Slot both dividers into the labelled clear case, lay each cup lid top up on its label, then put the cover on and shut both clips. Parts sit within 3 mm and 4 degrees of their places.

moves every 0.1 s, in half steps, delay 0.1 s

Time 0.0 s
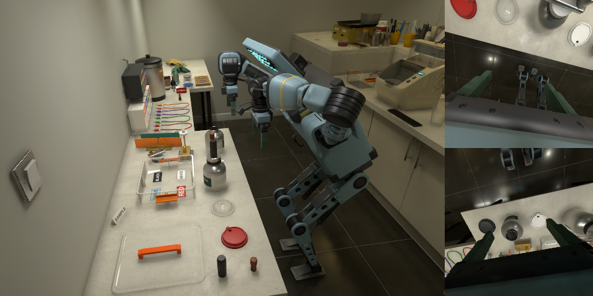C530 R507640579500600500516500401110e513601655 L533642501500600500483500599110e586586446

hold
R500494500e490514497 L500494500e507486506
R502480501e476530489 L500480500e518460516
R502464501e472532481 L502462501499500502500e525440522
R500450500499500502500e476520476 L502450501e524434524
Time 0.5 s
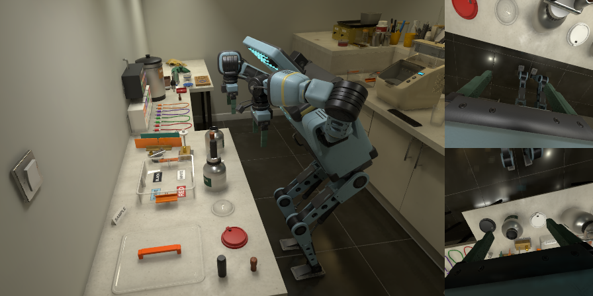C530 R507638579500600500516500401110e511604654 L533640501500600500483500599110e587582448

R500448500e482508476 L500448500e518438522
R501456498e489498480 L499454498e512446516
R500464500e494490484 L500462500e509450513
R500468500e498480491 L500468500e507450512
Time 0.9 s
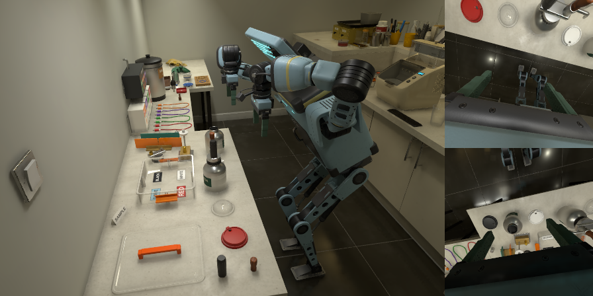C530 R507626579499600500516500401110e507606649 L533628501500600500483500599110e592569452

R498478499501500498500e502476499 L498478499e503452511
R498494499 L498492499
L498502499501500498500
hold
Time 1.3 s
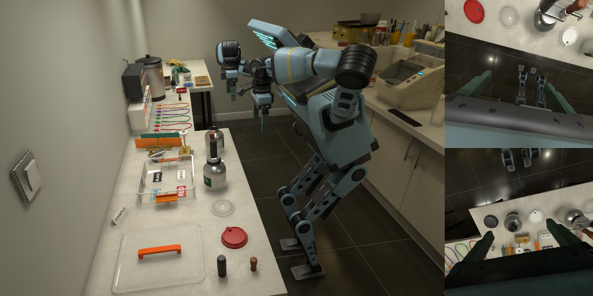C530 R507623579500600500516500401110e507603648 L533625501500600500484500599110e593560455

hold
L502498501
hold
L501498498
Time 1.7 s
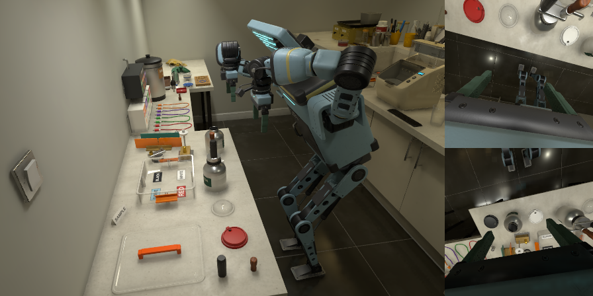C530 R507623579500600500516500401110e507603648 L533625501500600501484500599110e592560454

L500498494499498502500
L500496487499496502500
L501492482501494502500e518500495
L501490475501492504500e525500493
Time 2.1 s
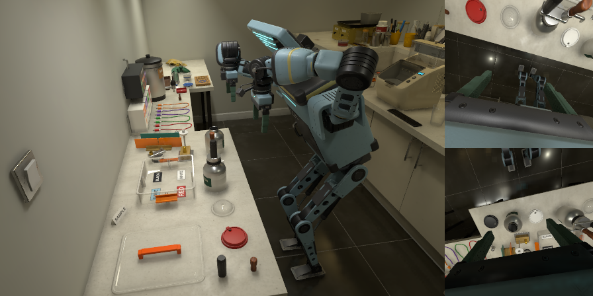C530 R507623579500600500516500401110e507603648 L533624499500600500482500598110e593560454

L503488470501490504500e528504490
L504488466501488504500e531508488
L505488462503486505500e536510486
L507486456502486507500e539512482
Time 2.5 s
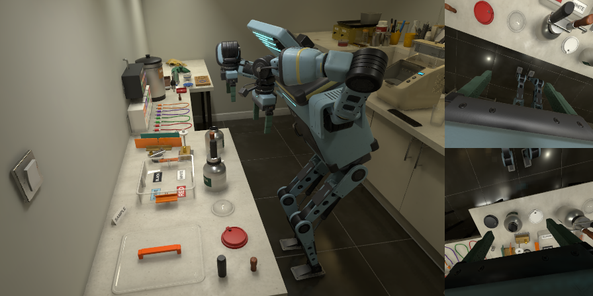C530 R507623579500600500516500401110e507603648 L534622493496600501474497596110e599561452

L508486452502486507500e543514481
L511488449505484506500e546520480
L513490448507482506500e548524479
R500498500 L516490446506484508500e549528477
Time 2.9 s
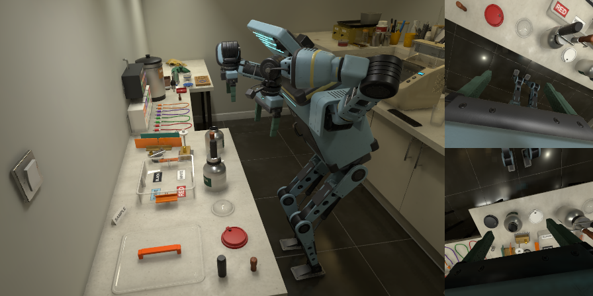C530 R507623579500600500516500401110e507603648 L536619482491599504463493593110e608565448

L518494447508484507500e547534476
L520498447509484505500e547538476
L520502447511484505500e545542476
L521506452511484505500e543548475
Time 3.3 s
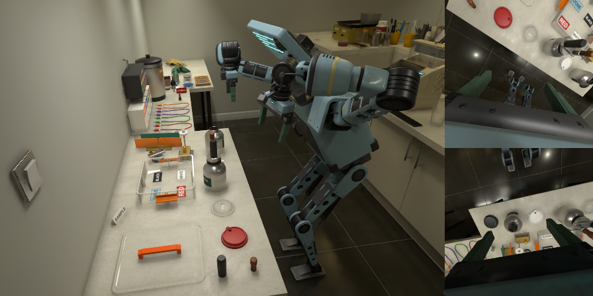C530 R507623579500600500516500401110e507603648 L540619471485598510453484587110e619572442

L519512456513486506500e537552475
L518518461513490504500
L514520467513492504500
L510526472514492502500
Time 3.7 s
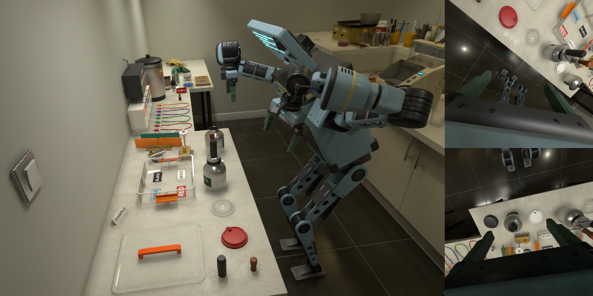C530 R507623579500600500516500401110e507603648 L544622462480596519446473580110e627584437

L508528479516494503500e511566476
L504530487516498503500e501570475
L498532491515502500500e492566477
L492532498513504500500e483560480
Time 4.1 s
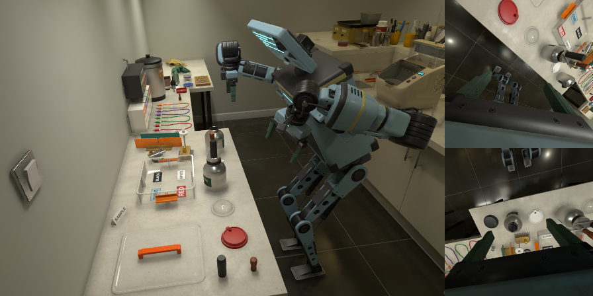C530 R507623579500600500516500401110e507603648 L545628459478593529445463575110e630598431

L486532506511506499500e472558481
L483530514511508499500e470556483
L480528517509510498500e463550485
L479524523505512497500e456542487
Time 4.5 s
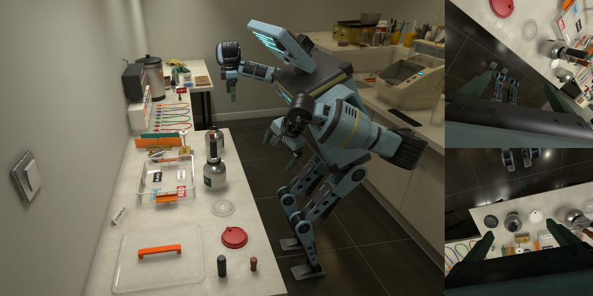C530 R507623579500600500516500401110e507603648 L541634461480590538449457575110e625611427

L475522528503514497500e451536490
L474518530501514498500e448530493
Re502500501 L474514532499514498500e445522494
L474512532497516497500
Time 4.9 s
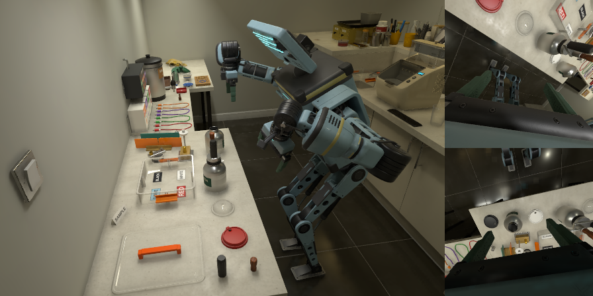C530 R507623579500600500516500401110e507603648 L536639467486590541456457579110e614619425

L474508532494516498500e438516498
L476506532492516498500e444498500
L476500531490516497500
L479498527488514499500e451478504
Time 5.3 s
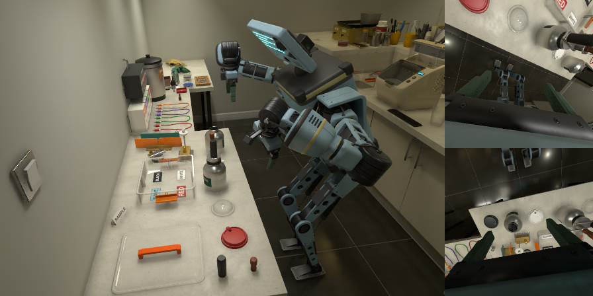C530 R507623579500600500516500401110e507604648 L530640474493592537466462586110e601622425

Re502500501 L480500525486514498500e458468506
L483494522485512500500e460468507
Re501498502 L484496520484510497500e460472509
Re501498502 L485494516484510497500e463470512
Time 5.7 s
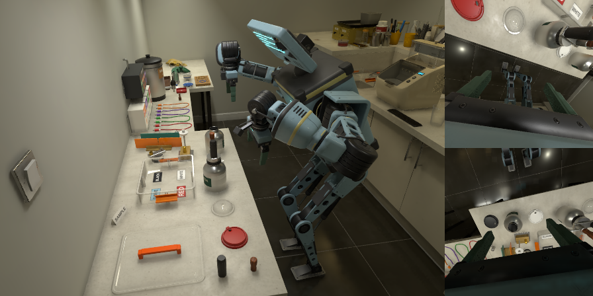C530 R507623579500600500516500401110e507603648 L526639479497596527474473593110e591617426

L488494513484510499500e467470513
L491492510484508499500e471472512
L491490508485506500500e476474512
L492490506487504500500e482470511
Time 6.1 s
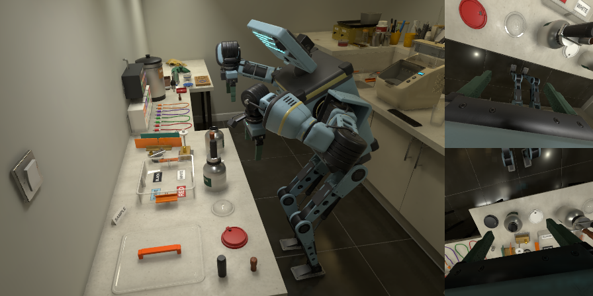C530 R507623579500600500516500401110e507603648 L524638481500599516479484597110e584610429

L493492504487504500500e485476510
L493492504487504500500e485478510
L495494503490502499500e487482509
L496494501492502500500
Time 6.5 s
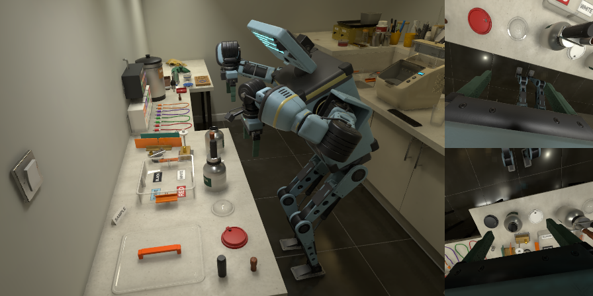C530 R507623579500600500516500401110e507603648 L522636482500600505483495598110e580605431

L498496499492502500500e494484507
L498498499494502500500
hold
L500498500
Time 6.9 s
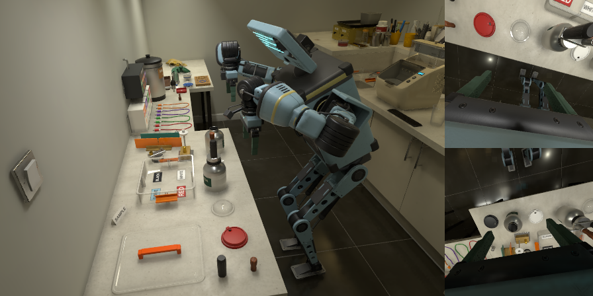C530 R507623579500600500516500401110e507603648 L522635482500600500484500599110e579602432

hold
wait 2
B501501500
B508505499
B518512498
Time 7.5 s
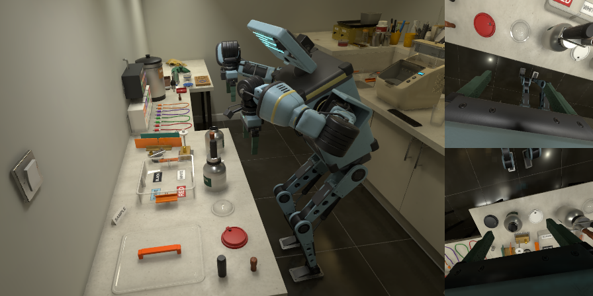C530 R507623579500600500516500401110e507603648 L522635482500600500484500599110e578602432

L495504496500500500500 B530520497
B539526495
B545530494
B547532495
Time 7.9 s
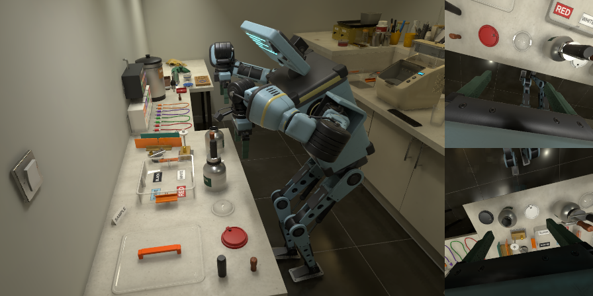C530 R497623571500600500515500401110e498603640 L511635474500600500485500599110e567602423

B546531495
L500500500 B542528495
B535524496
B526518497
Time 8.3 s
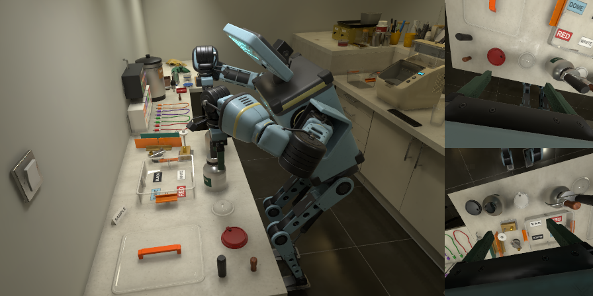C530 R479623556500600500514500401110e481603625 L491635459500600500486500599110e547602408

B515510498
hold
hold
hold
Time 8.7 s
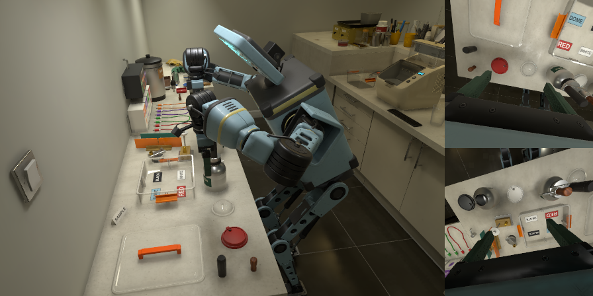C530 R472623550500600500513500401110e475603620 L483635453500600500487500599110e539602402

hold
hold
hold
hold
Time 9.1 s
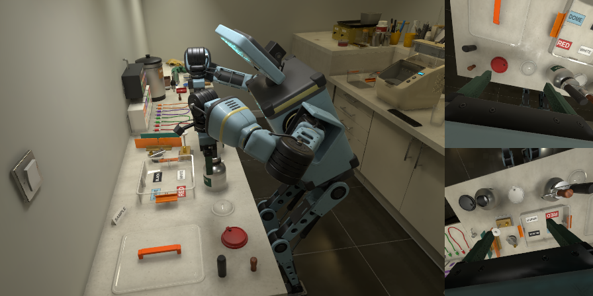C530 R472623551500600500513500401110e475603620 L484635453500600500487500599110e540602402

R489512512500500500460e504498516 L507516496500496500500
R471526523500502500460e511494536 L516536488500490500500
R453540537500502500460e519486553 L525560477500484500500
R442548549500504500470e524488560 L534576472500478500500
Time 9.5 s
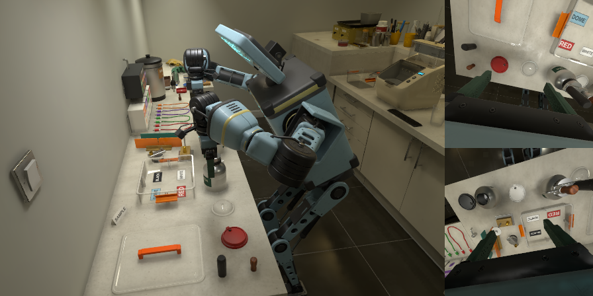C530 R470626553500600500513500401092e476603624 L486639452500600500484500599110e542603401

R436554556e525488556 L537584468500476500500
R435560559500504500500e517508546 L539588469500476500500
R433558559499504502500e511524538 L539588469498476499500
R431560558500504500500 L540590467499474498500
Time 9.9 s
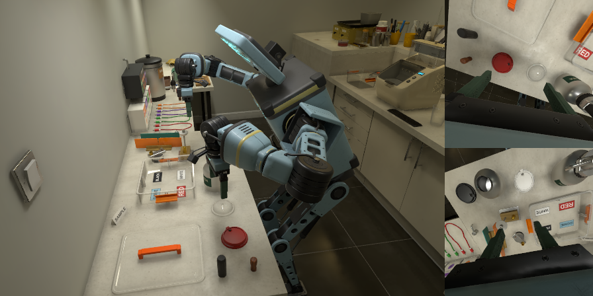C530 R456637564500600500510500401062e481601635 L493656446499600500467500594110e553612396

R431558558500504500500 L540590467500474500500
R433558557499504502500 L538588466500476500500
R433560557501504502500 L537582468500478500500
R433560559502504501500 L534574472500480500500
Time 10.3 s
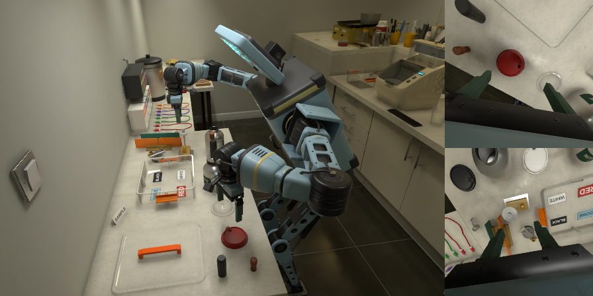C530 R441650576500600499507499400062e482609641 L502676439500600500450500587110e566621393

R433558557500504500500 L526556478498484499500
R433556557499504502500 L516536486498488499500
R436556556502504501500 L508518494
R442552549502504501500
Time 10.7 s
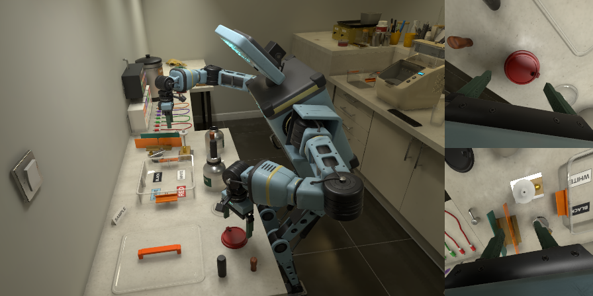C530 R426663589500600499504499400062e482616643 L507689434500600500440500580110e573624393

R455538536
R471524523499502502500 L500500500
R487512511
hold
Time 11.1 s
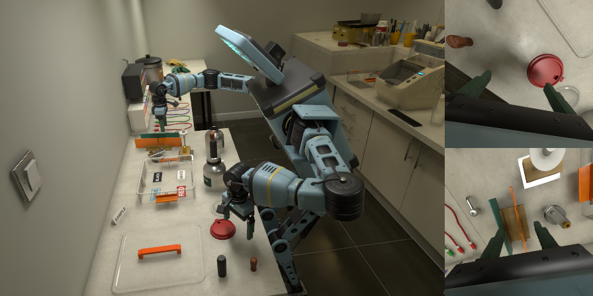C530 R416671597500600500502500400062e480620641 L508689434500600500439500579110e574624393

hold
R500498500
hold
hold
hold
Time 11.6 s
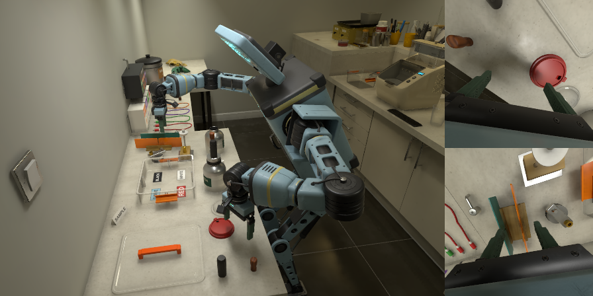C530 R416672597500600500502500400062e480620641 L508689434500600500439500579110e574624393

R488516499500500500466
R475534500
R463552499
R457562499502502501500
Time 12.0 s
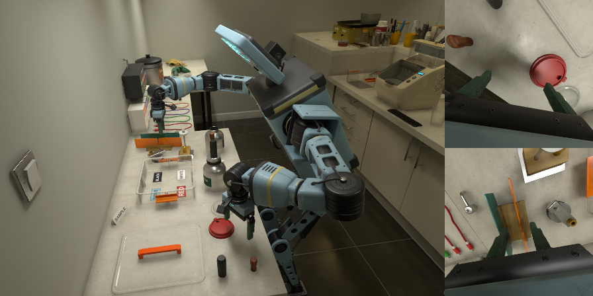C530 R412676597500600499501499400038e479622638 L508689434500600500439500579110e574624393

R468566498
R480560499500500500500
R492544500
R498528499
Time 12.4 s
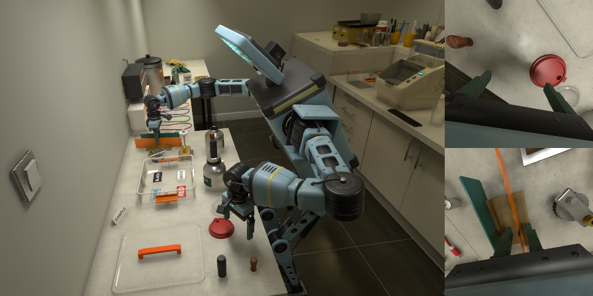C530 R406690597501600500501500400028e476628630 L508689434500600500439500579110e574624393

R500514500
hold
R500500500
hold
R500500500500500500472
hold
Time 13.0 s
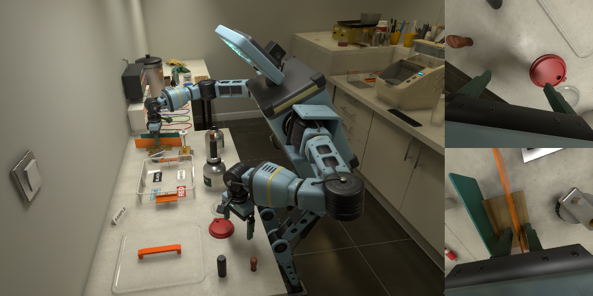C530 R406693597500600500501500400028e476630629 L508689434500600500439500579110e574624393

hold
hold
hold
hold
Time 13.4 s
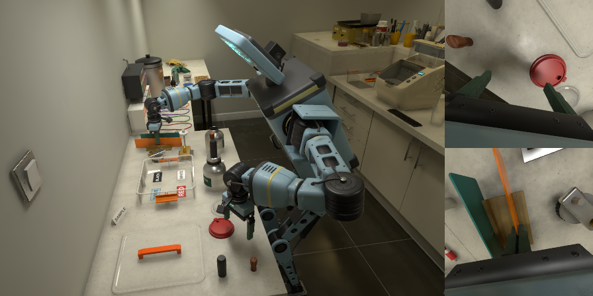C530 R406693597500600500501500400003e476630629 L508689434500600500439500579110e574624393

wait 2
R500478500 L491492512500494500500
R500452500 L479486524502488501500
R498424499500502500500 L476484529502486501500
R501406496500506500500e499448502 L476486529500486500500
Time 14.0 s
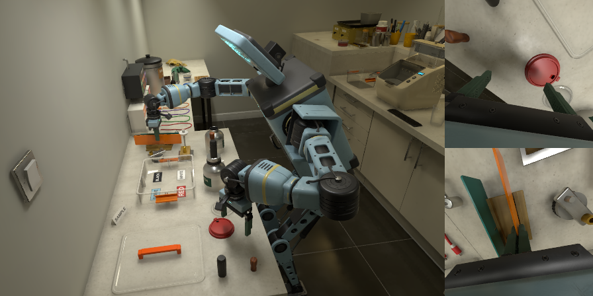C530 R406687597500600500501500400003e476628630 L506688436500600500436500577110e570623393

R503394490500516500500 L473490532500484500500
R504394486500526500500 L470498536500484500500
R506404477500532500500 L473506532501486498500
R509414467500536500500 L476510527500486500500e457490505
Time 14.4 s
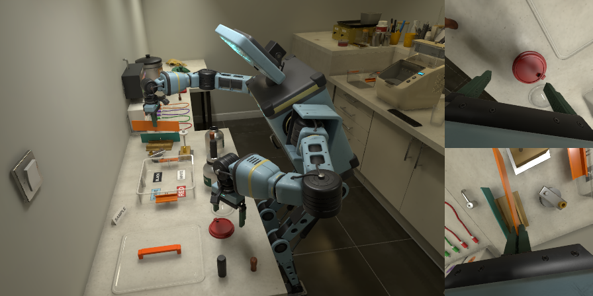C530 R406663595500600500486500401003e476617629 L499686444500600500426500568110e560622394

R515436450500538500500 L482516520502488501500
R522454433500538500500 L486516515502490501500
R526476418500536500500 L492512508500494500500
R528498410500536500500
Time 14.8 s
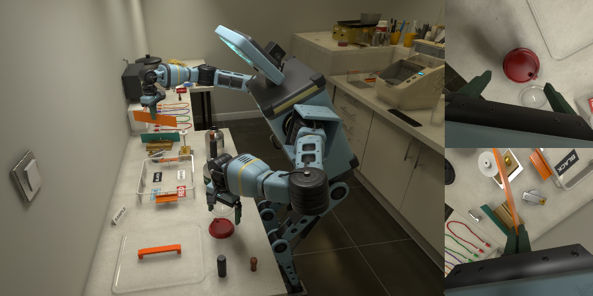C530 R410650583500600500459500409003e475610625 L496689448500600500421500561110e552621395

R528516408498538499500
R528524408498538499500
R528530410500538500500e494504459
R528530410500538500500
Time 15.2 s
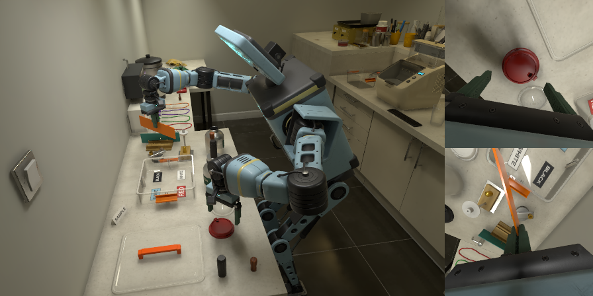C530 R417654563500600500436500424003e473611617 L495689448500600500421500561110e551621395

R530528411500538500500
R530534411500538500500
R528528410499536502500
R528530410498536501500
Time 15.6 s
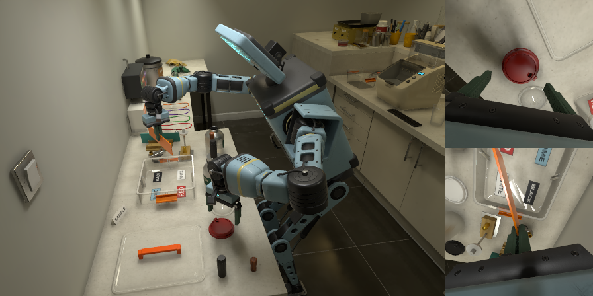C530 R422660546500600501419501442003e472612605 L495689448500600500421500561110e551620396

R528530410498538499500
R529532413500538500500
R526536416499536502500
R524538426499534502500
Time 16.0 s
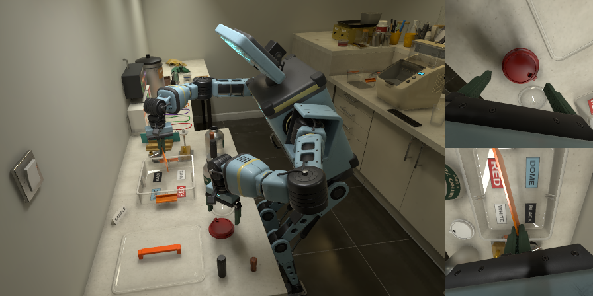C530 R430668524500600500405500470003e472615591 L495689448500600500421500561110e551620396

R518532447500526500500
R511524466500516500500
R504512485500508500500
hold
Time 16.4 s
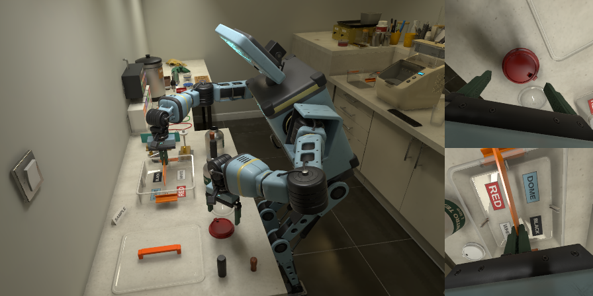C530 R433674514500600500401500487003e474619580 L495689448500600500421500561110e551620396

hold
hold
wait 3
R502516499
R505532497
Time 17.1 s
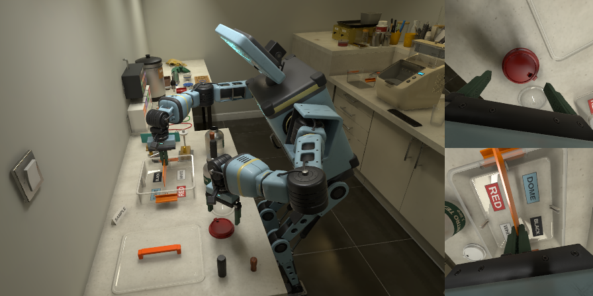C530 R433674514500600500401500487003e474619579 L495689448500600500421500561110e551620396

R505542497
R502544499
R502544501
R500544500
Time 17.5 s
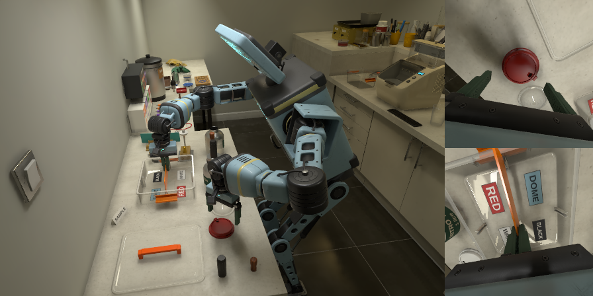C530 R434682513500600500401500487003e474624579 L495689448500600500421500561110e551620396

R500542500
R500538500
R500528500
R500518500
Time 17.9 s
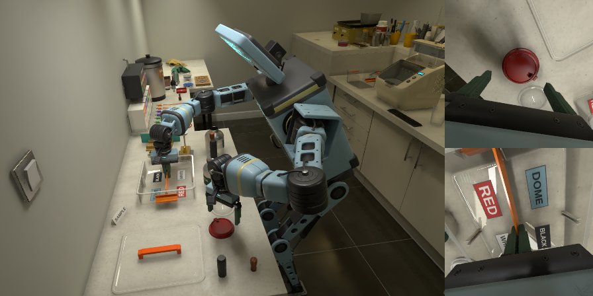C530 R434691513500600500401500487003e474629579 L495689448500600500421500561110e551620396

R500510500
hold
hold
R500500500500500500519
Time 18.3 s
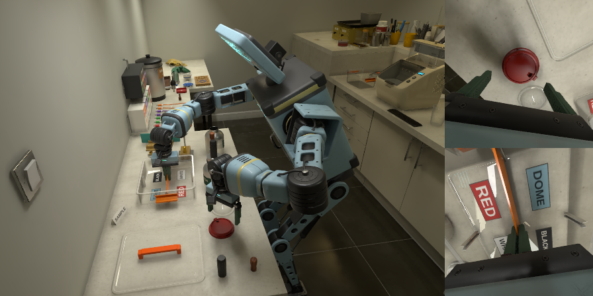C530 R434694513500600500401500487003e475630579 L495689448500600500421500561110e551620396

hold
hold
hold
hold
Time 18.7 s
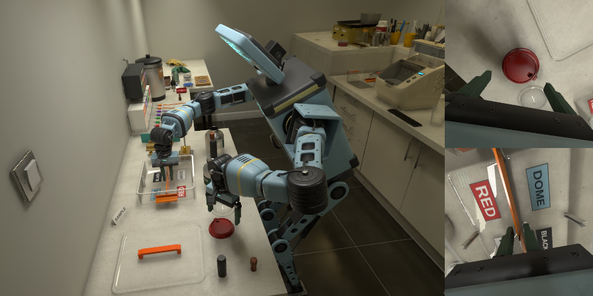C530 R434694513500600500401500487022e474630579 L495689448500600500421500561110e551620396

R500500500
hold
hold
hold
R500480500500500500540
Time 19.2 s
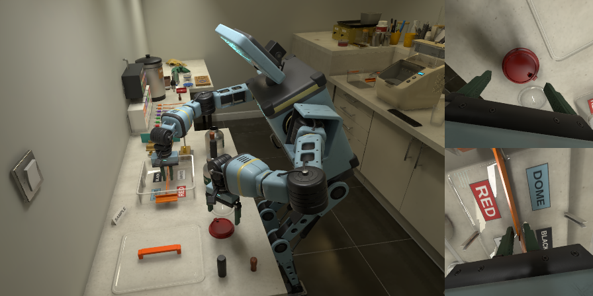C530 R434694513500600500401500487022e475630579 L495689448500600500421500561110e551620396

R500454500
R497428503499502502500
R497416510500506500500
R491428527500514500500
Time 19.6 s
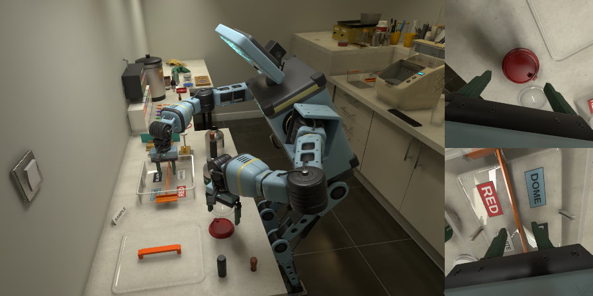C530 R434685514500600500401500488058e474625580 L495689448500600500421500561110e551620396

R484452543500522500500
R477478562501530498500
R475492572501534498500
R474498576500536500500
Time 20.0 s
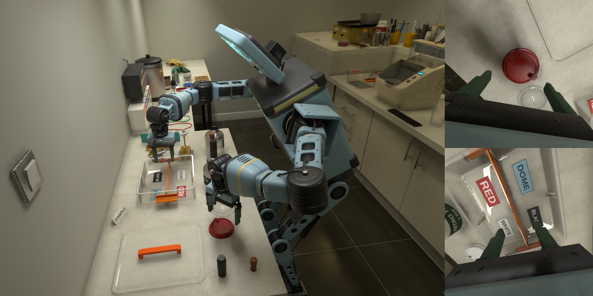C530 R430673522500600500400500503062e472619588 L495689448500600500421500561110e551620396

R472498575500538500500
R472498573500536500500e498494555
R474498576500536500500e500490556
R474500576500538500500
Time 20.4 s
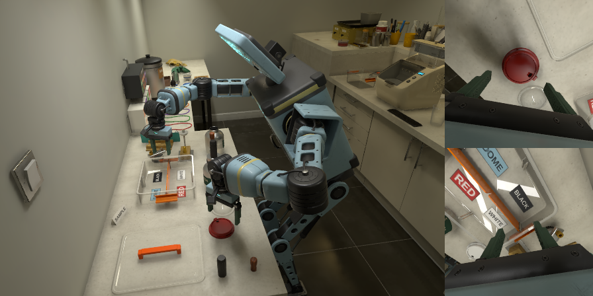C530 R424673539500600500405500530062e471618601 L495689448500600500421500561110e551620396

R472496575500538500500
R474500576500536500500
R472498575500536500500
R472498575500536500500
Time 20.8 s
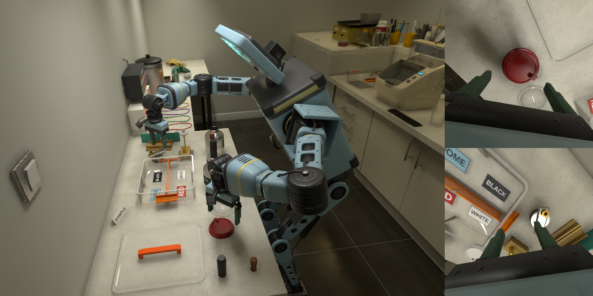C530 R419673553500600500415500553062e472618612 L495689448500600500421500561110e551620395

R474498576502538501500
R474500576502538501500
R474498576500536500500
R474498576500536500500
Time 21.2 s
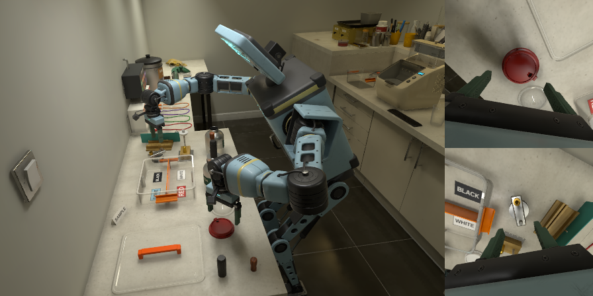C530 R412672571500600500436500577062e473618620 L495689448500600500421500561110e551620395

R472498575500536500500
R472500573500536500500
R474500576500536500500
R474498576502538501500
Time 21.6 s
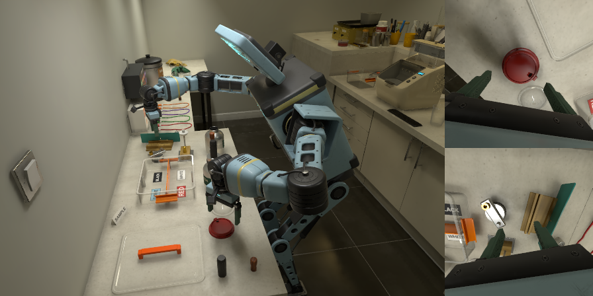C530 R406672588500600499459501591062e474618625 L495689448500600500421500561110e551620395

R474498576502538501500
R475498572500534500500
R477498564500532500500
R481498549502524501500
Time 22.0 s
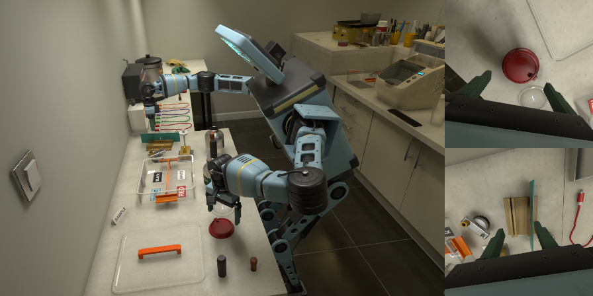C530 R400671604500600499486501599062e475619626 L495689448500600500421500561110e551620395

R488500532502516501500
R493500517
R498500506500502500500
hold
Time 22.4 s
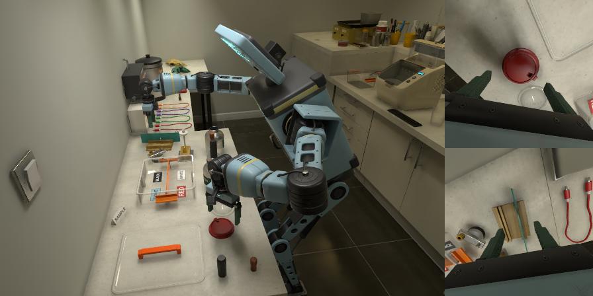C530 R397671612500600500499500600062e474619623 L495689448500600500421500561110e551620395

hold
hold
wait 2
R515516500500500500466
R529534499
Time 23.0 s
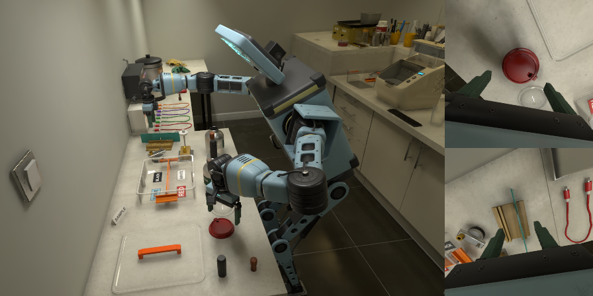C530 R398671612500600500499500600062e474619623 L495689448500600500421500561110e551620396

R546552500
R554562498
R546566498
R532564496e515520529
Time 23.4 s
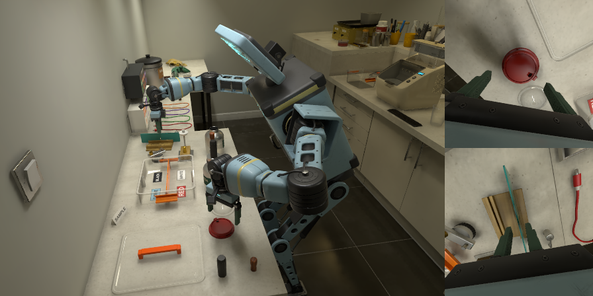C530 R408683612500600500499500600028e479623638 L495689448500600500421500561110e551620396

R515550498
R504532499
R500516500
hold
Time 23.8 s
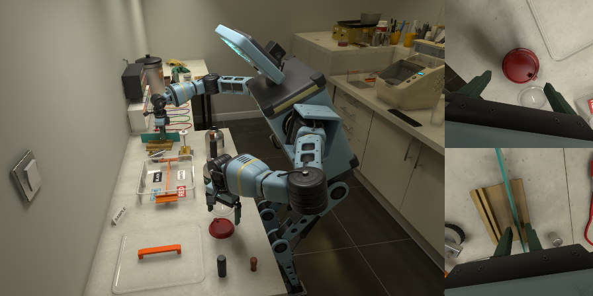C530 R410693611500600500499500600028e481627641 L495689448500600500421500561110e551620395

hold
hold
R500500500500500500472
hold
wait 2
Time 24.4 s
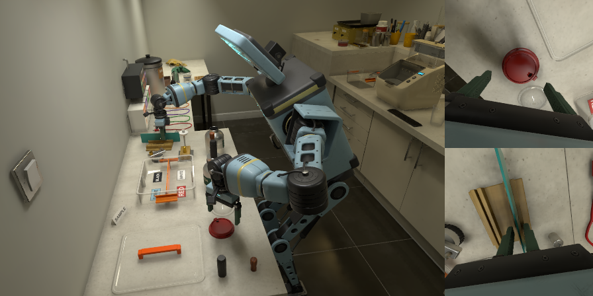C530 R410693611500600500499500600021e481627641 L495689448500600500421500561110e551620396

hold
hold
hold
hold
R500478500
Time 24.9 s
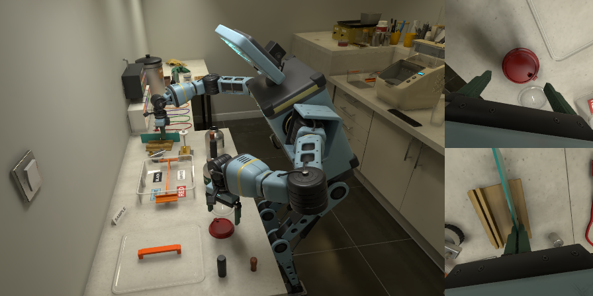C530 R410693611500600500499500600002e481627641 L495689448500600500421500561110e551620396

R501454498
R501428490
R506412479
R510406461500498500500
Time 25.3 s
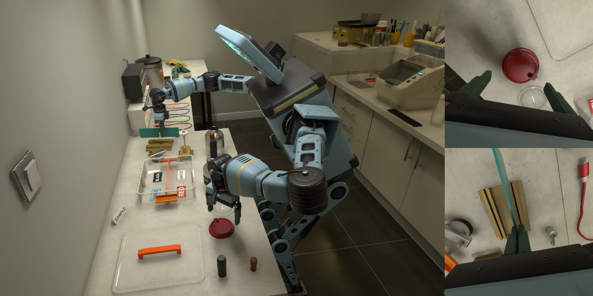C530 R411682610500600500499500600002e481623642 L495689448500600500421500561110e551620396

R514410446500496500500
R516414438
R517418436500498500500
R516424440
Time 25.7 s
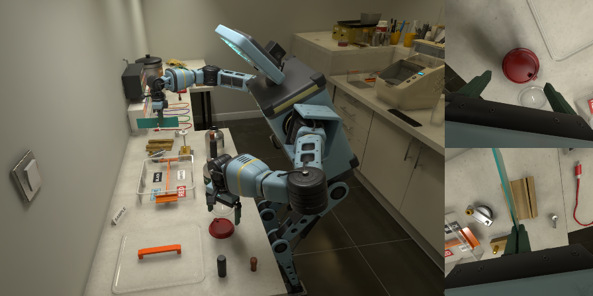C530 R414662599500600500497500600002e480615640 L495689448500600500421500561110e551620396

R514432446500498500500e493462473
R513456450e494472474
R515480452498498499500e493486480
R519496437
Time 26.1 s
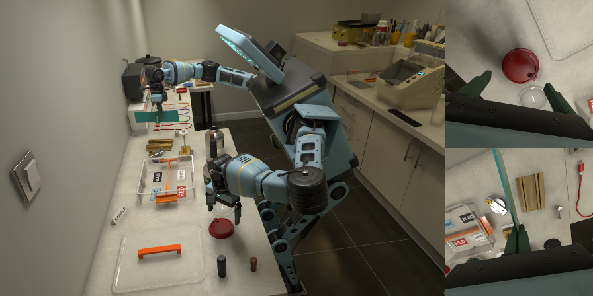C530 R418650587500600500496500600002e479607634 L496690448500600500421500561110e551620396

R522494417500496500500
R528506402
R529512398500496500500
R528522402
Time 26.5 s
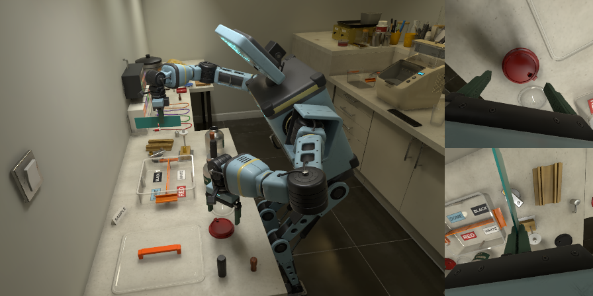C530 R422650571500600500494500600002e476606626 L495689448500600500421500561110e551620396

R528530402498498499500
R527538404498496499500
R525540403
R525542405499498502500
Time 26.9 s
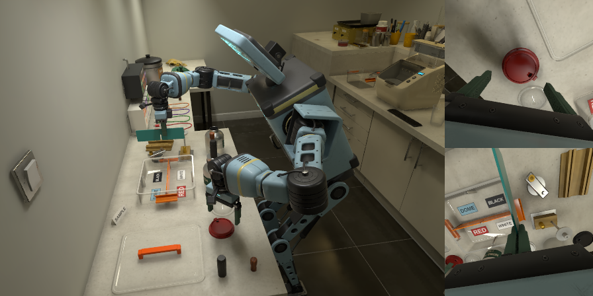C530 R429656550500600500491500600002e473609613 L495689448500600500421500561110e551620396

R527540406499496502500
R528540408e497512425
R525540413500498500500
R519536426500498500500
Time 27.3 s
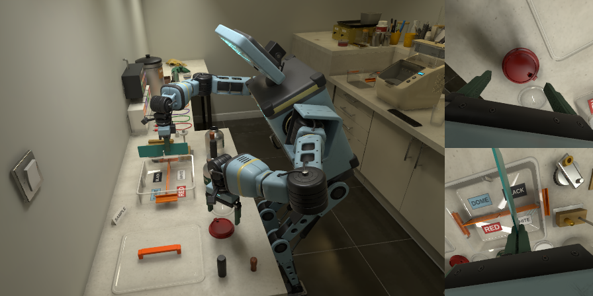C530 R435666527500600500489500599002e471613598 L495689448500600500421500561110e551620396

R517536442500498500500
R513530458
R508524469
R504514485
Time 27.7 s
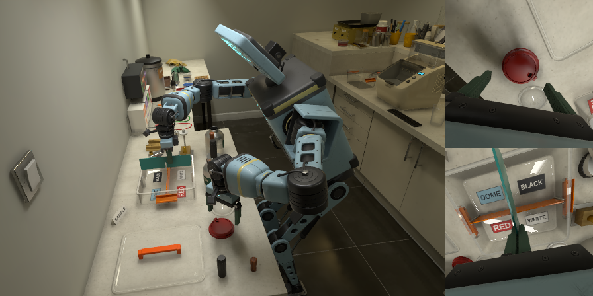C530 R439673516500600500488500599002e472617586 L495689448500600500421500561110e551620396

hold
hold
R500500500500498500500
hold
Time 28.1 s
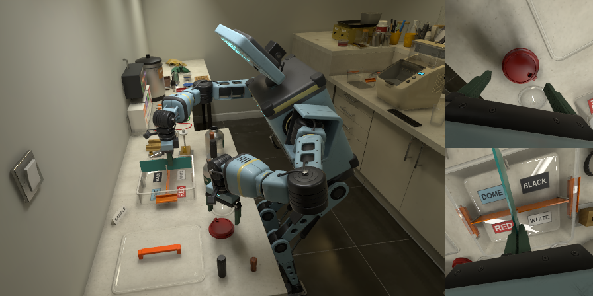C530 R439675514500600500488500599002e473618584 L495689448500600500421500561110e551620396

hold
hold
R498514499 L495516495
R498532501 L489532487
R498542499500498500500 L490544485
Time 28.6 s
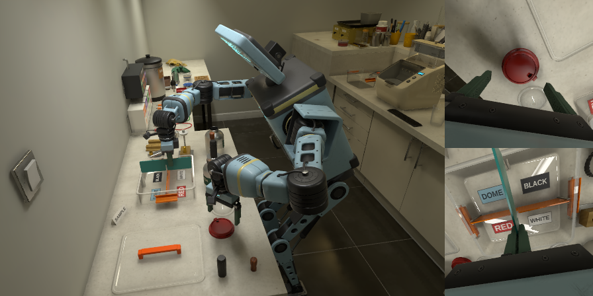C530 R439676514500600500487500599002e473618584 L495690448500600500421500561110e551620396

R500544500 L492548490
R500544500 L497540495
R502544501 L498526499
R500540500 L498514499
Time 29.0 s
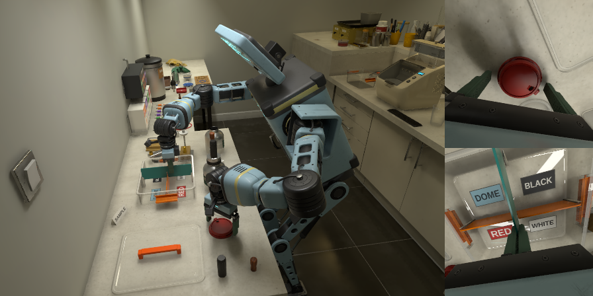C530 R439685514500600500487500599002e473623583 L493700446500600500421500561110e550623396

R500538500
R500528500
R500518500
R500508500
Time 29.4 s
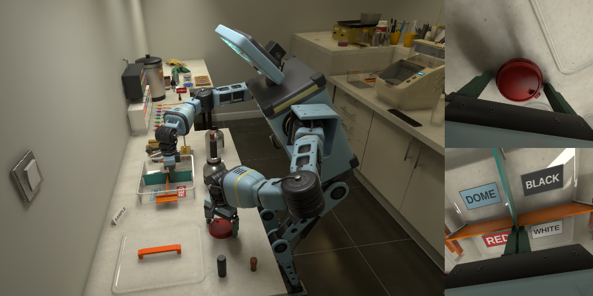C530 R439693514500600500487500599002e473628583 L493702446500600500421500561110e549624396

hold
R500502500
hold
R500502500499500502520 L500500500500500500481
hold
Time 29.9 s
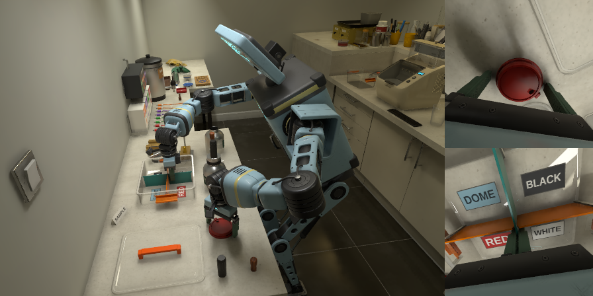C530 R439694514500600500487500599002e473628583 L493702446500600500421500561110e549624396

hold
hold
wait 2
R500480500500500500540 L500480500
R500456500500500500540 L500460500
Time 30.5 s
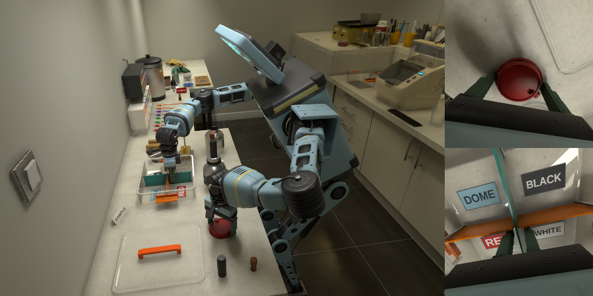C530 R439694514500600500487500599022e473628583 L493702446500600500421500561095e549624396

R499432502500500500540 L497446503
R502420507500496500540 L493442504
R507426527500490500540 L484450506500502500500
R512446551501484498540 L474462512
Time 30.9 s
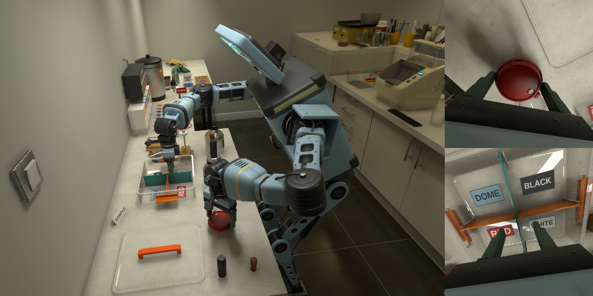C530 R439681515499600500485500599065e473621585 L492691446500600500421500561095e550621396

R520466575501476498531 L458470524500502500500
R528480590501468498500 L444472533500504500500
R540486593501466498500 L431468544500504500500e421476533
R554486586500466500500 L424466552500504500500e418472538
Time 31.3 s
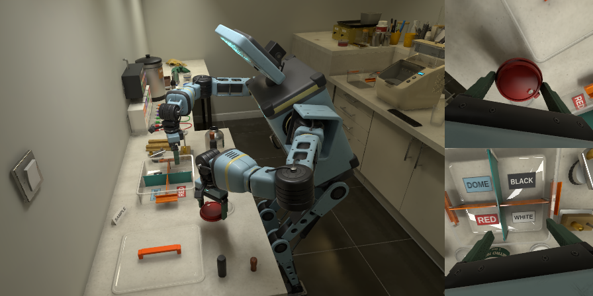C530 R443672530500600500468500595110e471616602 L484684451500600500422500563095e542619399

R570486572500464500500e514488588 L423468558500504500500
R584486557501464498500e517488577 L426472563500506500500
R593486541501466498500e516484556 L428476568
R600492530501466498500 L433488575499504502500
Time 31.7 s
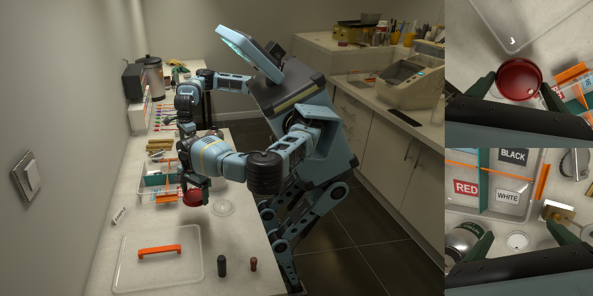C530 R457669546499600499445500583110e474613622 L468677463501600500424501565095e523613409

R597500517501466498500 L437496581501504502500
R587510506501468498500 L443500582502506501500
R563524498501476498500 L451500578
R538538496501484498500 L458502572500504500500
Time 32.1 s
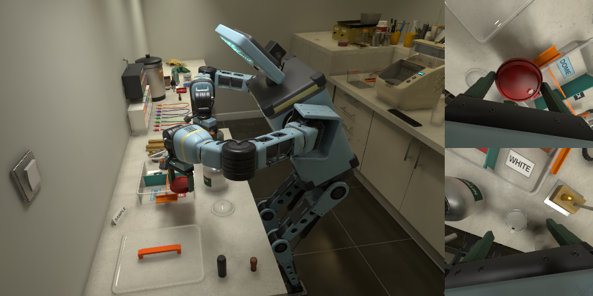C530 R477669551499600500426500567110e476613629 L454675480500600500426500568095e507613423

R517558498501492498500 L471508554
R506572500501496498500 L482514539499502502500e479502534
R502562499 L489520528e485502525
R501542498 L492520523
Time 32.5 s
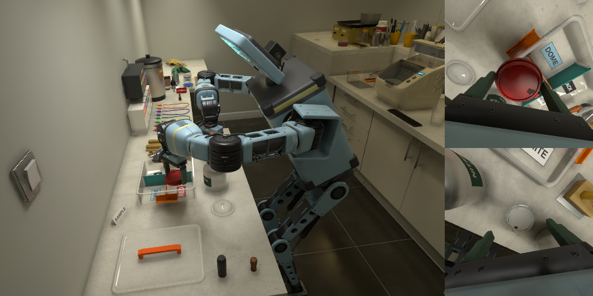C530 R482681550500600500421500561110e475619627 L448677493500600500428500569095e499614435

R498520499 L495512513500502500500
hold
R500500500 L500500500
hold
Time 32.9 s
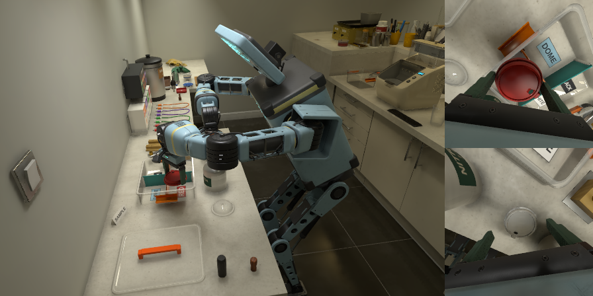C530 R482687550500600500421500561110e475623627 L446679496500600500429500570095e497615438

hold
hold
hold
R504518507 L507510512
R507540512e503516511 L514522524500502500500
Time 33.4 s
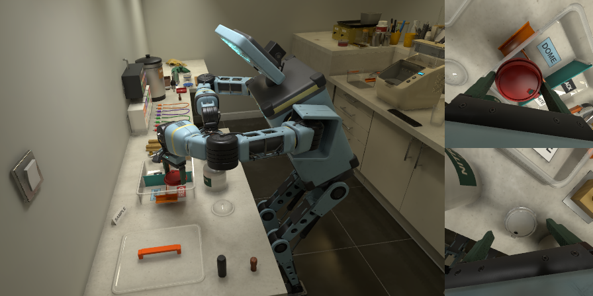C530 R482687550500600500421500561110e475623627 L446680496500600500429500570095e497615438

R507554514e504522509 L518538527500504500500
R505556512 L515548522
R502548507 L509558513
R502532501 L503562503
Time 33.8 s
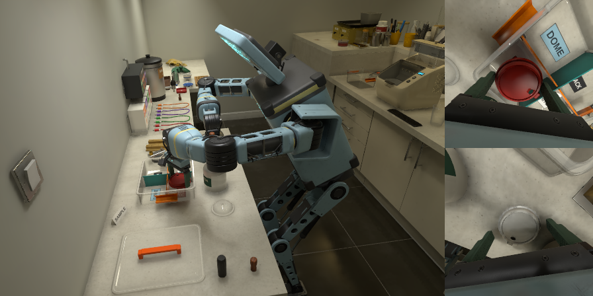C530 R484698553500600500421500561110e475628629 L450688502500600500430500571095e496618440

R500516500 L500554500
R500504500 L500540500500502500500
L500528500
L500518500
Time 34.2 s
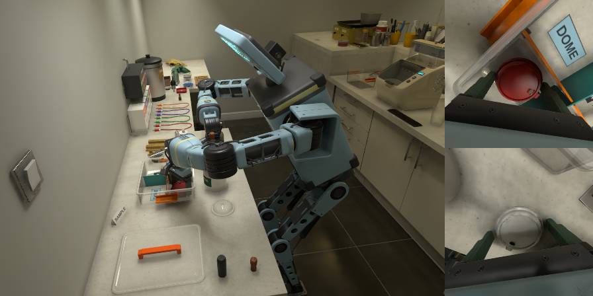C530 R483701553500600500421500561110e476630629 L450698502500600500430500572095e495625441

L500510500
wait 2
L498498499
hold
L496498499
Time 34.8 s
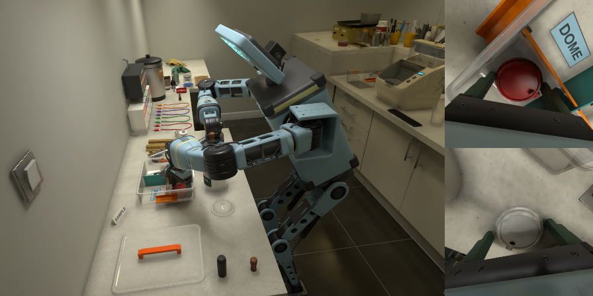C530 R484701553500600500421500561110e476630629 L450701502500600500431500572095e495626441

hold
L498502499
hold
L500502500
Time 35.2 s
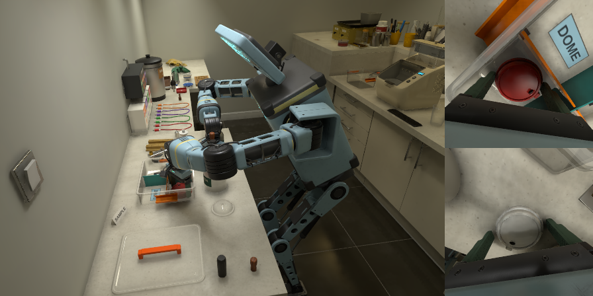C530 R484701553500600500421500561110e476630629 L449700502500600500430500572095e495626441

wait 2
R500500500500500500481 L500502500500500500510
L500502500500500500508
Le500494500
hold
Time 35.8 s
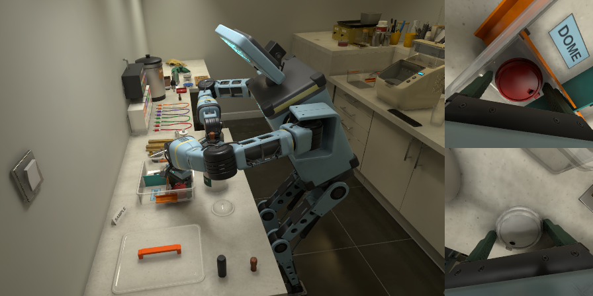C530 R484701553500600500421500561100e476630629 L449701502500600500430500572104e495626441

hold
hold
R500480500 L499480502
R500456500 L499456502
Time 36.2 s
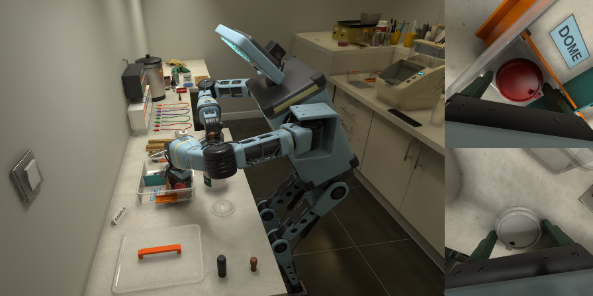C530 R484701553500600500421500561095e476630629 L449701502500600500430500572103e495626442

R498428499 L500428500
R498408499e500444506 L501412498e504452491
R500398500e503436505 L502402494e507444489
R498398499500500500500 L502400484500502500500e512450485
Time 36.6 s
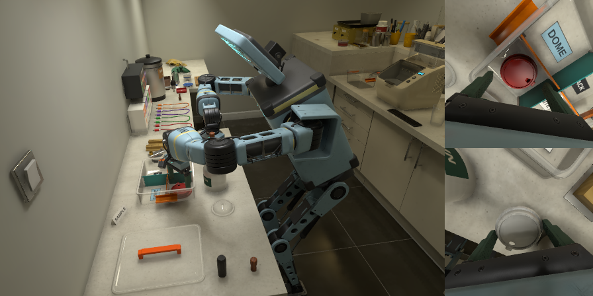C530 R483690553500600500421500561095e476622630 L449690502500600500430500572103e496618440

R490410499 L502410459502508501500e523458467
R477428500500502500500 L507428436501512498500
R454452500500504500500 L512456423500512500500
R434478499500506500500 L519488420500512500500
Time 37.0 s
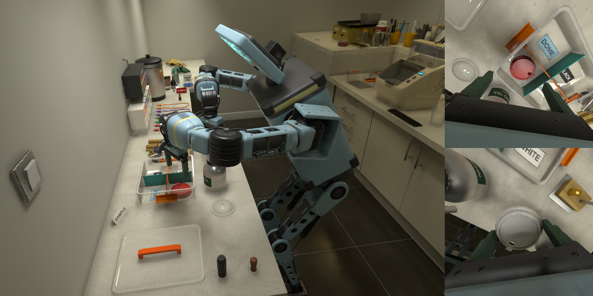C530 R481667553500600500421500561095e477611631 L450668493500600500434500575103e501609433

R420502491502506501500 L530510419500512500500
R414520480502506501500 L544526420500514500500e555512434
R415536463499506502500 L559534425498514499500e565510434
R422546451499508502500 L572534438498514499500
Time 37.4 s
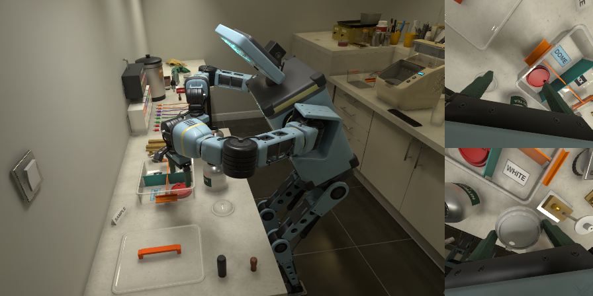C530 R465666551500600500424500565095e476612628 L456668476500600501442499581103e511610419

R435548442499508502500 L581534466500514500500
R450548439499506502500 L587538490501512498500
R465538452499504502500 L591540509501512498500
R480528468499504502500 L589542521500514500500e530514479
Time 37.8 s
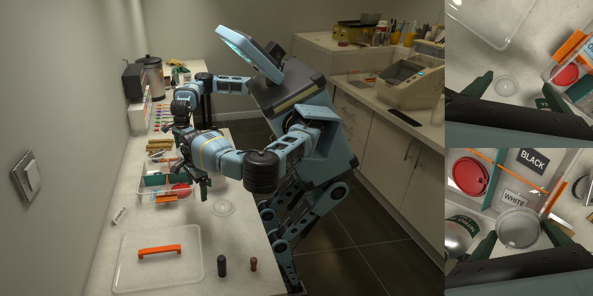C530 R451675539500600500427500569095e472618614 L473676467500600500450500587103e524614408

R490514483 L588540527500514500500e522510485
L580536525498512499500
L559528518499508498500
L536518512501506498500
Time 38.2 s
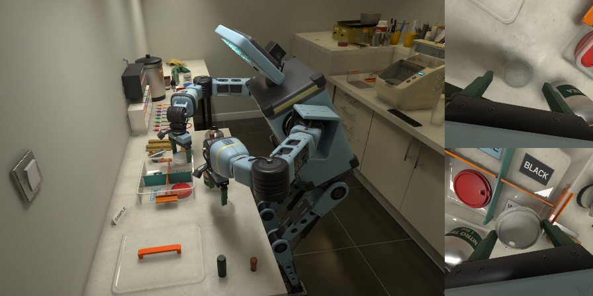C530 R448679535500600500429500570095e471620609 L492685472499600500459500591103e529617404

R500502500 L519510507
hold
hold
hold
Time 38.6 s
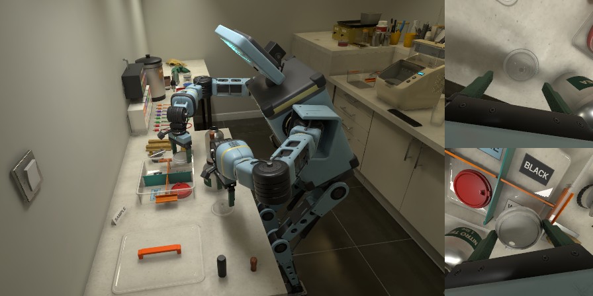C530 R448679535500600500429500570095e471620609 L497687474500600500462500592103e530619404

hold
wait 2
R492510492 L494518498500500500503
R483524485 L488538499
R481540485 L486552496
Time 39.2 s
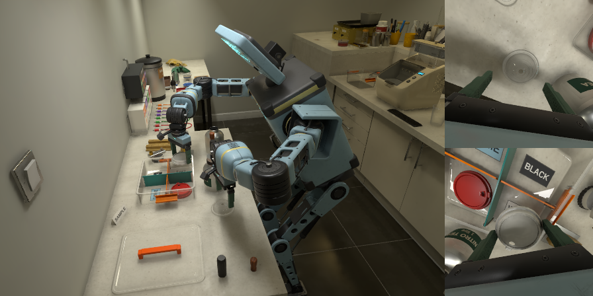C530 R447680534500600500429500570095e471621608 L497689474500600500462500592106e530620404

R487552488e499520479 L488554497
R493560494 L496544499499500502500
R499558498500500500500 L500530500
R502550501 L500516500
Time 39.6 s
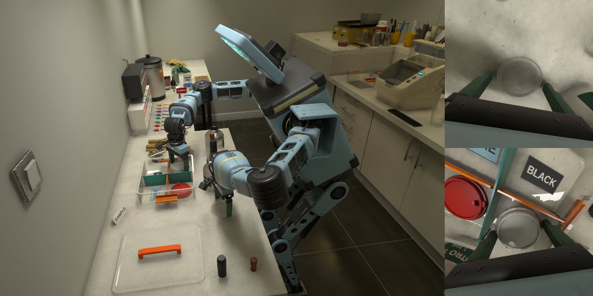C530 R444692531500600500429500570095e471625604 L495700473500600500462500592106e528624405

R500534500
R500524500
R500518500
hold
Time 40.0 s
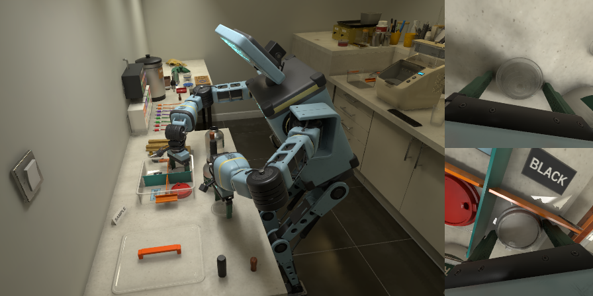C530 R445699531500600500429500570095e471630603 L495701473500600500462500592106e527625405

hold
hold
R499500502500500500510 L500500500500500500475
R500500500500500500508
R500500500
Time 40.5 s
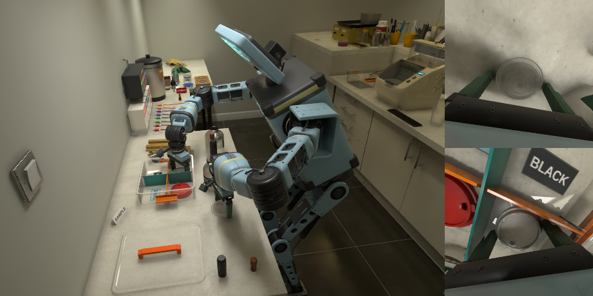C530 R445700531500600500429500570102e471630603 L495701473500600500462500592100e527625405

hold
hold
hold
hold
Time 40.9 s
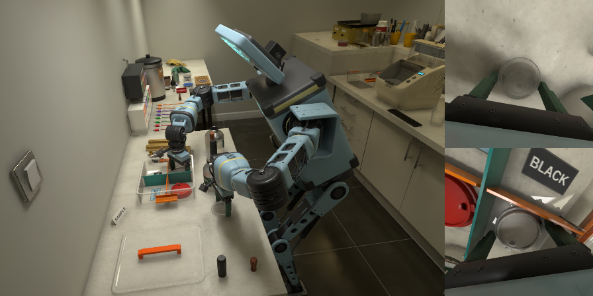C530 R445700531500600500429500570103e471631603 L495701473500600500462500592085e527625405

hold
R500480500 L500480500
R500454500 L496458499
R498426499 L485436496500498500500
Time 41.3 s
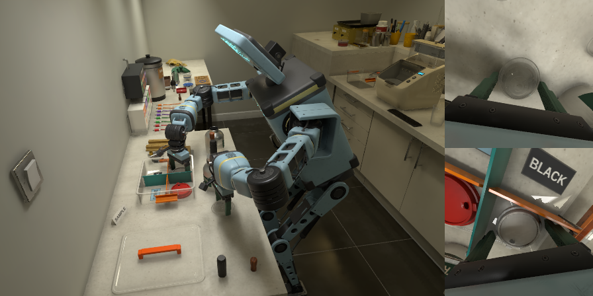C530 R444697531500600500429500570103e471630603 L495698473500600500462500592084e528625405

R499408502 L471424492500494500500e499460502
R505398514 L452422487500490500500e495458505
R511402530 L440428486500490500500e490468508
R519416553500498500500 L441442489500492500500e487474509
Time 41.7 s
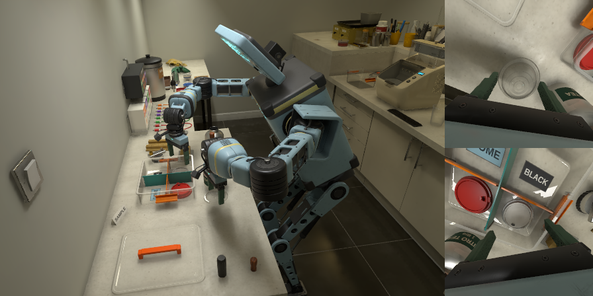C530 R445677533500600500429500570103e471620606 L487683471500600500457500590084e528617405

R527428571 L447460490500492500500
R530438582501496498500 L450480495500492500500
R531446587501496498500 L446492500500492500500
R531458593 L430498506500492500500
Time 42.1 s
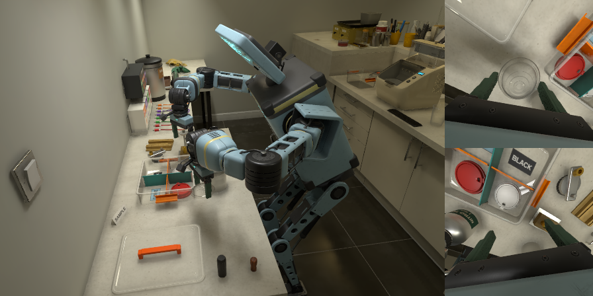C530 R451662549500600500427500568103e474612621 L475675470500600500452500588084e524613408

R534472598501496498500 L411500510500490500500
R536488600501496498500e544494594 L401502515500488500500e438496554
R538500601501496498500 L401500524500488500500
R538508601 L404500535499488502500
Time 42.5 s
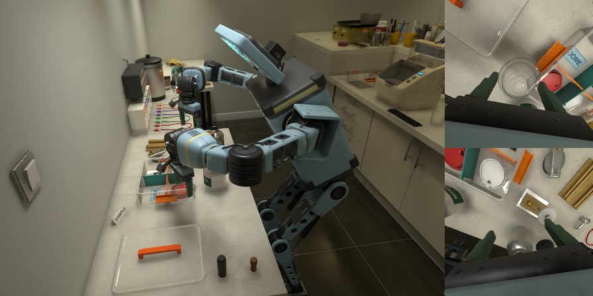C530 R457657568500600500425500567103e482609641 L459675472501600500446500584084e514613416

R537512603500496500500 L407500546499488502500
R538516601 L412502553499488502500
R536518600501498498500 L418500561499488502500
R535522596501496498500 L430500562499488502500e453502591
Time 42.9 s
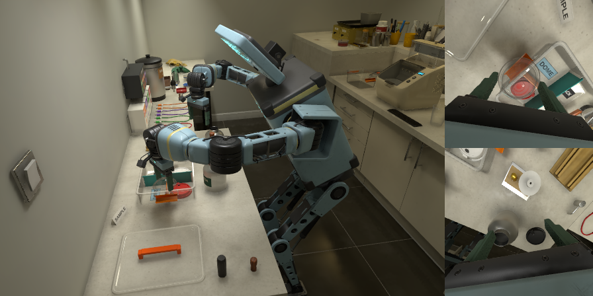C530 R465659590499600499424500565103e496613661 L438675481500600500438500579084e500615433

R534526592 L444504558500490500500e460502589
R528532574502498501500 L459508547499492502500
R521536555502498501500 L472516536499494502500
R515544539 L476518527499496502500
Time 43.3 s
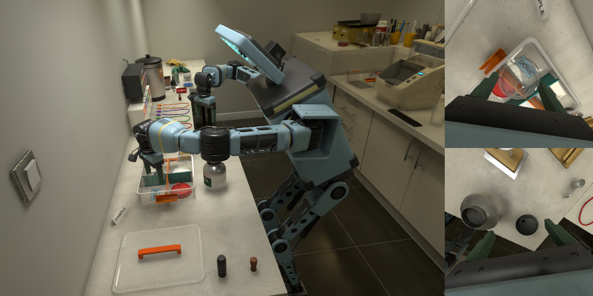C530 R472666611499600500422500563103e514618675 L425676495500600500432500573084e491616451

R512552532501498498500 L482520522500496500500
R512566534500496500500 L490512514
R512574534 L497504505
R512564526500498500500
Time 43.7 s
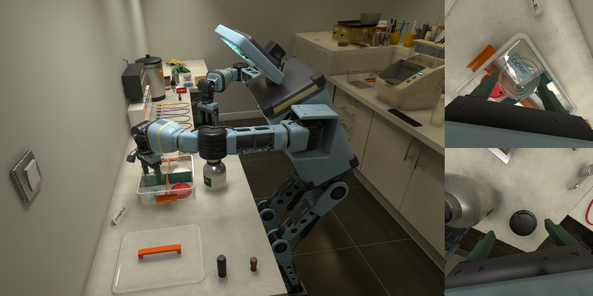C530 R475676617500600500421500562103e522622679 L422679499500600500430500572084e489619459

R508542517
R502522509
hold
hold
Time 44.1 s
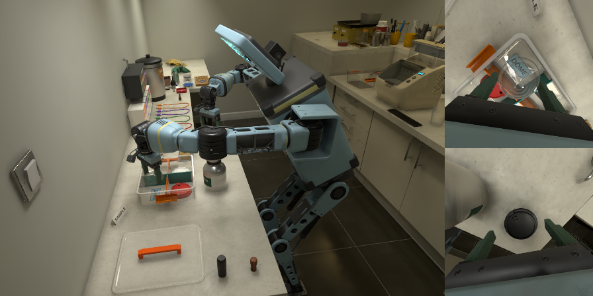C530 R476687622500600500421500561103e527624680 L422679499500600500430500572084e489619459

hold
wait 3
R506518508500500500507 L499520502
R512538516 L497544503
R514554518 L499564504
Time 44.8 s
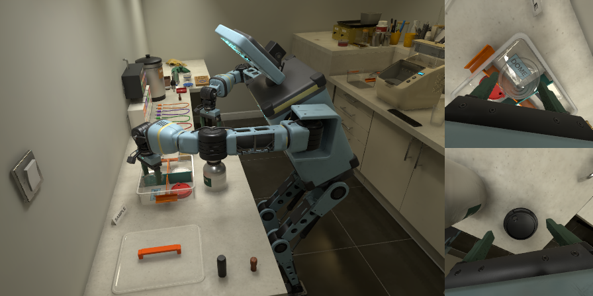C530 R477689623500600500421500561110e527624681 L422682499500600500430500572084e489620459

R510560515 L499568502
R506550510 L500566500
R503532503 L499554498
R500514500 L500536500
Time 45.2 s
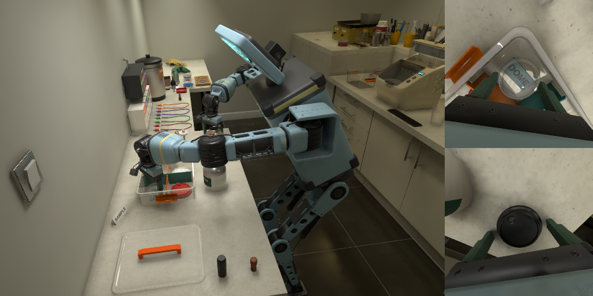C530 R479700625500600500421500561110e529626681 L422696499500600500430500572084e489628461

L500522500
R500500500 Le499498504
hold
L500502500
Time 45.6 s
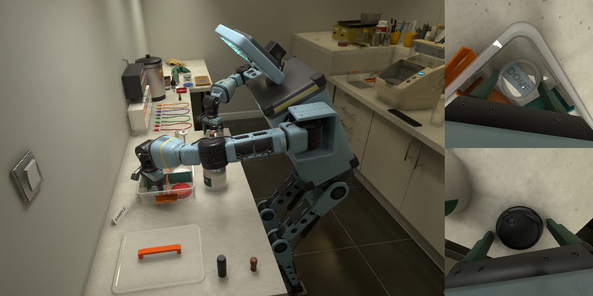C530 R479701625500600499421500561110e529626681 L422700499500600500430500572084e489631462

hold
R500500500502498501481 L500502500500500500519
hold
R500500500500500500500
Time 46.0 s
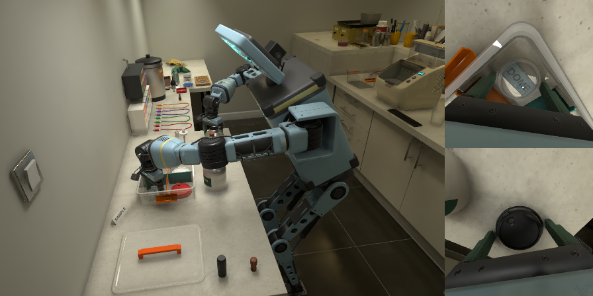C530 R479701625500600500421500561105e529626681 L422700499500600500430500572092e489630462

hold
hold
hold
R500478500 L500478500
R497454497 L500454500
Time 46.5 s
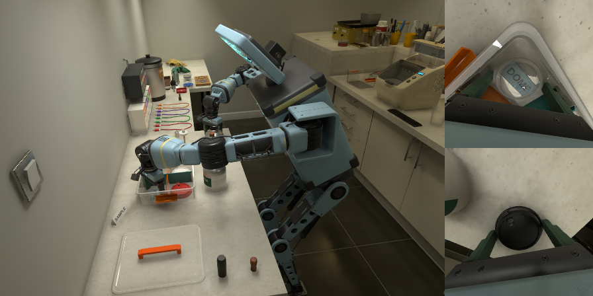C530 R479701625500600500421500561096e529626681 L422700499500600500430500572102e489630462

R493426488 L500424500
R487408478500502500500 L501408498
R480400468e466480489 L503408490500502500500
R473402460501502498500e449474482 L508424477500506500500
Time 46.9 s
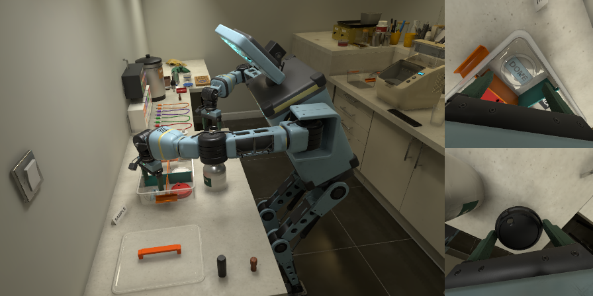C530 R477687623499600500421500561096e529624681 L422686499500600500430500572102e489623460

R467406452501504498500e436472475 L517450451500510500500
R463414443500504500500e430472467 L528476427500516500500e525480422
R459424435e424470457 L535492408500520500500e531484413
R458436431500502500500e424468451 L538498401500522500500e540494409
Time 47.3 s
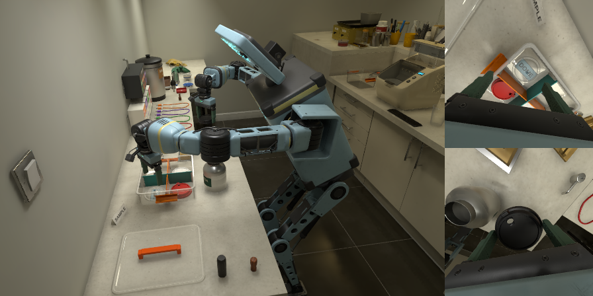C530 R471666613500600500422500563096e516618676 L425674489499600500436500577102e492616448

R462456440 L539504399500522500500e543500414
R468474450500502500500 L539506399500522500500e548500420
R465488445 L538504401500522500500e550498428
R456496433500504500500 L539504401500522500500
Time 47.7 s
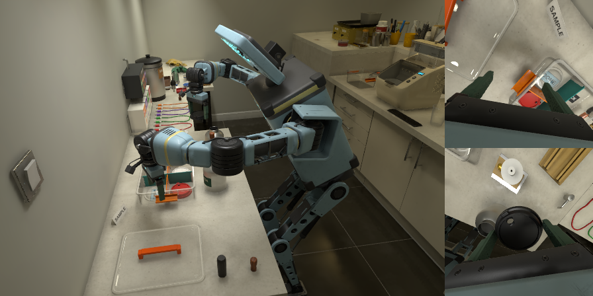C530 R464656601500600500423500564096e502613666 L432674470499600500448500585102e502615429

R447500418 L537508398499522498500
R443502409499502502500 L538512396499522498500
R440500406499502502500 L537510400500522500500
R441500408499504502500 L538510401500522500500e553504454
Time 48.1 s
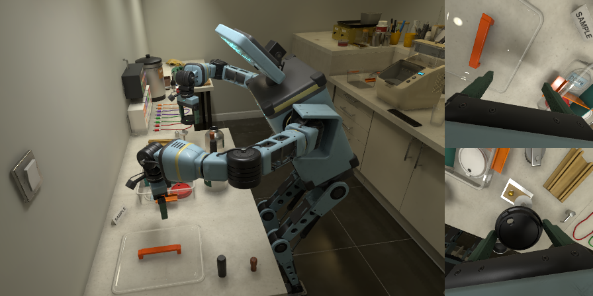C530 R452655582500600501424500565096e488610651 L441676445500600500465500594102e514616416

R449502418 L538512402498522499500e552504460
R456506433 L534510412500520500500e550506466
R464514447 L526508432500514500500e533504478
R470526455499502502500 L516504457498510499500
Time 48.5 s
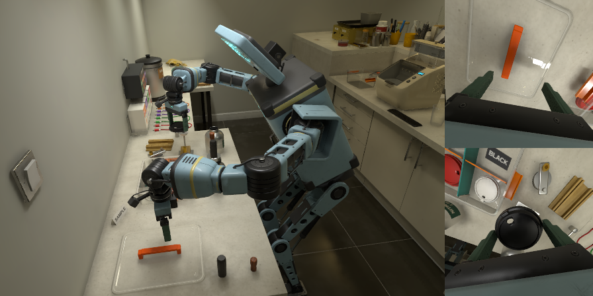C530 R441655564500600500426500567096e478610632 L449678424500600501481499598102e525618407

R464542447 L508504479
R456552433500502500500
R452558423500504500500
R450560421
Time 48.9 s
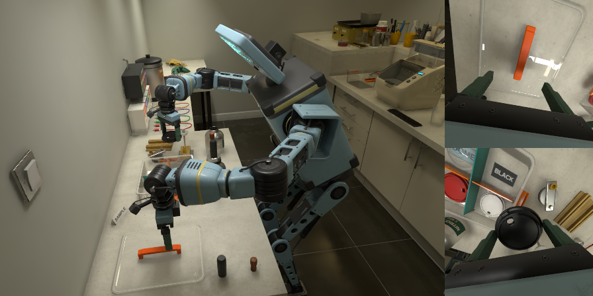C530 R433664552500600500427500568096e473613618 L451679419500600500486500599102e528618405

R451558425499502502500
R456554433499502502500
R466540448499502502500
R477526463
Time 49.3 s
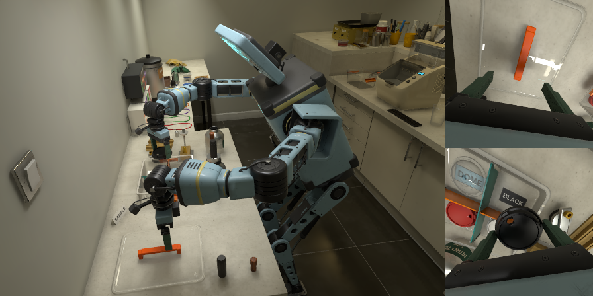C530 R423676536501600500428500570096e471620597 L451679418500600500485500599102e528618405

R488512482
hold
R498500501
hold
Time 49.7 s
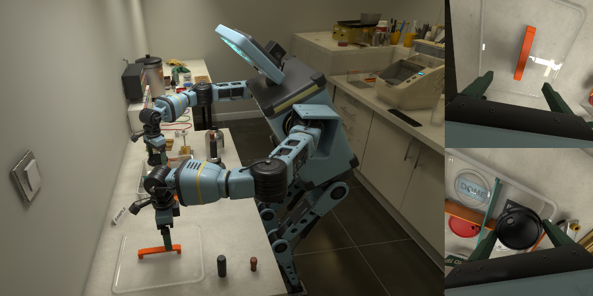C530 R420680531500600500429500570096e472623589 L451679418500600500485500599102e528618405

hold
hold
hold
R492510490 L492514500500502500460
R486522482 L482532497500502500460
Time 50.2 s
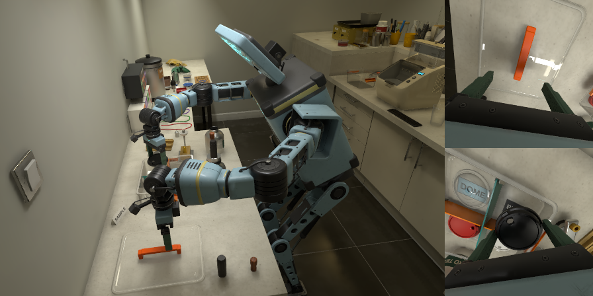C530 R420680531500600500429500570096e472623589 L451679418500600500485500599102e528618405

R485538479 L472552497500502500460
R487550486 L466562495499504502460
R493560494 L474560497499502502472
R498560499 L486552498500502500500
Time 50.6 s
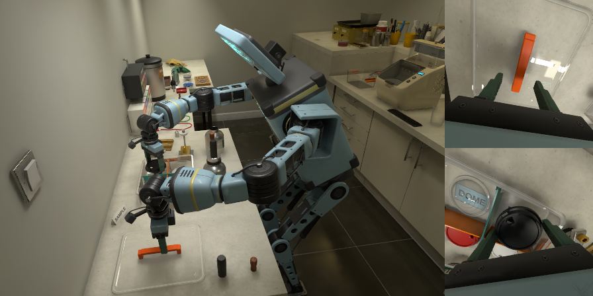C530 R417687527500600500429500570096e474627580 L446689418500600500488500599058e523622408

R500548500 L496540501
R501536498 L500528500
R500524500 L500514500
R500516500
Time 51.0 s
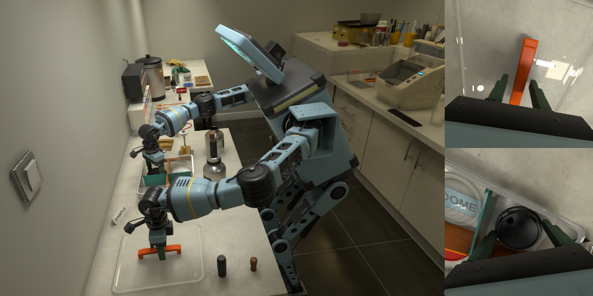C530 R417698527500600500429500570096e475633577 L444698418500600500488500599045e520627410

R500508500
hold
hold
R499498502
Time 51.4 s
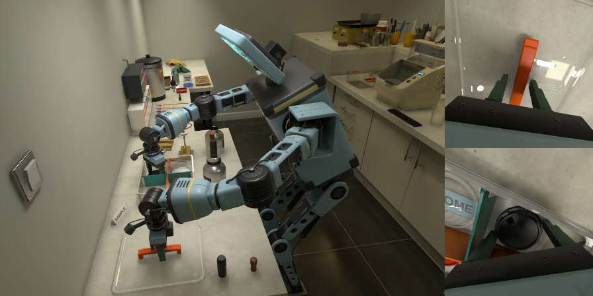C530 R417700527500600500429500570096e476634576 L444699418500600500488500599045e520627411

R499496502
hold
R499500502
R499502502
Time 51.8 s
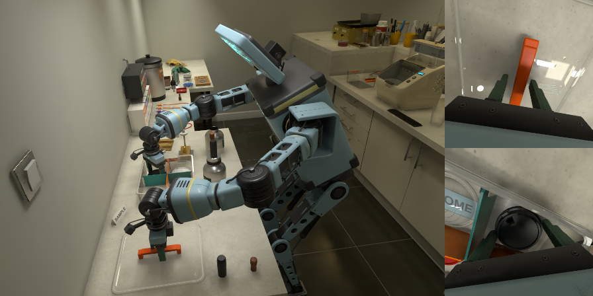C530 R417700527500600500429500570096e475634577 L444699418500600500488500599045e520627411

R500504500
hold
hold
hold
R502500501500500500510 L500500500500500500460
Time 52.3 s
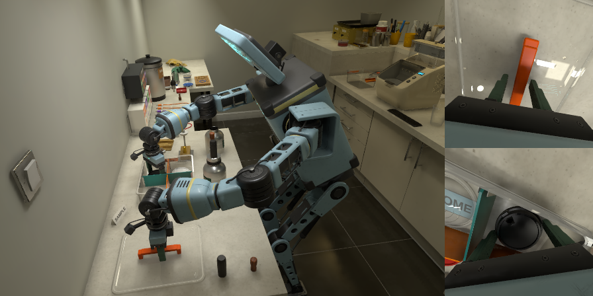C530 R417700527500600500429500570096e476634577 L444699418500600500488500599045e520627410

R500500500500500500507 L500500500500500500460
L500500500500500500460
R500500500 L500500500500500500470
hold
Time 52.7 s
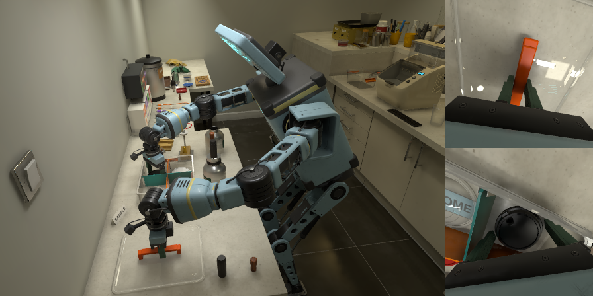C530 R417700527500600500429500570103e476634577 L444699418500600500488500599022e520627410

hold
hold
hold
R500480500 L499478502500498500500e501484498
R500456500 L498454506500496500500e503474497
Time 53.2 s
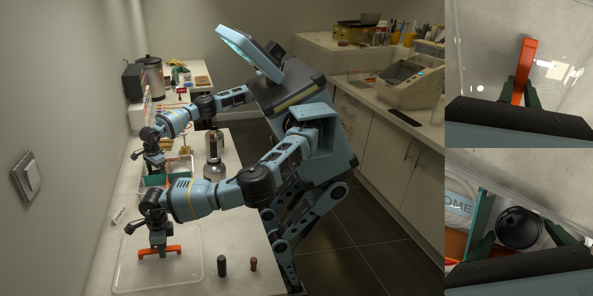C530 R417700527500600500429500570103e475634577 L444699418500600500488500599021e520627410

R500428500 L494428521500488500500e502470499
R502412501 L491416541500480500500e495464505
R504404509500496500500 L487418559500472500500e484464512
R509410521500488500500 L484428570502466501500e477468519
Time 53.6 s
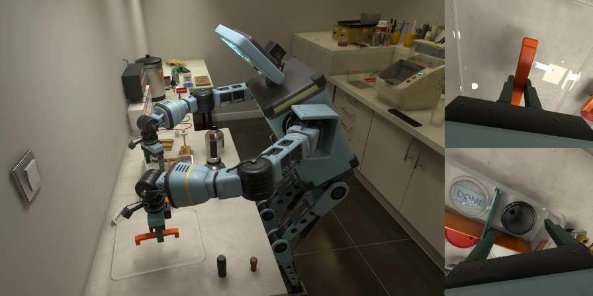C530 R417683527500600500428500570103e474627580 L443682424500600500477500597021e520621410

R519432538501478498500 L484442578502462499500e477472523
R526448552501470498500 L483446582502462501500
R527464561500466500500 L482454584500464500500
R529470561500464500500 L481460588501464498500
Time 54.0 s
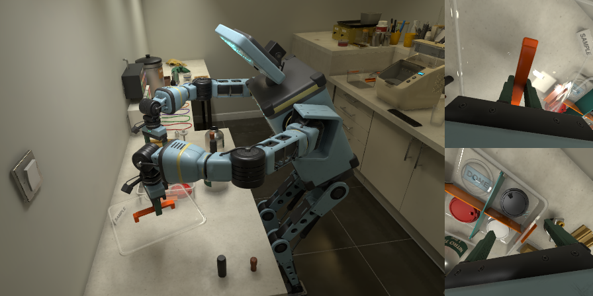C530 R421670535500600500419500558103e471618594 L440671438500600500454500589021e515614415

R529470561501464498500 L481462590502462499500
R529470561501464498500e507480574 L481462590502462501500e465474549
R530470560499464498500e512482573 L481464590500464500500e462472550
R530470560501466498500e515484568 L481464590500464500500e462478556
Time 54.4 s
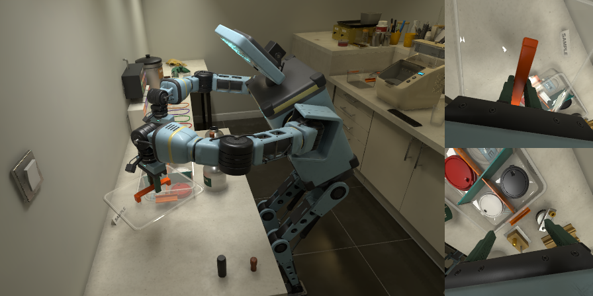C530 R427664549499600500406499534103e472614612 L436663458500600500431500572021e507610424

R529472561501466498500 L481470590502462501500e461482560
R529476561500466500500 L481478590502462501500e468484560
R529484561500466500500 L481494588500462500500
R527486555501470498500 L482508586500464500500
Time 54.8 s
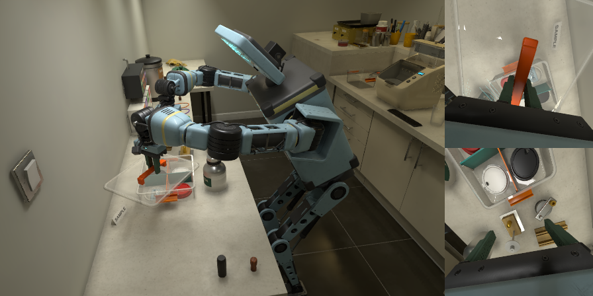C530 R434657564499600500400499505103e476611627 L431656480500600500412500547021e499606437

R520494542501478498500 L482530584501464498500
R512498526500484500500 L483542582500462500500
R507500512 L483550580500462500500e476520566
L484552578500464500500e477520572
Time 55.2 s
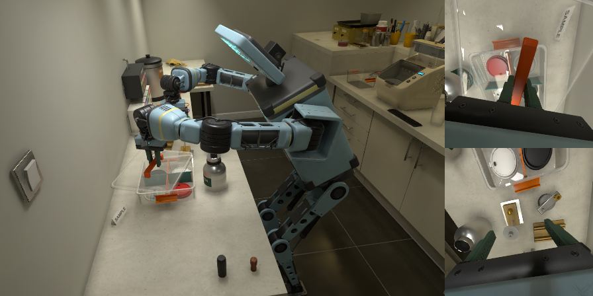C530 R438656572499600500401499489103e479611637 L428663498500600500402500520021e492608451

L484552576502464501500
L485550573500468500500
L488534555500476500500
R500500500 L492522537500484500500
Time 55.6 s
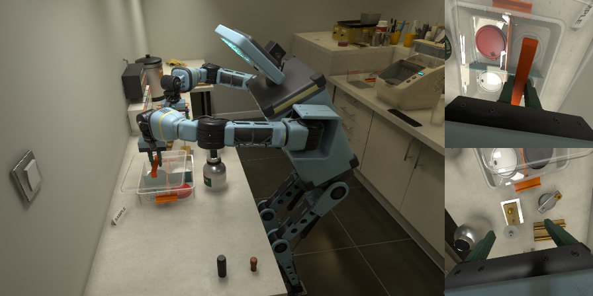C530 R438656572500600500401500489103e480611637 L425674514500600500400500495021e488614467

L496510515
L499502504499498502500
hold
L500498500500500500500
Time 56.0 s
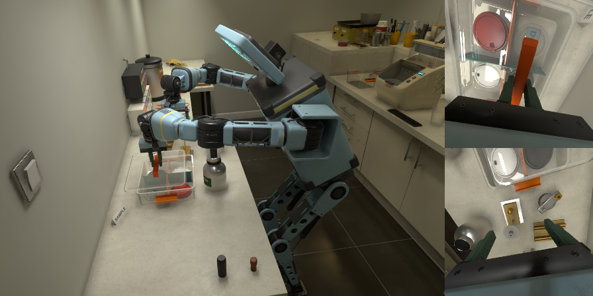C530 R438656572500600500401500489103e480611637 L424676518499600500401499490021e487616473

hold
hold
hold
R500500500500500500460 L514504502
R500500500500500500460 L530510504
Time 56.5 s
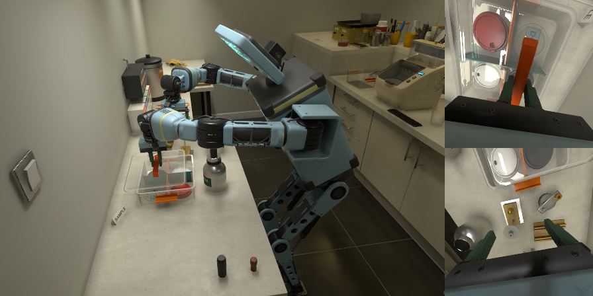C530 R438656572500600500401500489103e480611637 L424676518500600500401500490021e487616473

R500500500500500500460 L538510504500498500500
R500500500500500500460 L538510506
R500500500500500500469 L530512506
L518512503
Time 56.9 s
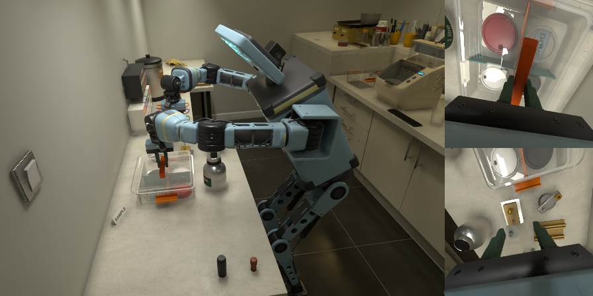C530 R438656572500600500401500489051e480611637 L431678518499600500401499489021e488616465

L508512502501500498500e501500498
L502510501e499500502
L500510500e499502502
L500510500
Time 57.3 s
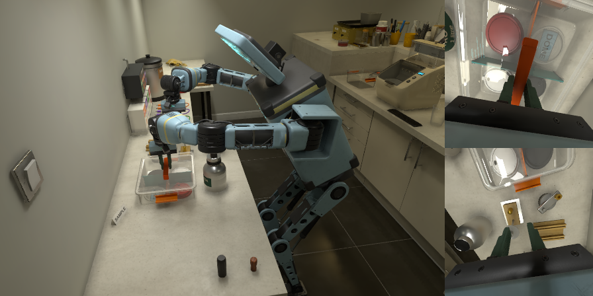C530 R438656572500600500401500489035e480611637 L433681519500600500401500489021e488616464

hold
hold
hold
L502502492502500501500
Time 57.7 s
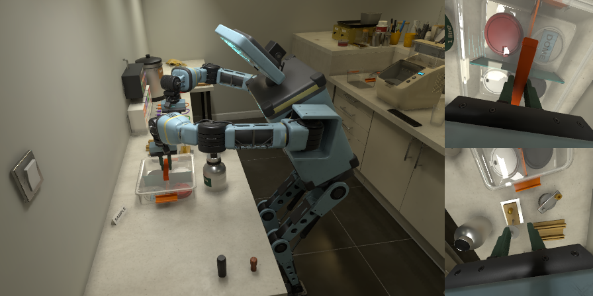C530 R438656572500600500401500489035e480611637 L433682519500600499401500489021e488616465

L500502484500500500500
L499502479
L499502479
L499502481
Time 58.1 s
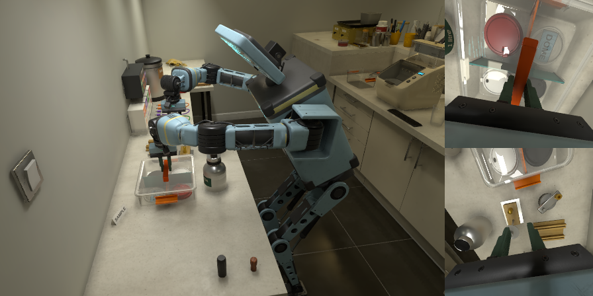C530 R438656572500600500401500489035e480611637 L434682516500600499401500489021e489616462

L499502481
L499502481
L499502479
L499502479
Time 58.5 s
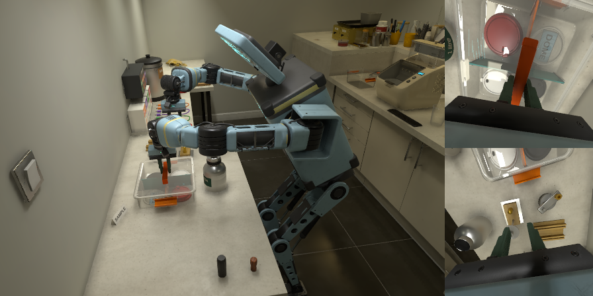C530 R438656572500600500401500489035e480611637 L433682512500600499401500489021e489616459

L499502481
L501502482
L501502482
L499502479
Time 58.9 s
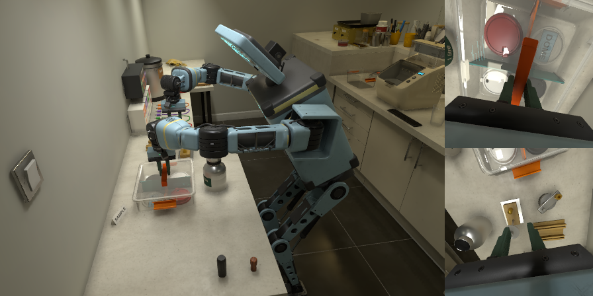C530 R438656572500600500401500489035e480611637 L433682509500600499401500489021e490616456

L499502481
L499502481
L499502481500500500500
L499502479
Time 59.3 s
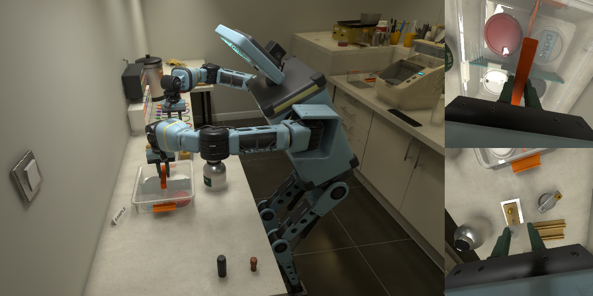C530 R438656572500600500401500489035e480611637 L433682504500600499401500489021e491617453

L501502482e503492490
L501502482
L499502481
L499502479
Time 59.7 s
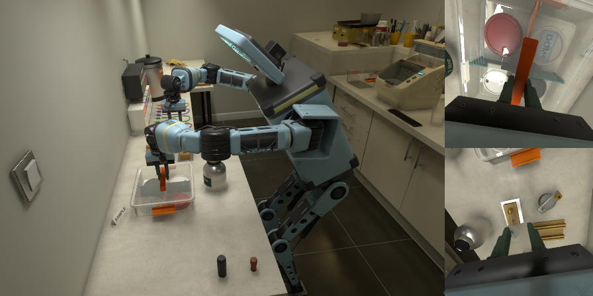C530 R438656572500600500401500489035e480611637 L433682500500600499401500489021e492615451

L499502479
L499502481
L499502481
L499502481
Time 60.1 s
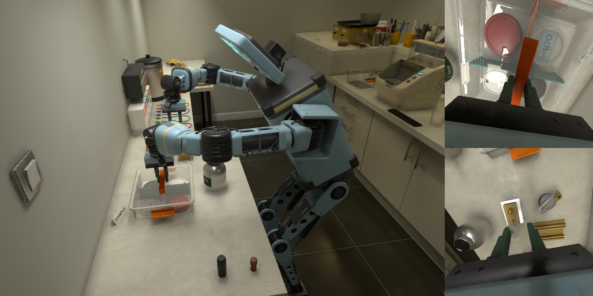C530 R438656572500600500401500489035e480611637 L433682496500600499401500489021e493616448

L499502481
L500502484
L499502487
L500502492
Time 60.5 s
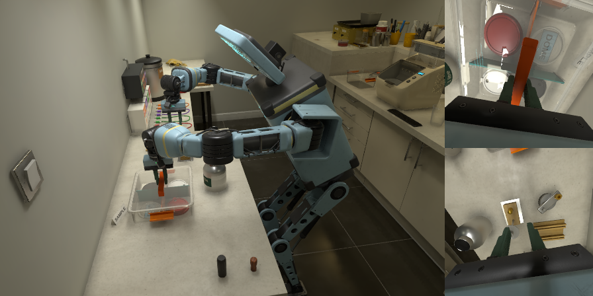C530 R438656572500600500401500489035e480611637 L433682493500600499401500489021e494616445

hold
hold
L500502500
L500500500
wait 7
L500500500500500500514
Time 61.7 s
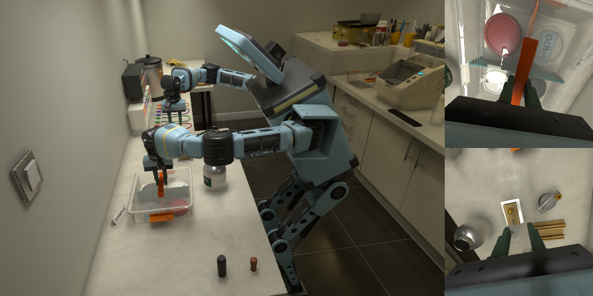C530 R438656572500600500401500489035e480611637 L433682492500600499401500489021e494616445

hold
hold
hold
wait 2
R495510486496500499500 L500482500
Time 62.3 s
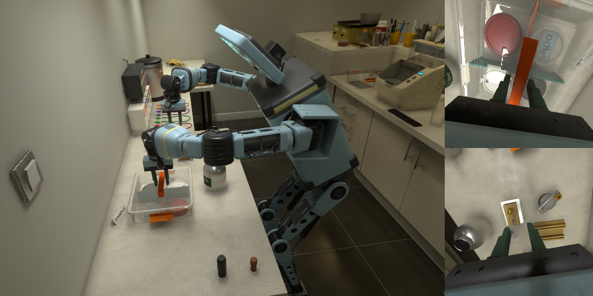C530 R438656572500600500401500489035e480611637 L433682492500600499401500489035e494616445

R490524468492500498500 L500460500
R485540448488498499500 L500438494502500501500
R480550435484498498500 L502432484504500501500
R478556426482498497500 L504446462512500501500
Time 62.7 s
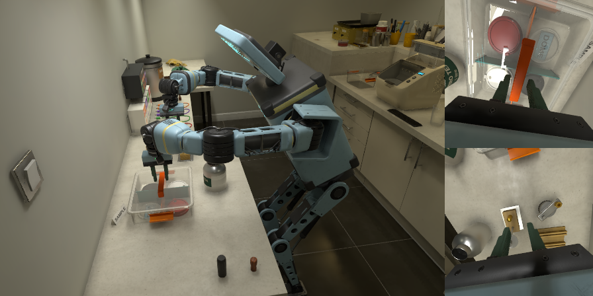C530 R436661566501600494401500489035e478614634 L433675491500600499401500489035e495612444

R475558421482498499500 L507468442520500501500e533492438
R476558417482500499500 L509488426524500502500
R478556420482500499500 L510498424524500504500
R478554426482498499500 L508506438520500503500
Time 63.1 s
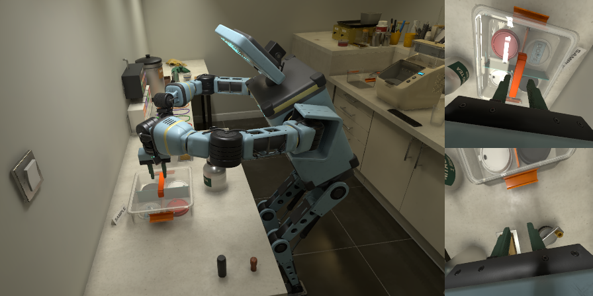C530 R431673549503598481401501488035e474623623 L434666480498599512401500489035e501610432

R478548434484498500500 L504510453516500502500
R484538450488500499500 L506524454518500503500
R490524468492500500500 L507538440522500502500
R496510484 L509548428526500503500
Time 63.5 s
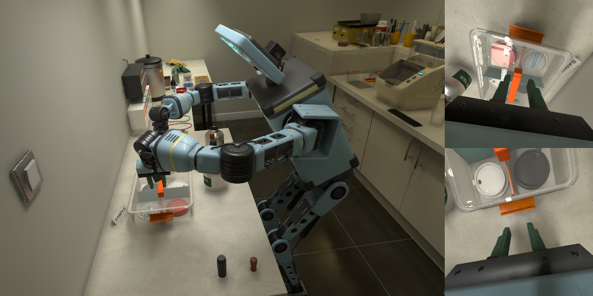C530 R427684535505595470401501487035e472631613 L435669468497596526401499489035e509616421

R499502496498500501500 L510552422528500503500
R500500500 L510552422528500503500e535540470
L508548430526498503500
L506536446520498503500
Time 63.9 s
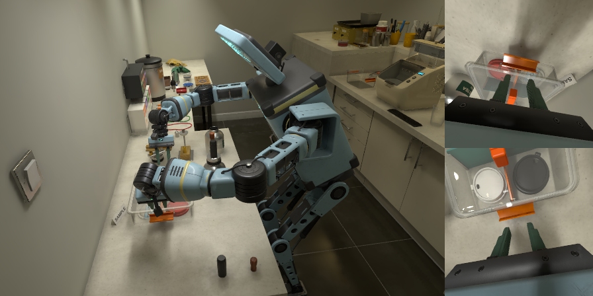C530 R426685532504595468401500487035e472632612 L437680452495589546401500489035e517626413

L505524464514500502500
L502510484
L501504496502500501500
hold
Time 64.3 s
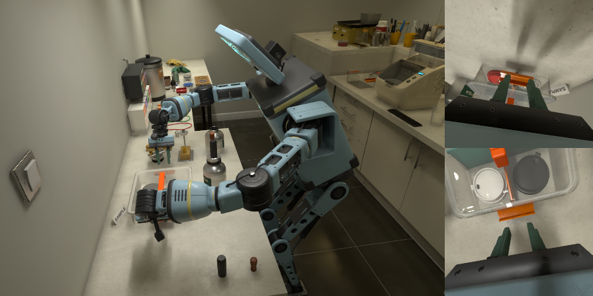C530 R427685532504595468401500487035e472632612 L438685444494582556401500489035e519631412

hold
hold
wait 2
R500520500
R502542499
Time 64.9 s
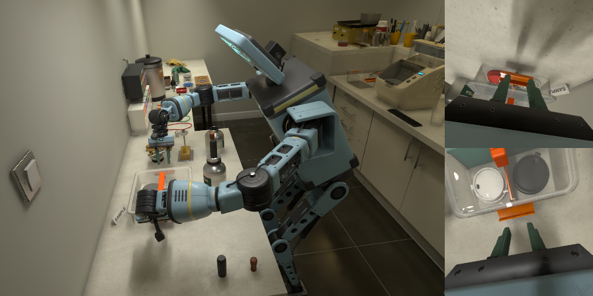C530 R426685533504595468401500487035e472632612 L438685444494582556401500489035e519631411

R505558489
R505558481
R505544472
R504524470
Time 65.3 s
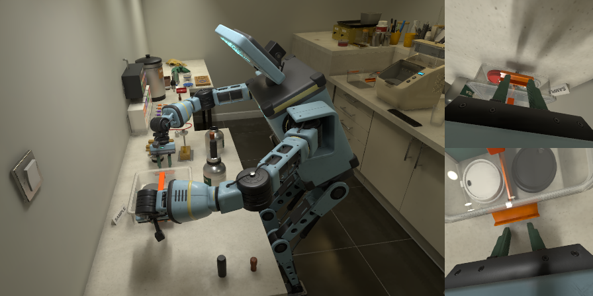C530 R427696530504595468401500487035e473637609 L438685444494582556401500489035e519631411

R502508476
R502502484
R500496492
R501492496
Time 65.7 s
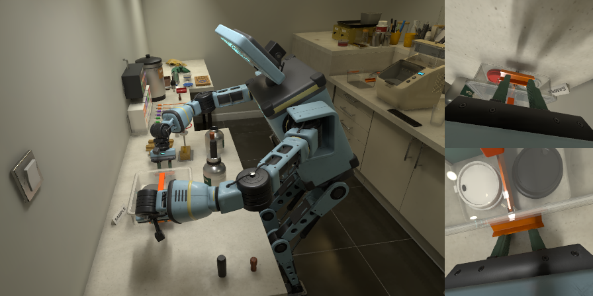C530 R428699525504595468401500487035e473639604 L438685444494582556401500489035e519631411

R500486500
R499482504
R499478504
R499476502
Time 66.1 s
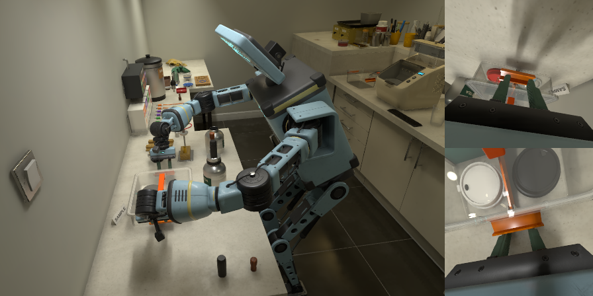C530 R428696525504595468401500487035e472638605 L438685444494582556401500489035e519631411

R500476500
R501478498
R501486498
hold
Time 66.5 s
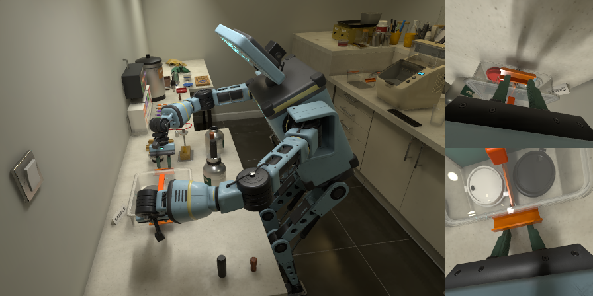C530 R428691526504595468401500487035e472635605 L438685444494582556401500489035e519631411

hold
hold
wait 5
L501520496
L504542493
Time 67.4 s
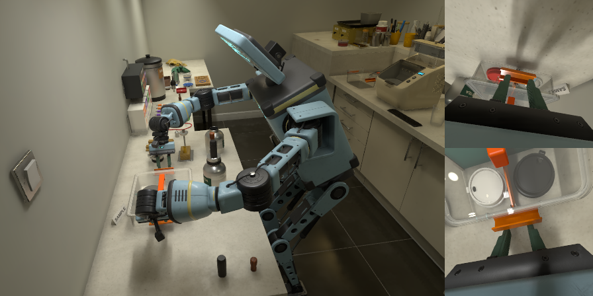C530 R428691525504595468401500487035e472635605 L438685444494582556401500489035e519631411

L504556501
L501558511
L498544522
L497526528
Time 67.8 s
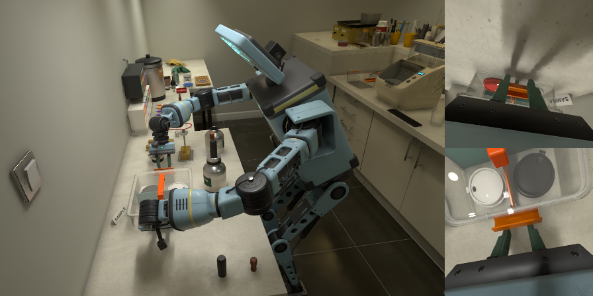C530 R428691525504595468401500487035e472635605 L439696444494582557401500489035e519636413

R499500504 L498510522
R498500506 L498502514
R500500508 L498496506
R500500508 L499492502e496488499
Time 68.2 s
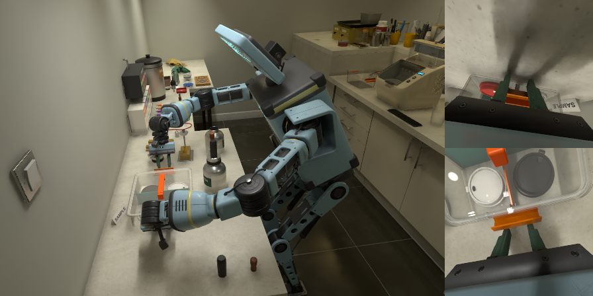C530 R428691526504595468401500487035e472635606 L438700449494582556401500489035e518637414

R498500508 L499486496
R499500504 L500482494
R501500502 L502478494
L501474496
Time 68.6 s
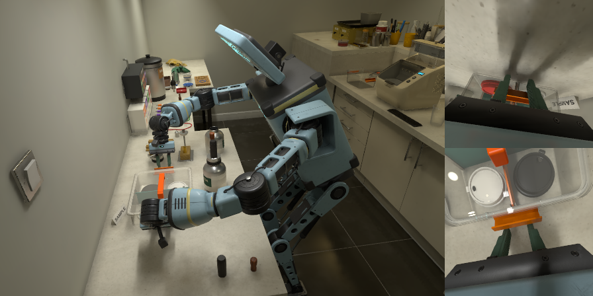C530 R427691527504595468401500487035e472635607 L438698449494582556401500489035e518635413

R500500500 L500474500
R501500498 L499478504
L499486504
R501500498
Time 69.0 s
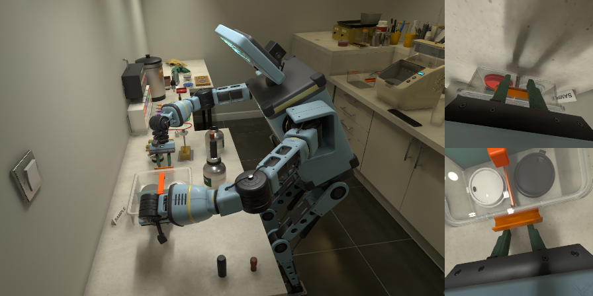C530 R427691528504595468401500487035e472635607 L438692448494582556401500489035e519633412

hold
hold
R500496494 L499498502484500498500
R501492488 L499492502468500496500
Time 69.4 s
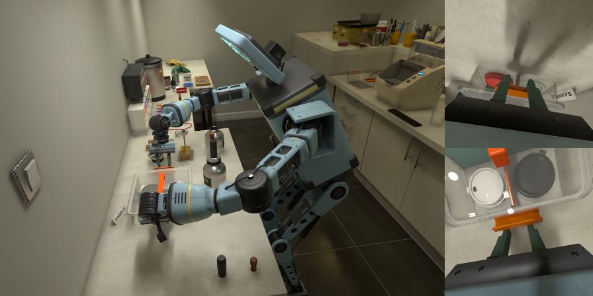C530 R428691528504595468401500487035e472635607 L438691448494582556401500489035e519633412

R501488488502500501500 L498486506462502496500
R501490490506500500500 L500490506462500494500
R501490490518500501500 L500490508462500494500
R500490492532500504500 L497488512462500496500
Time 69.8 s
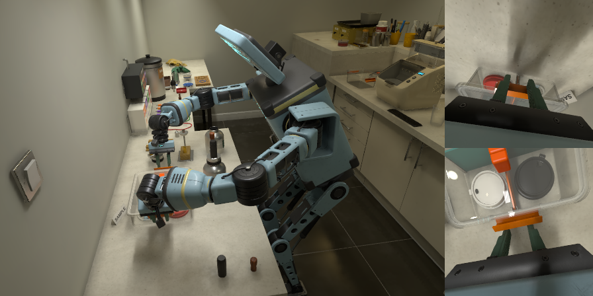C530 R428688526504595470401500487035e472633604 L438689448496594533401500489035e516627414

R501488490538502506500 L498490514462502496500e470464527
R502490486536502505500 L498488516466502495500
R502494486528500503500 L497490518474500495500
R503494482520500503500 L496492522482500497500
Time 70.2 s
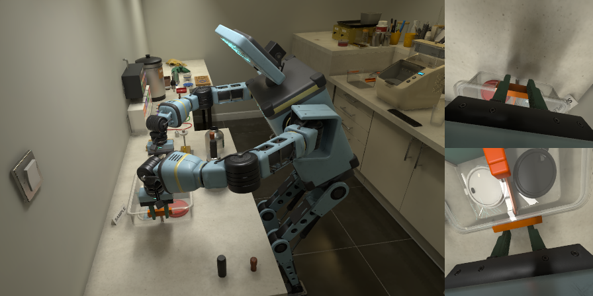C530 R428686525502600492401500487035e472627591 L438687449499600507401500489035e511620419

R506496479 L498496524
hold
R506498479 L497494526
hold
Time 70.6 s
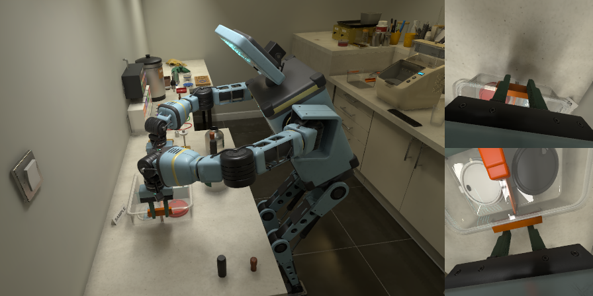C530 R427686524500600506401501487035e473626584 L438687449501600494401500488035e508618421

hold
hold
R507498481 L497498520
R505498487 L498498514
R504498493 L500496508
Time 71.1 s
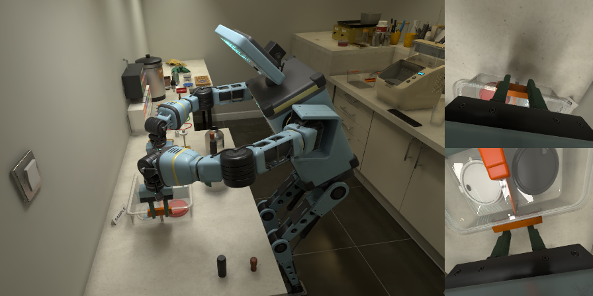C530 R427686525500600506401501487035e473626584 L438686449501600494401500488035e508618421

R504496501 L499494502
R501488519 L502488486
R499476537e494478546 L506478469
R505454553496500499500 L512456464504500501500
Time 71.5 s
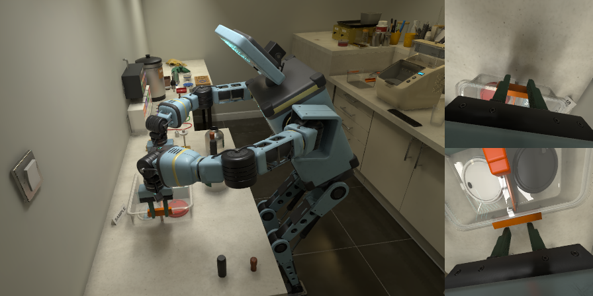C530 R428684527500600504401500487035e472625587 L438685447500600496401500489035e509618420

R512430555496500499500 L515434467
R516418556496500499500 L520420470504500499500
R517420552496500499500 L520416472504500499500e526462480
R514436543 L516432477
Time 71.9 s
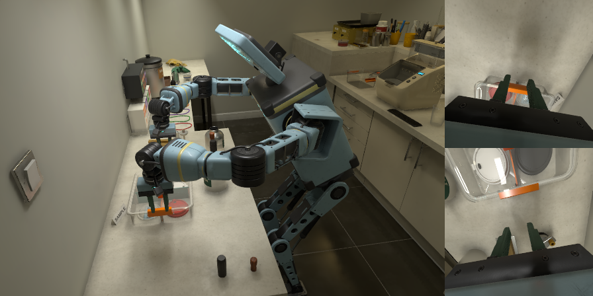C530 R430669539500600501401500487035e471617602 L442670440500600499401500489035e515613415

R509458527 L510456486502500501500
R503480511 L504480493
hold
hold
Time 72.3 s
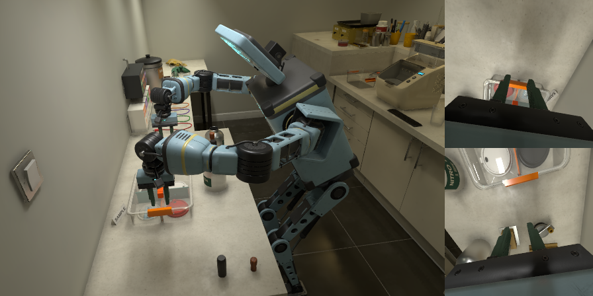C530 R432661544500600501401500487035e472613610 L444662437500600500401500489035e519609413

R500500500498500499500
hold
hold
hold
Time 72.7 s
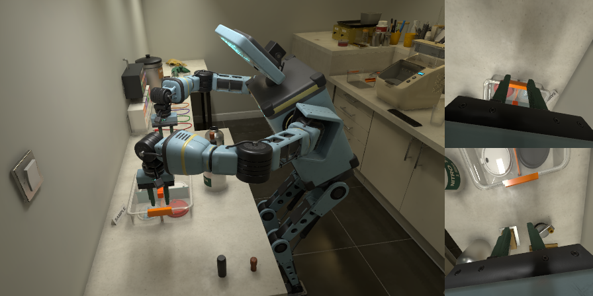C530 R432661544500600500401500487035e472613611 L444662437500600500401500489035e519609413

hold
hold
hold
hold
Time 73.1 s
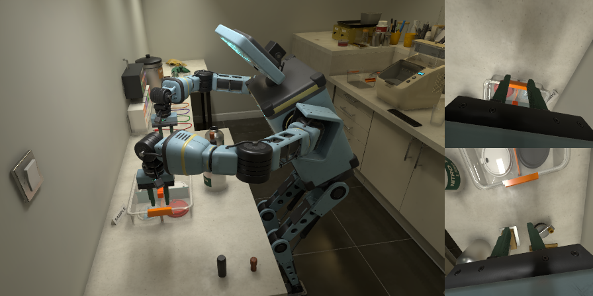C530 R432661544500600500401500487035e472613610 L444662437500600500401500489035e518609413

hold
hold
hold
hold
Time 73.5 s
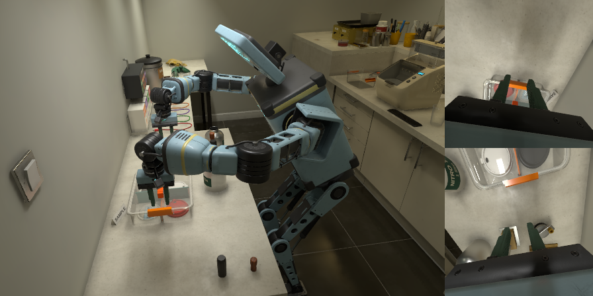C530 R432661544500600500401500487035e472613610 L444662437500600500401500489035e518609413

done
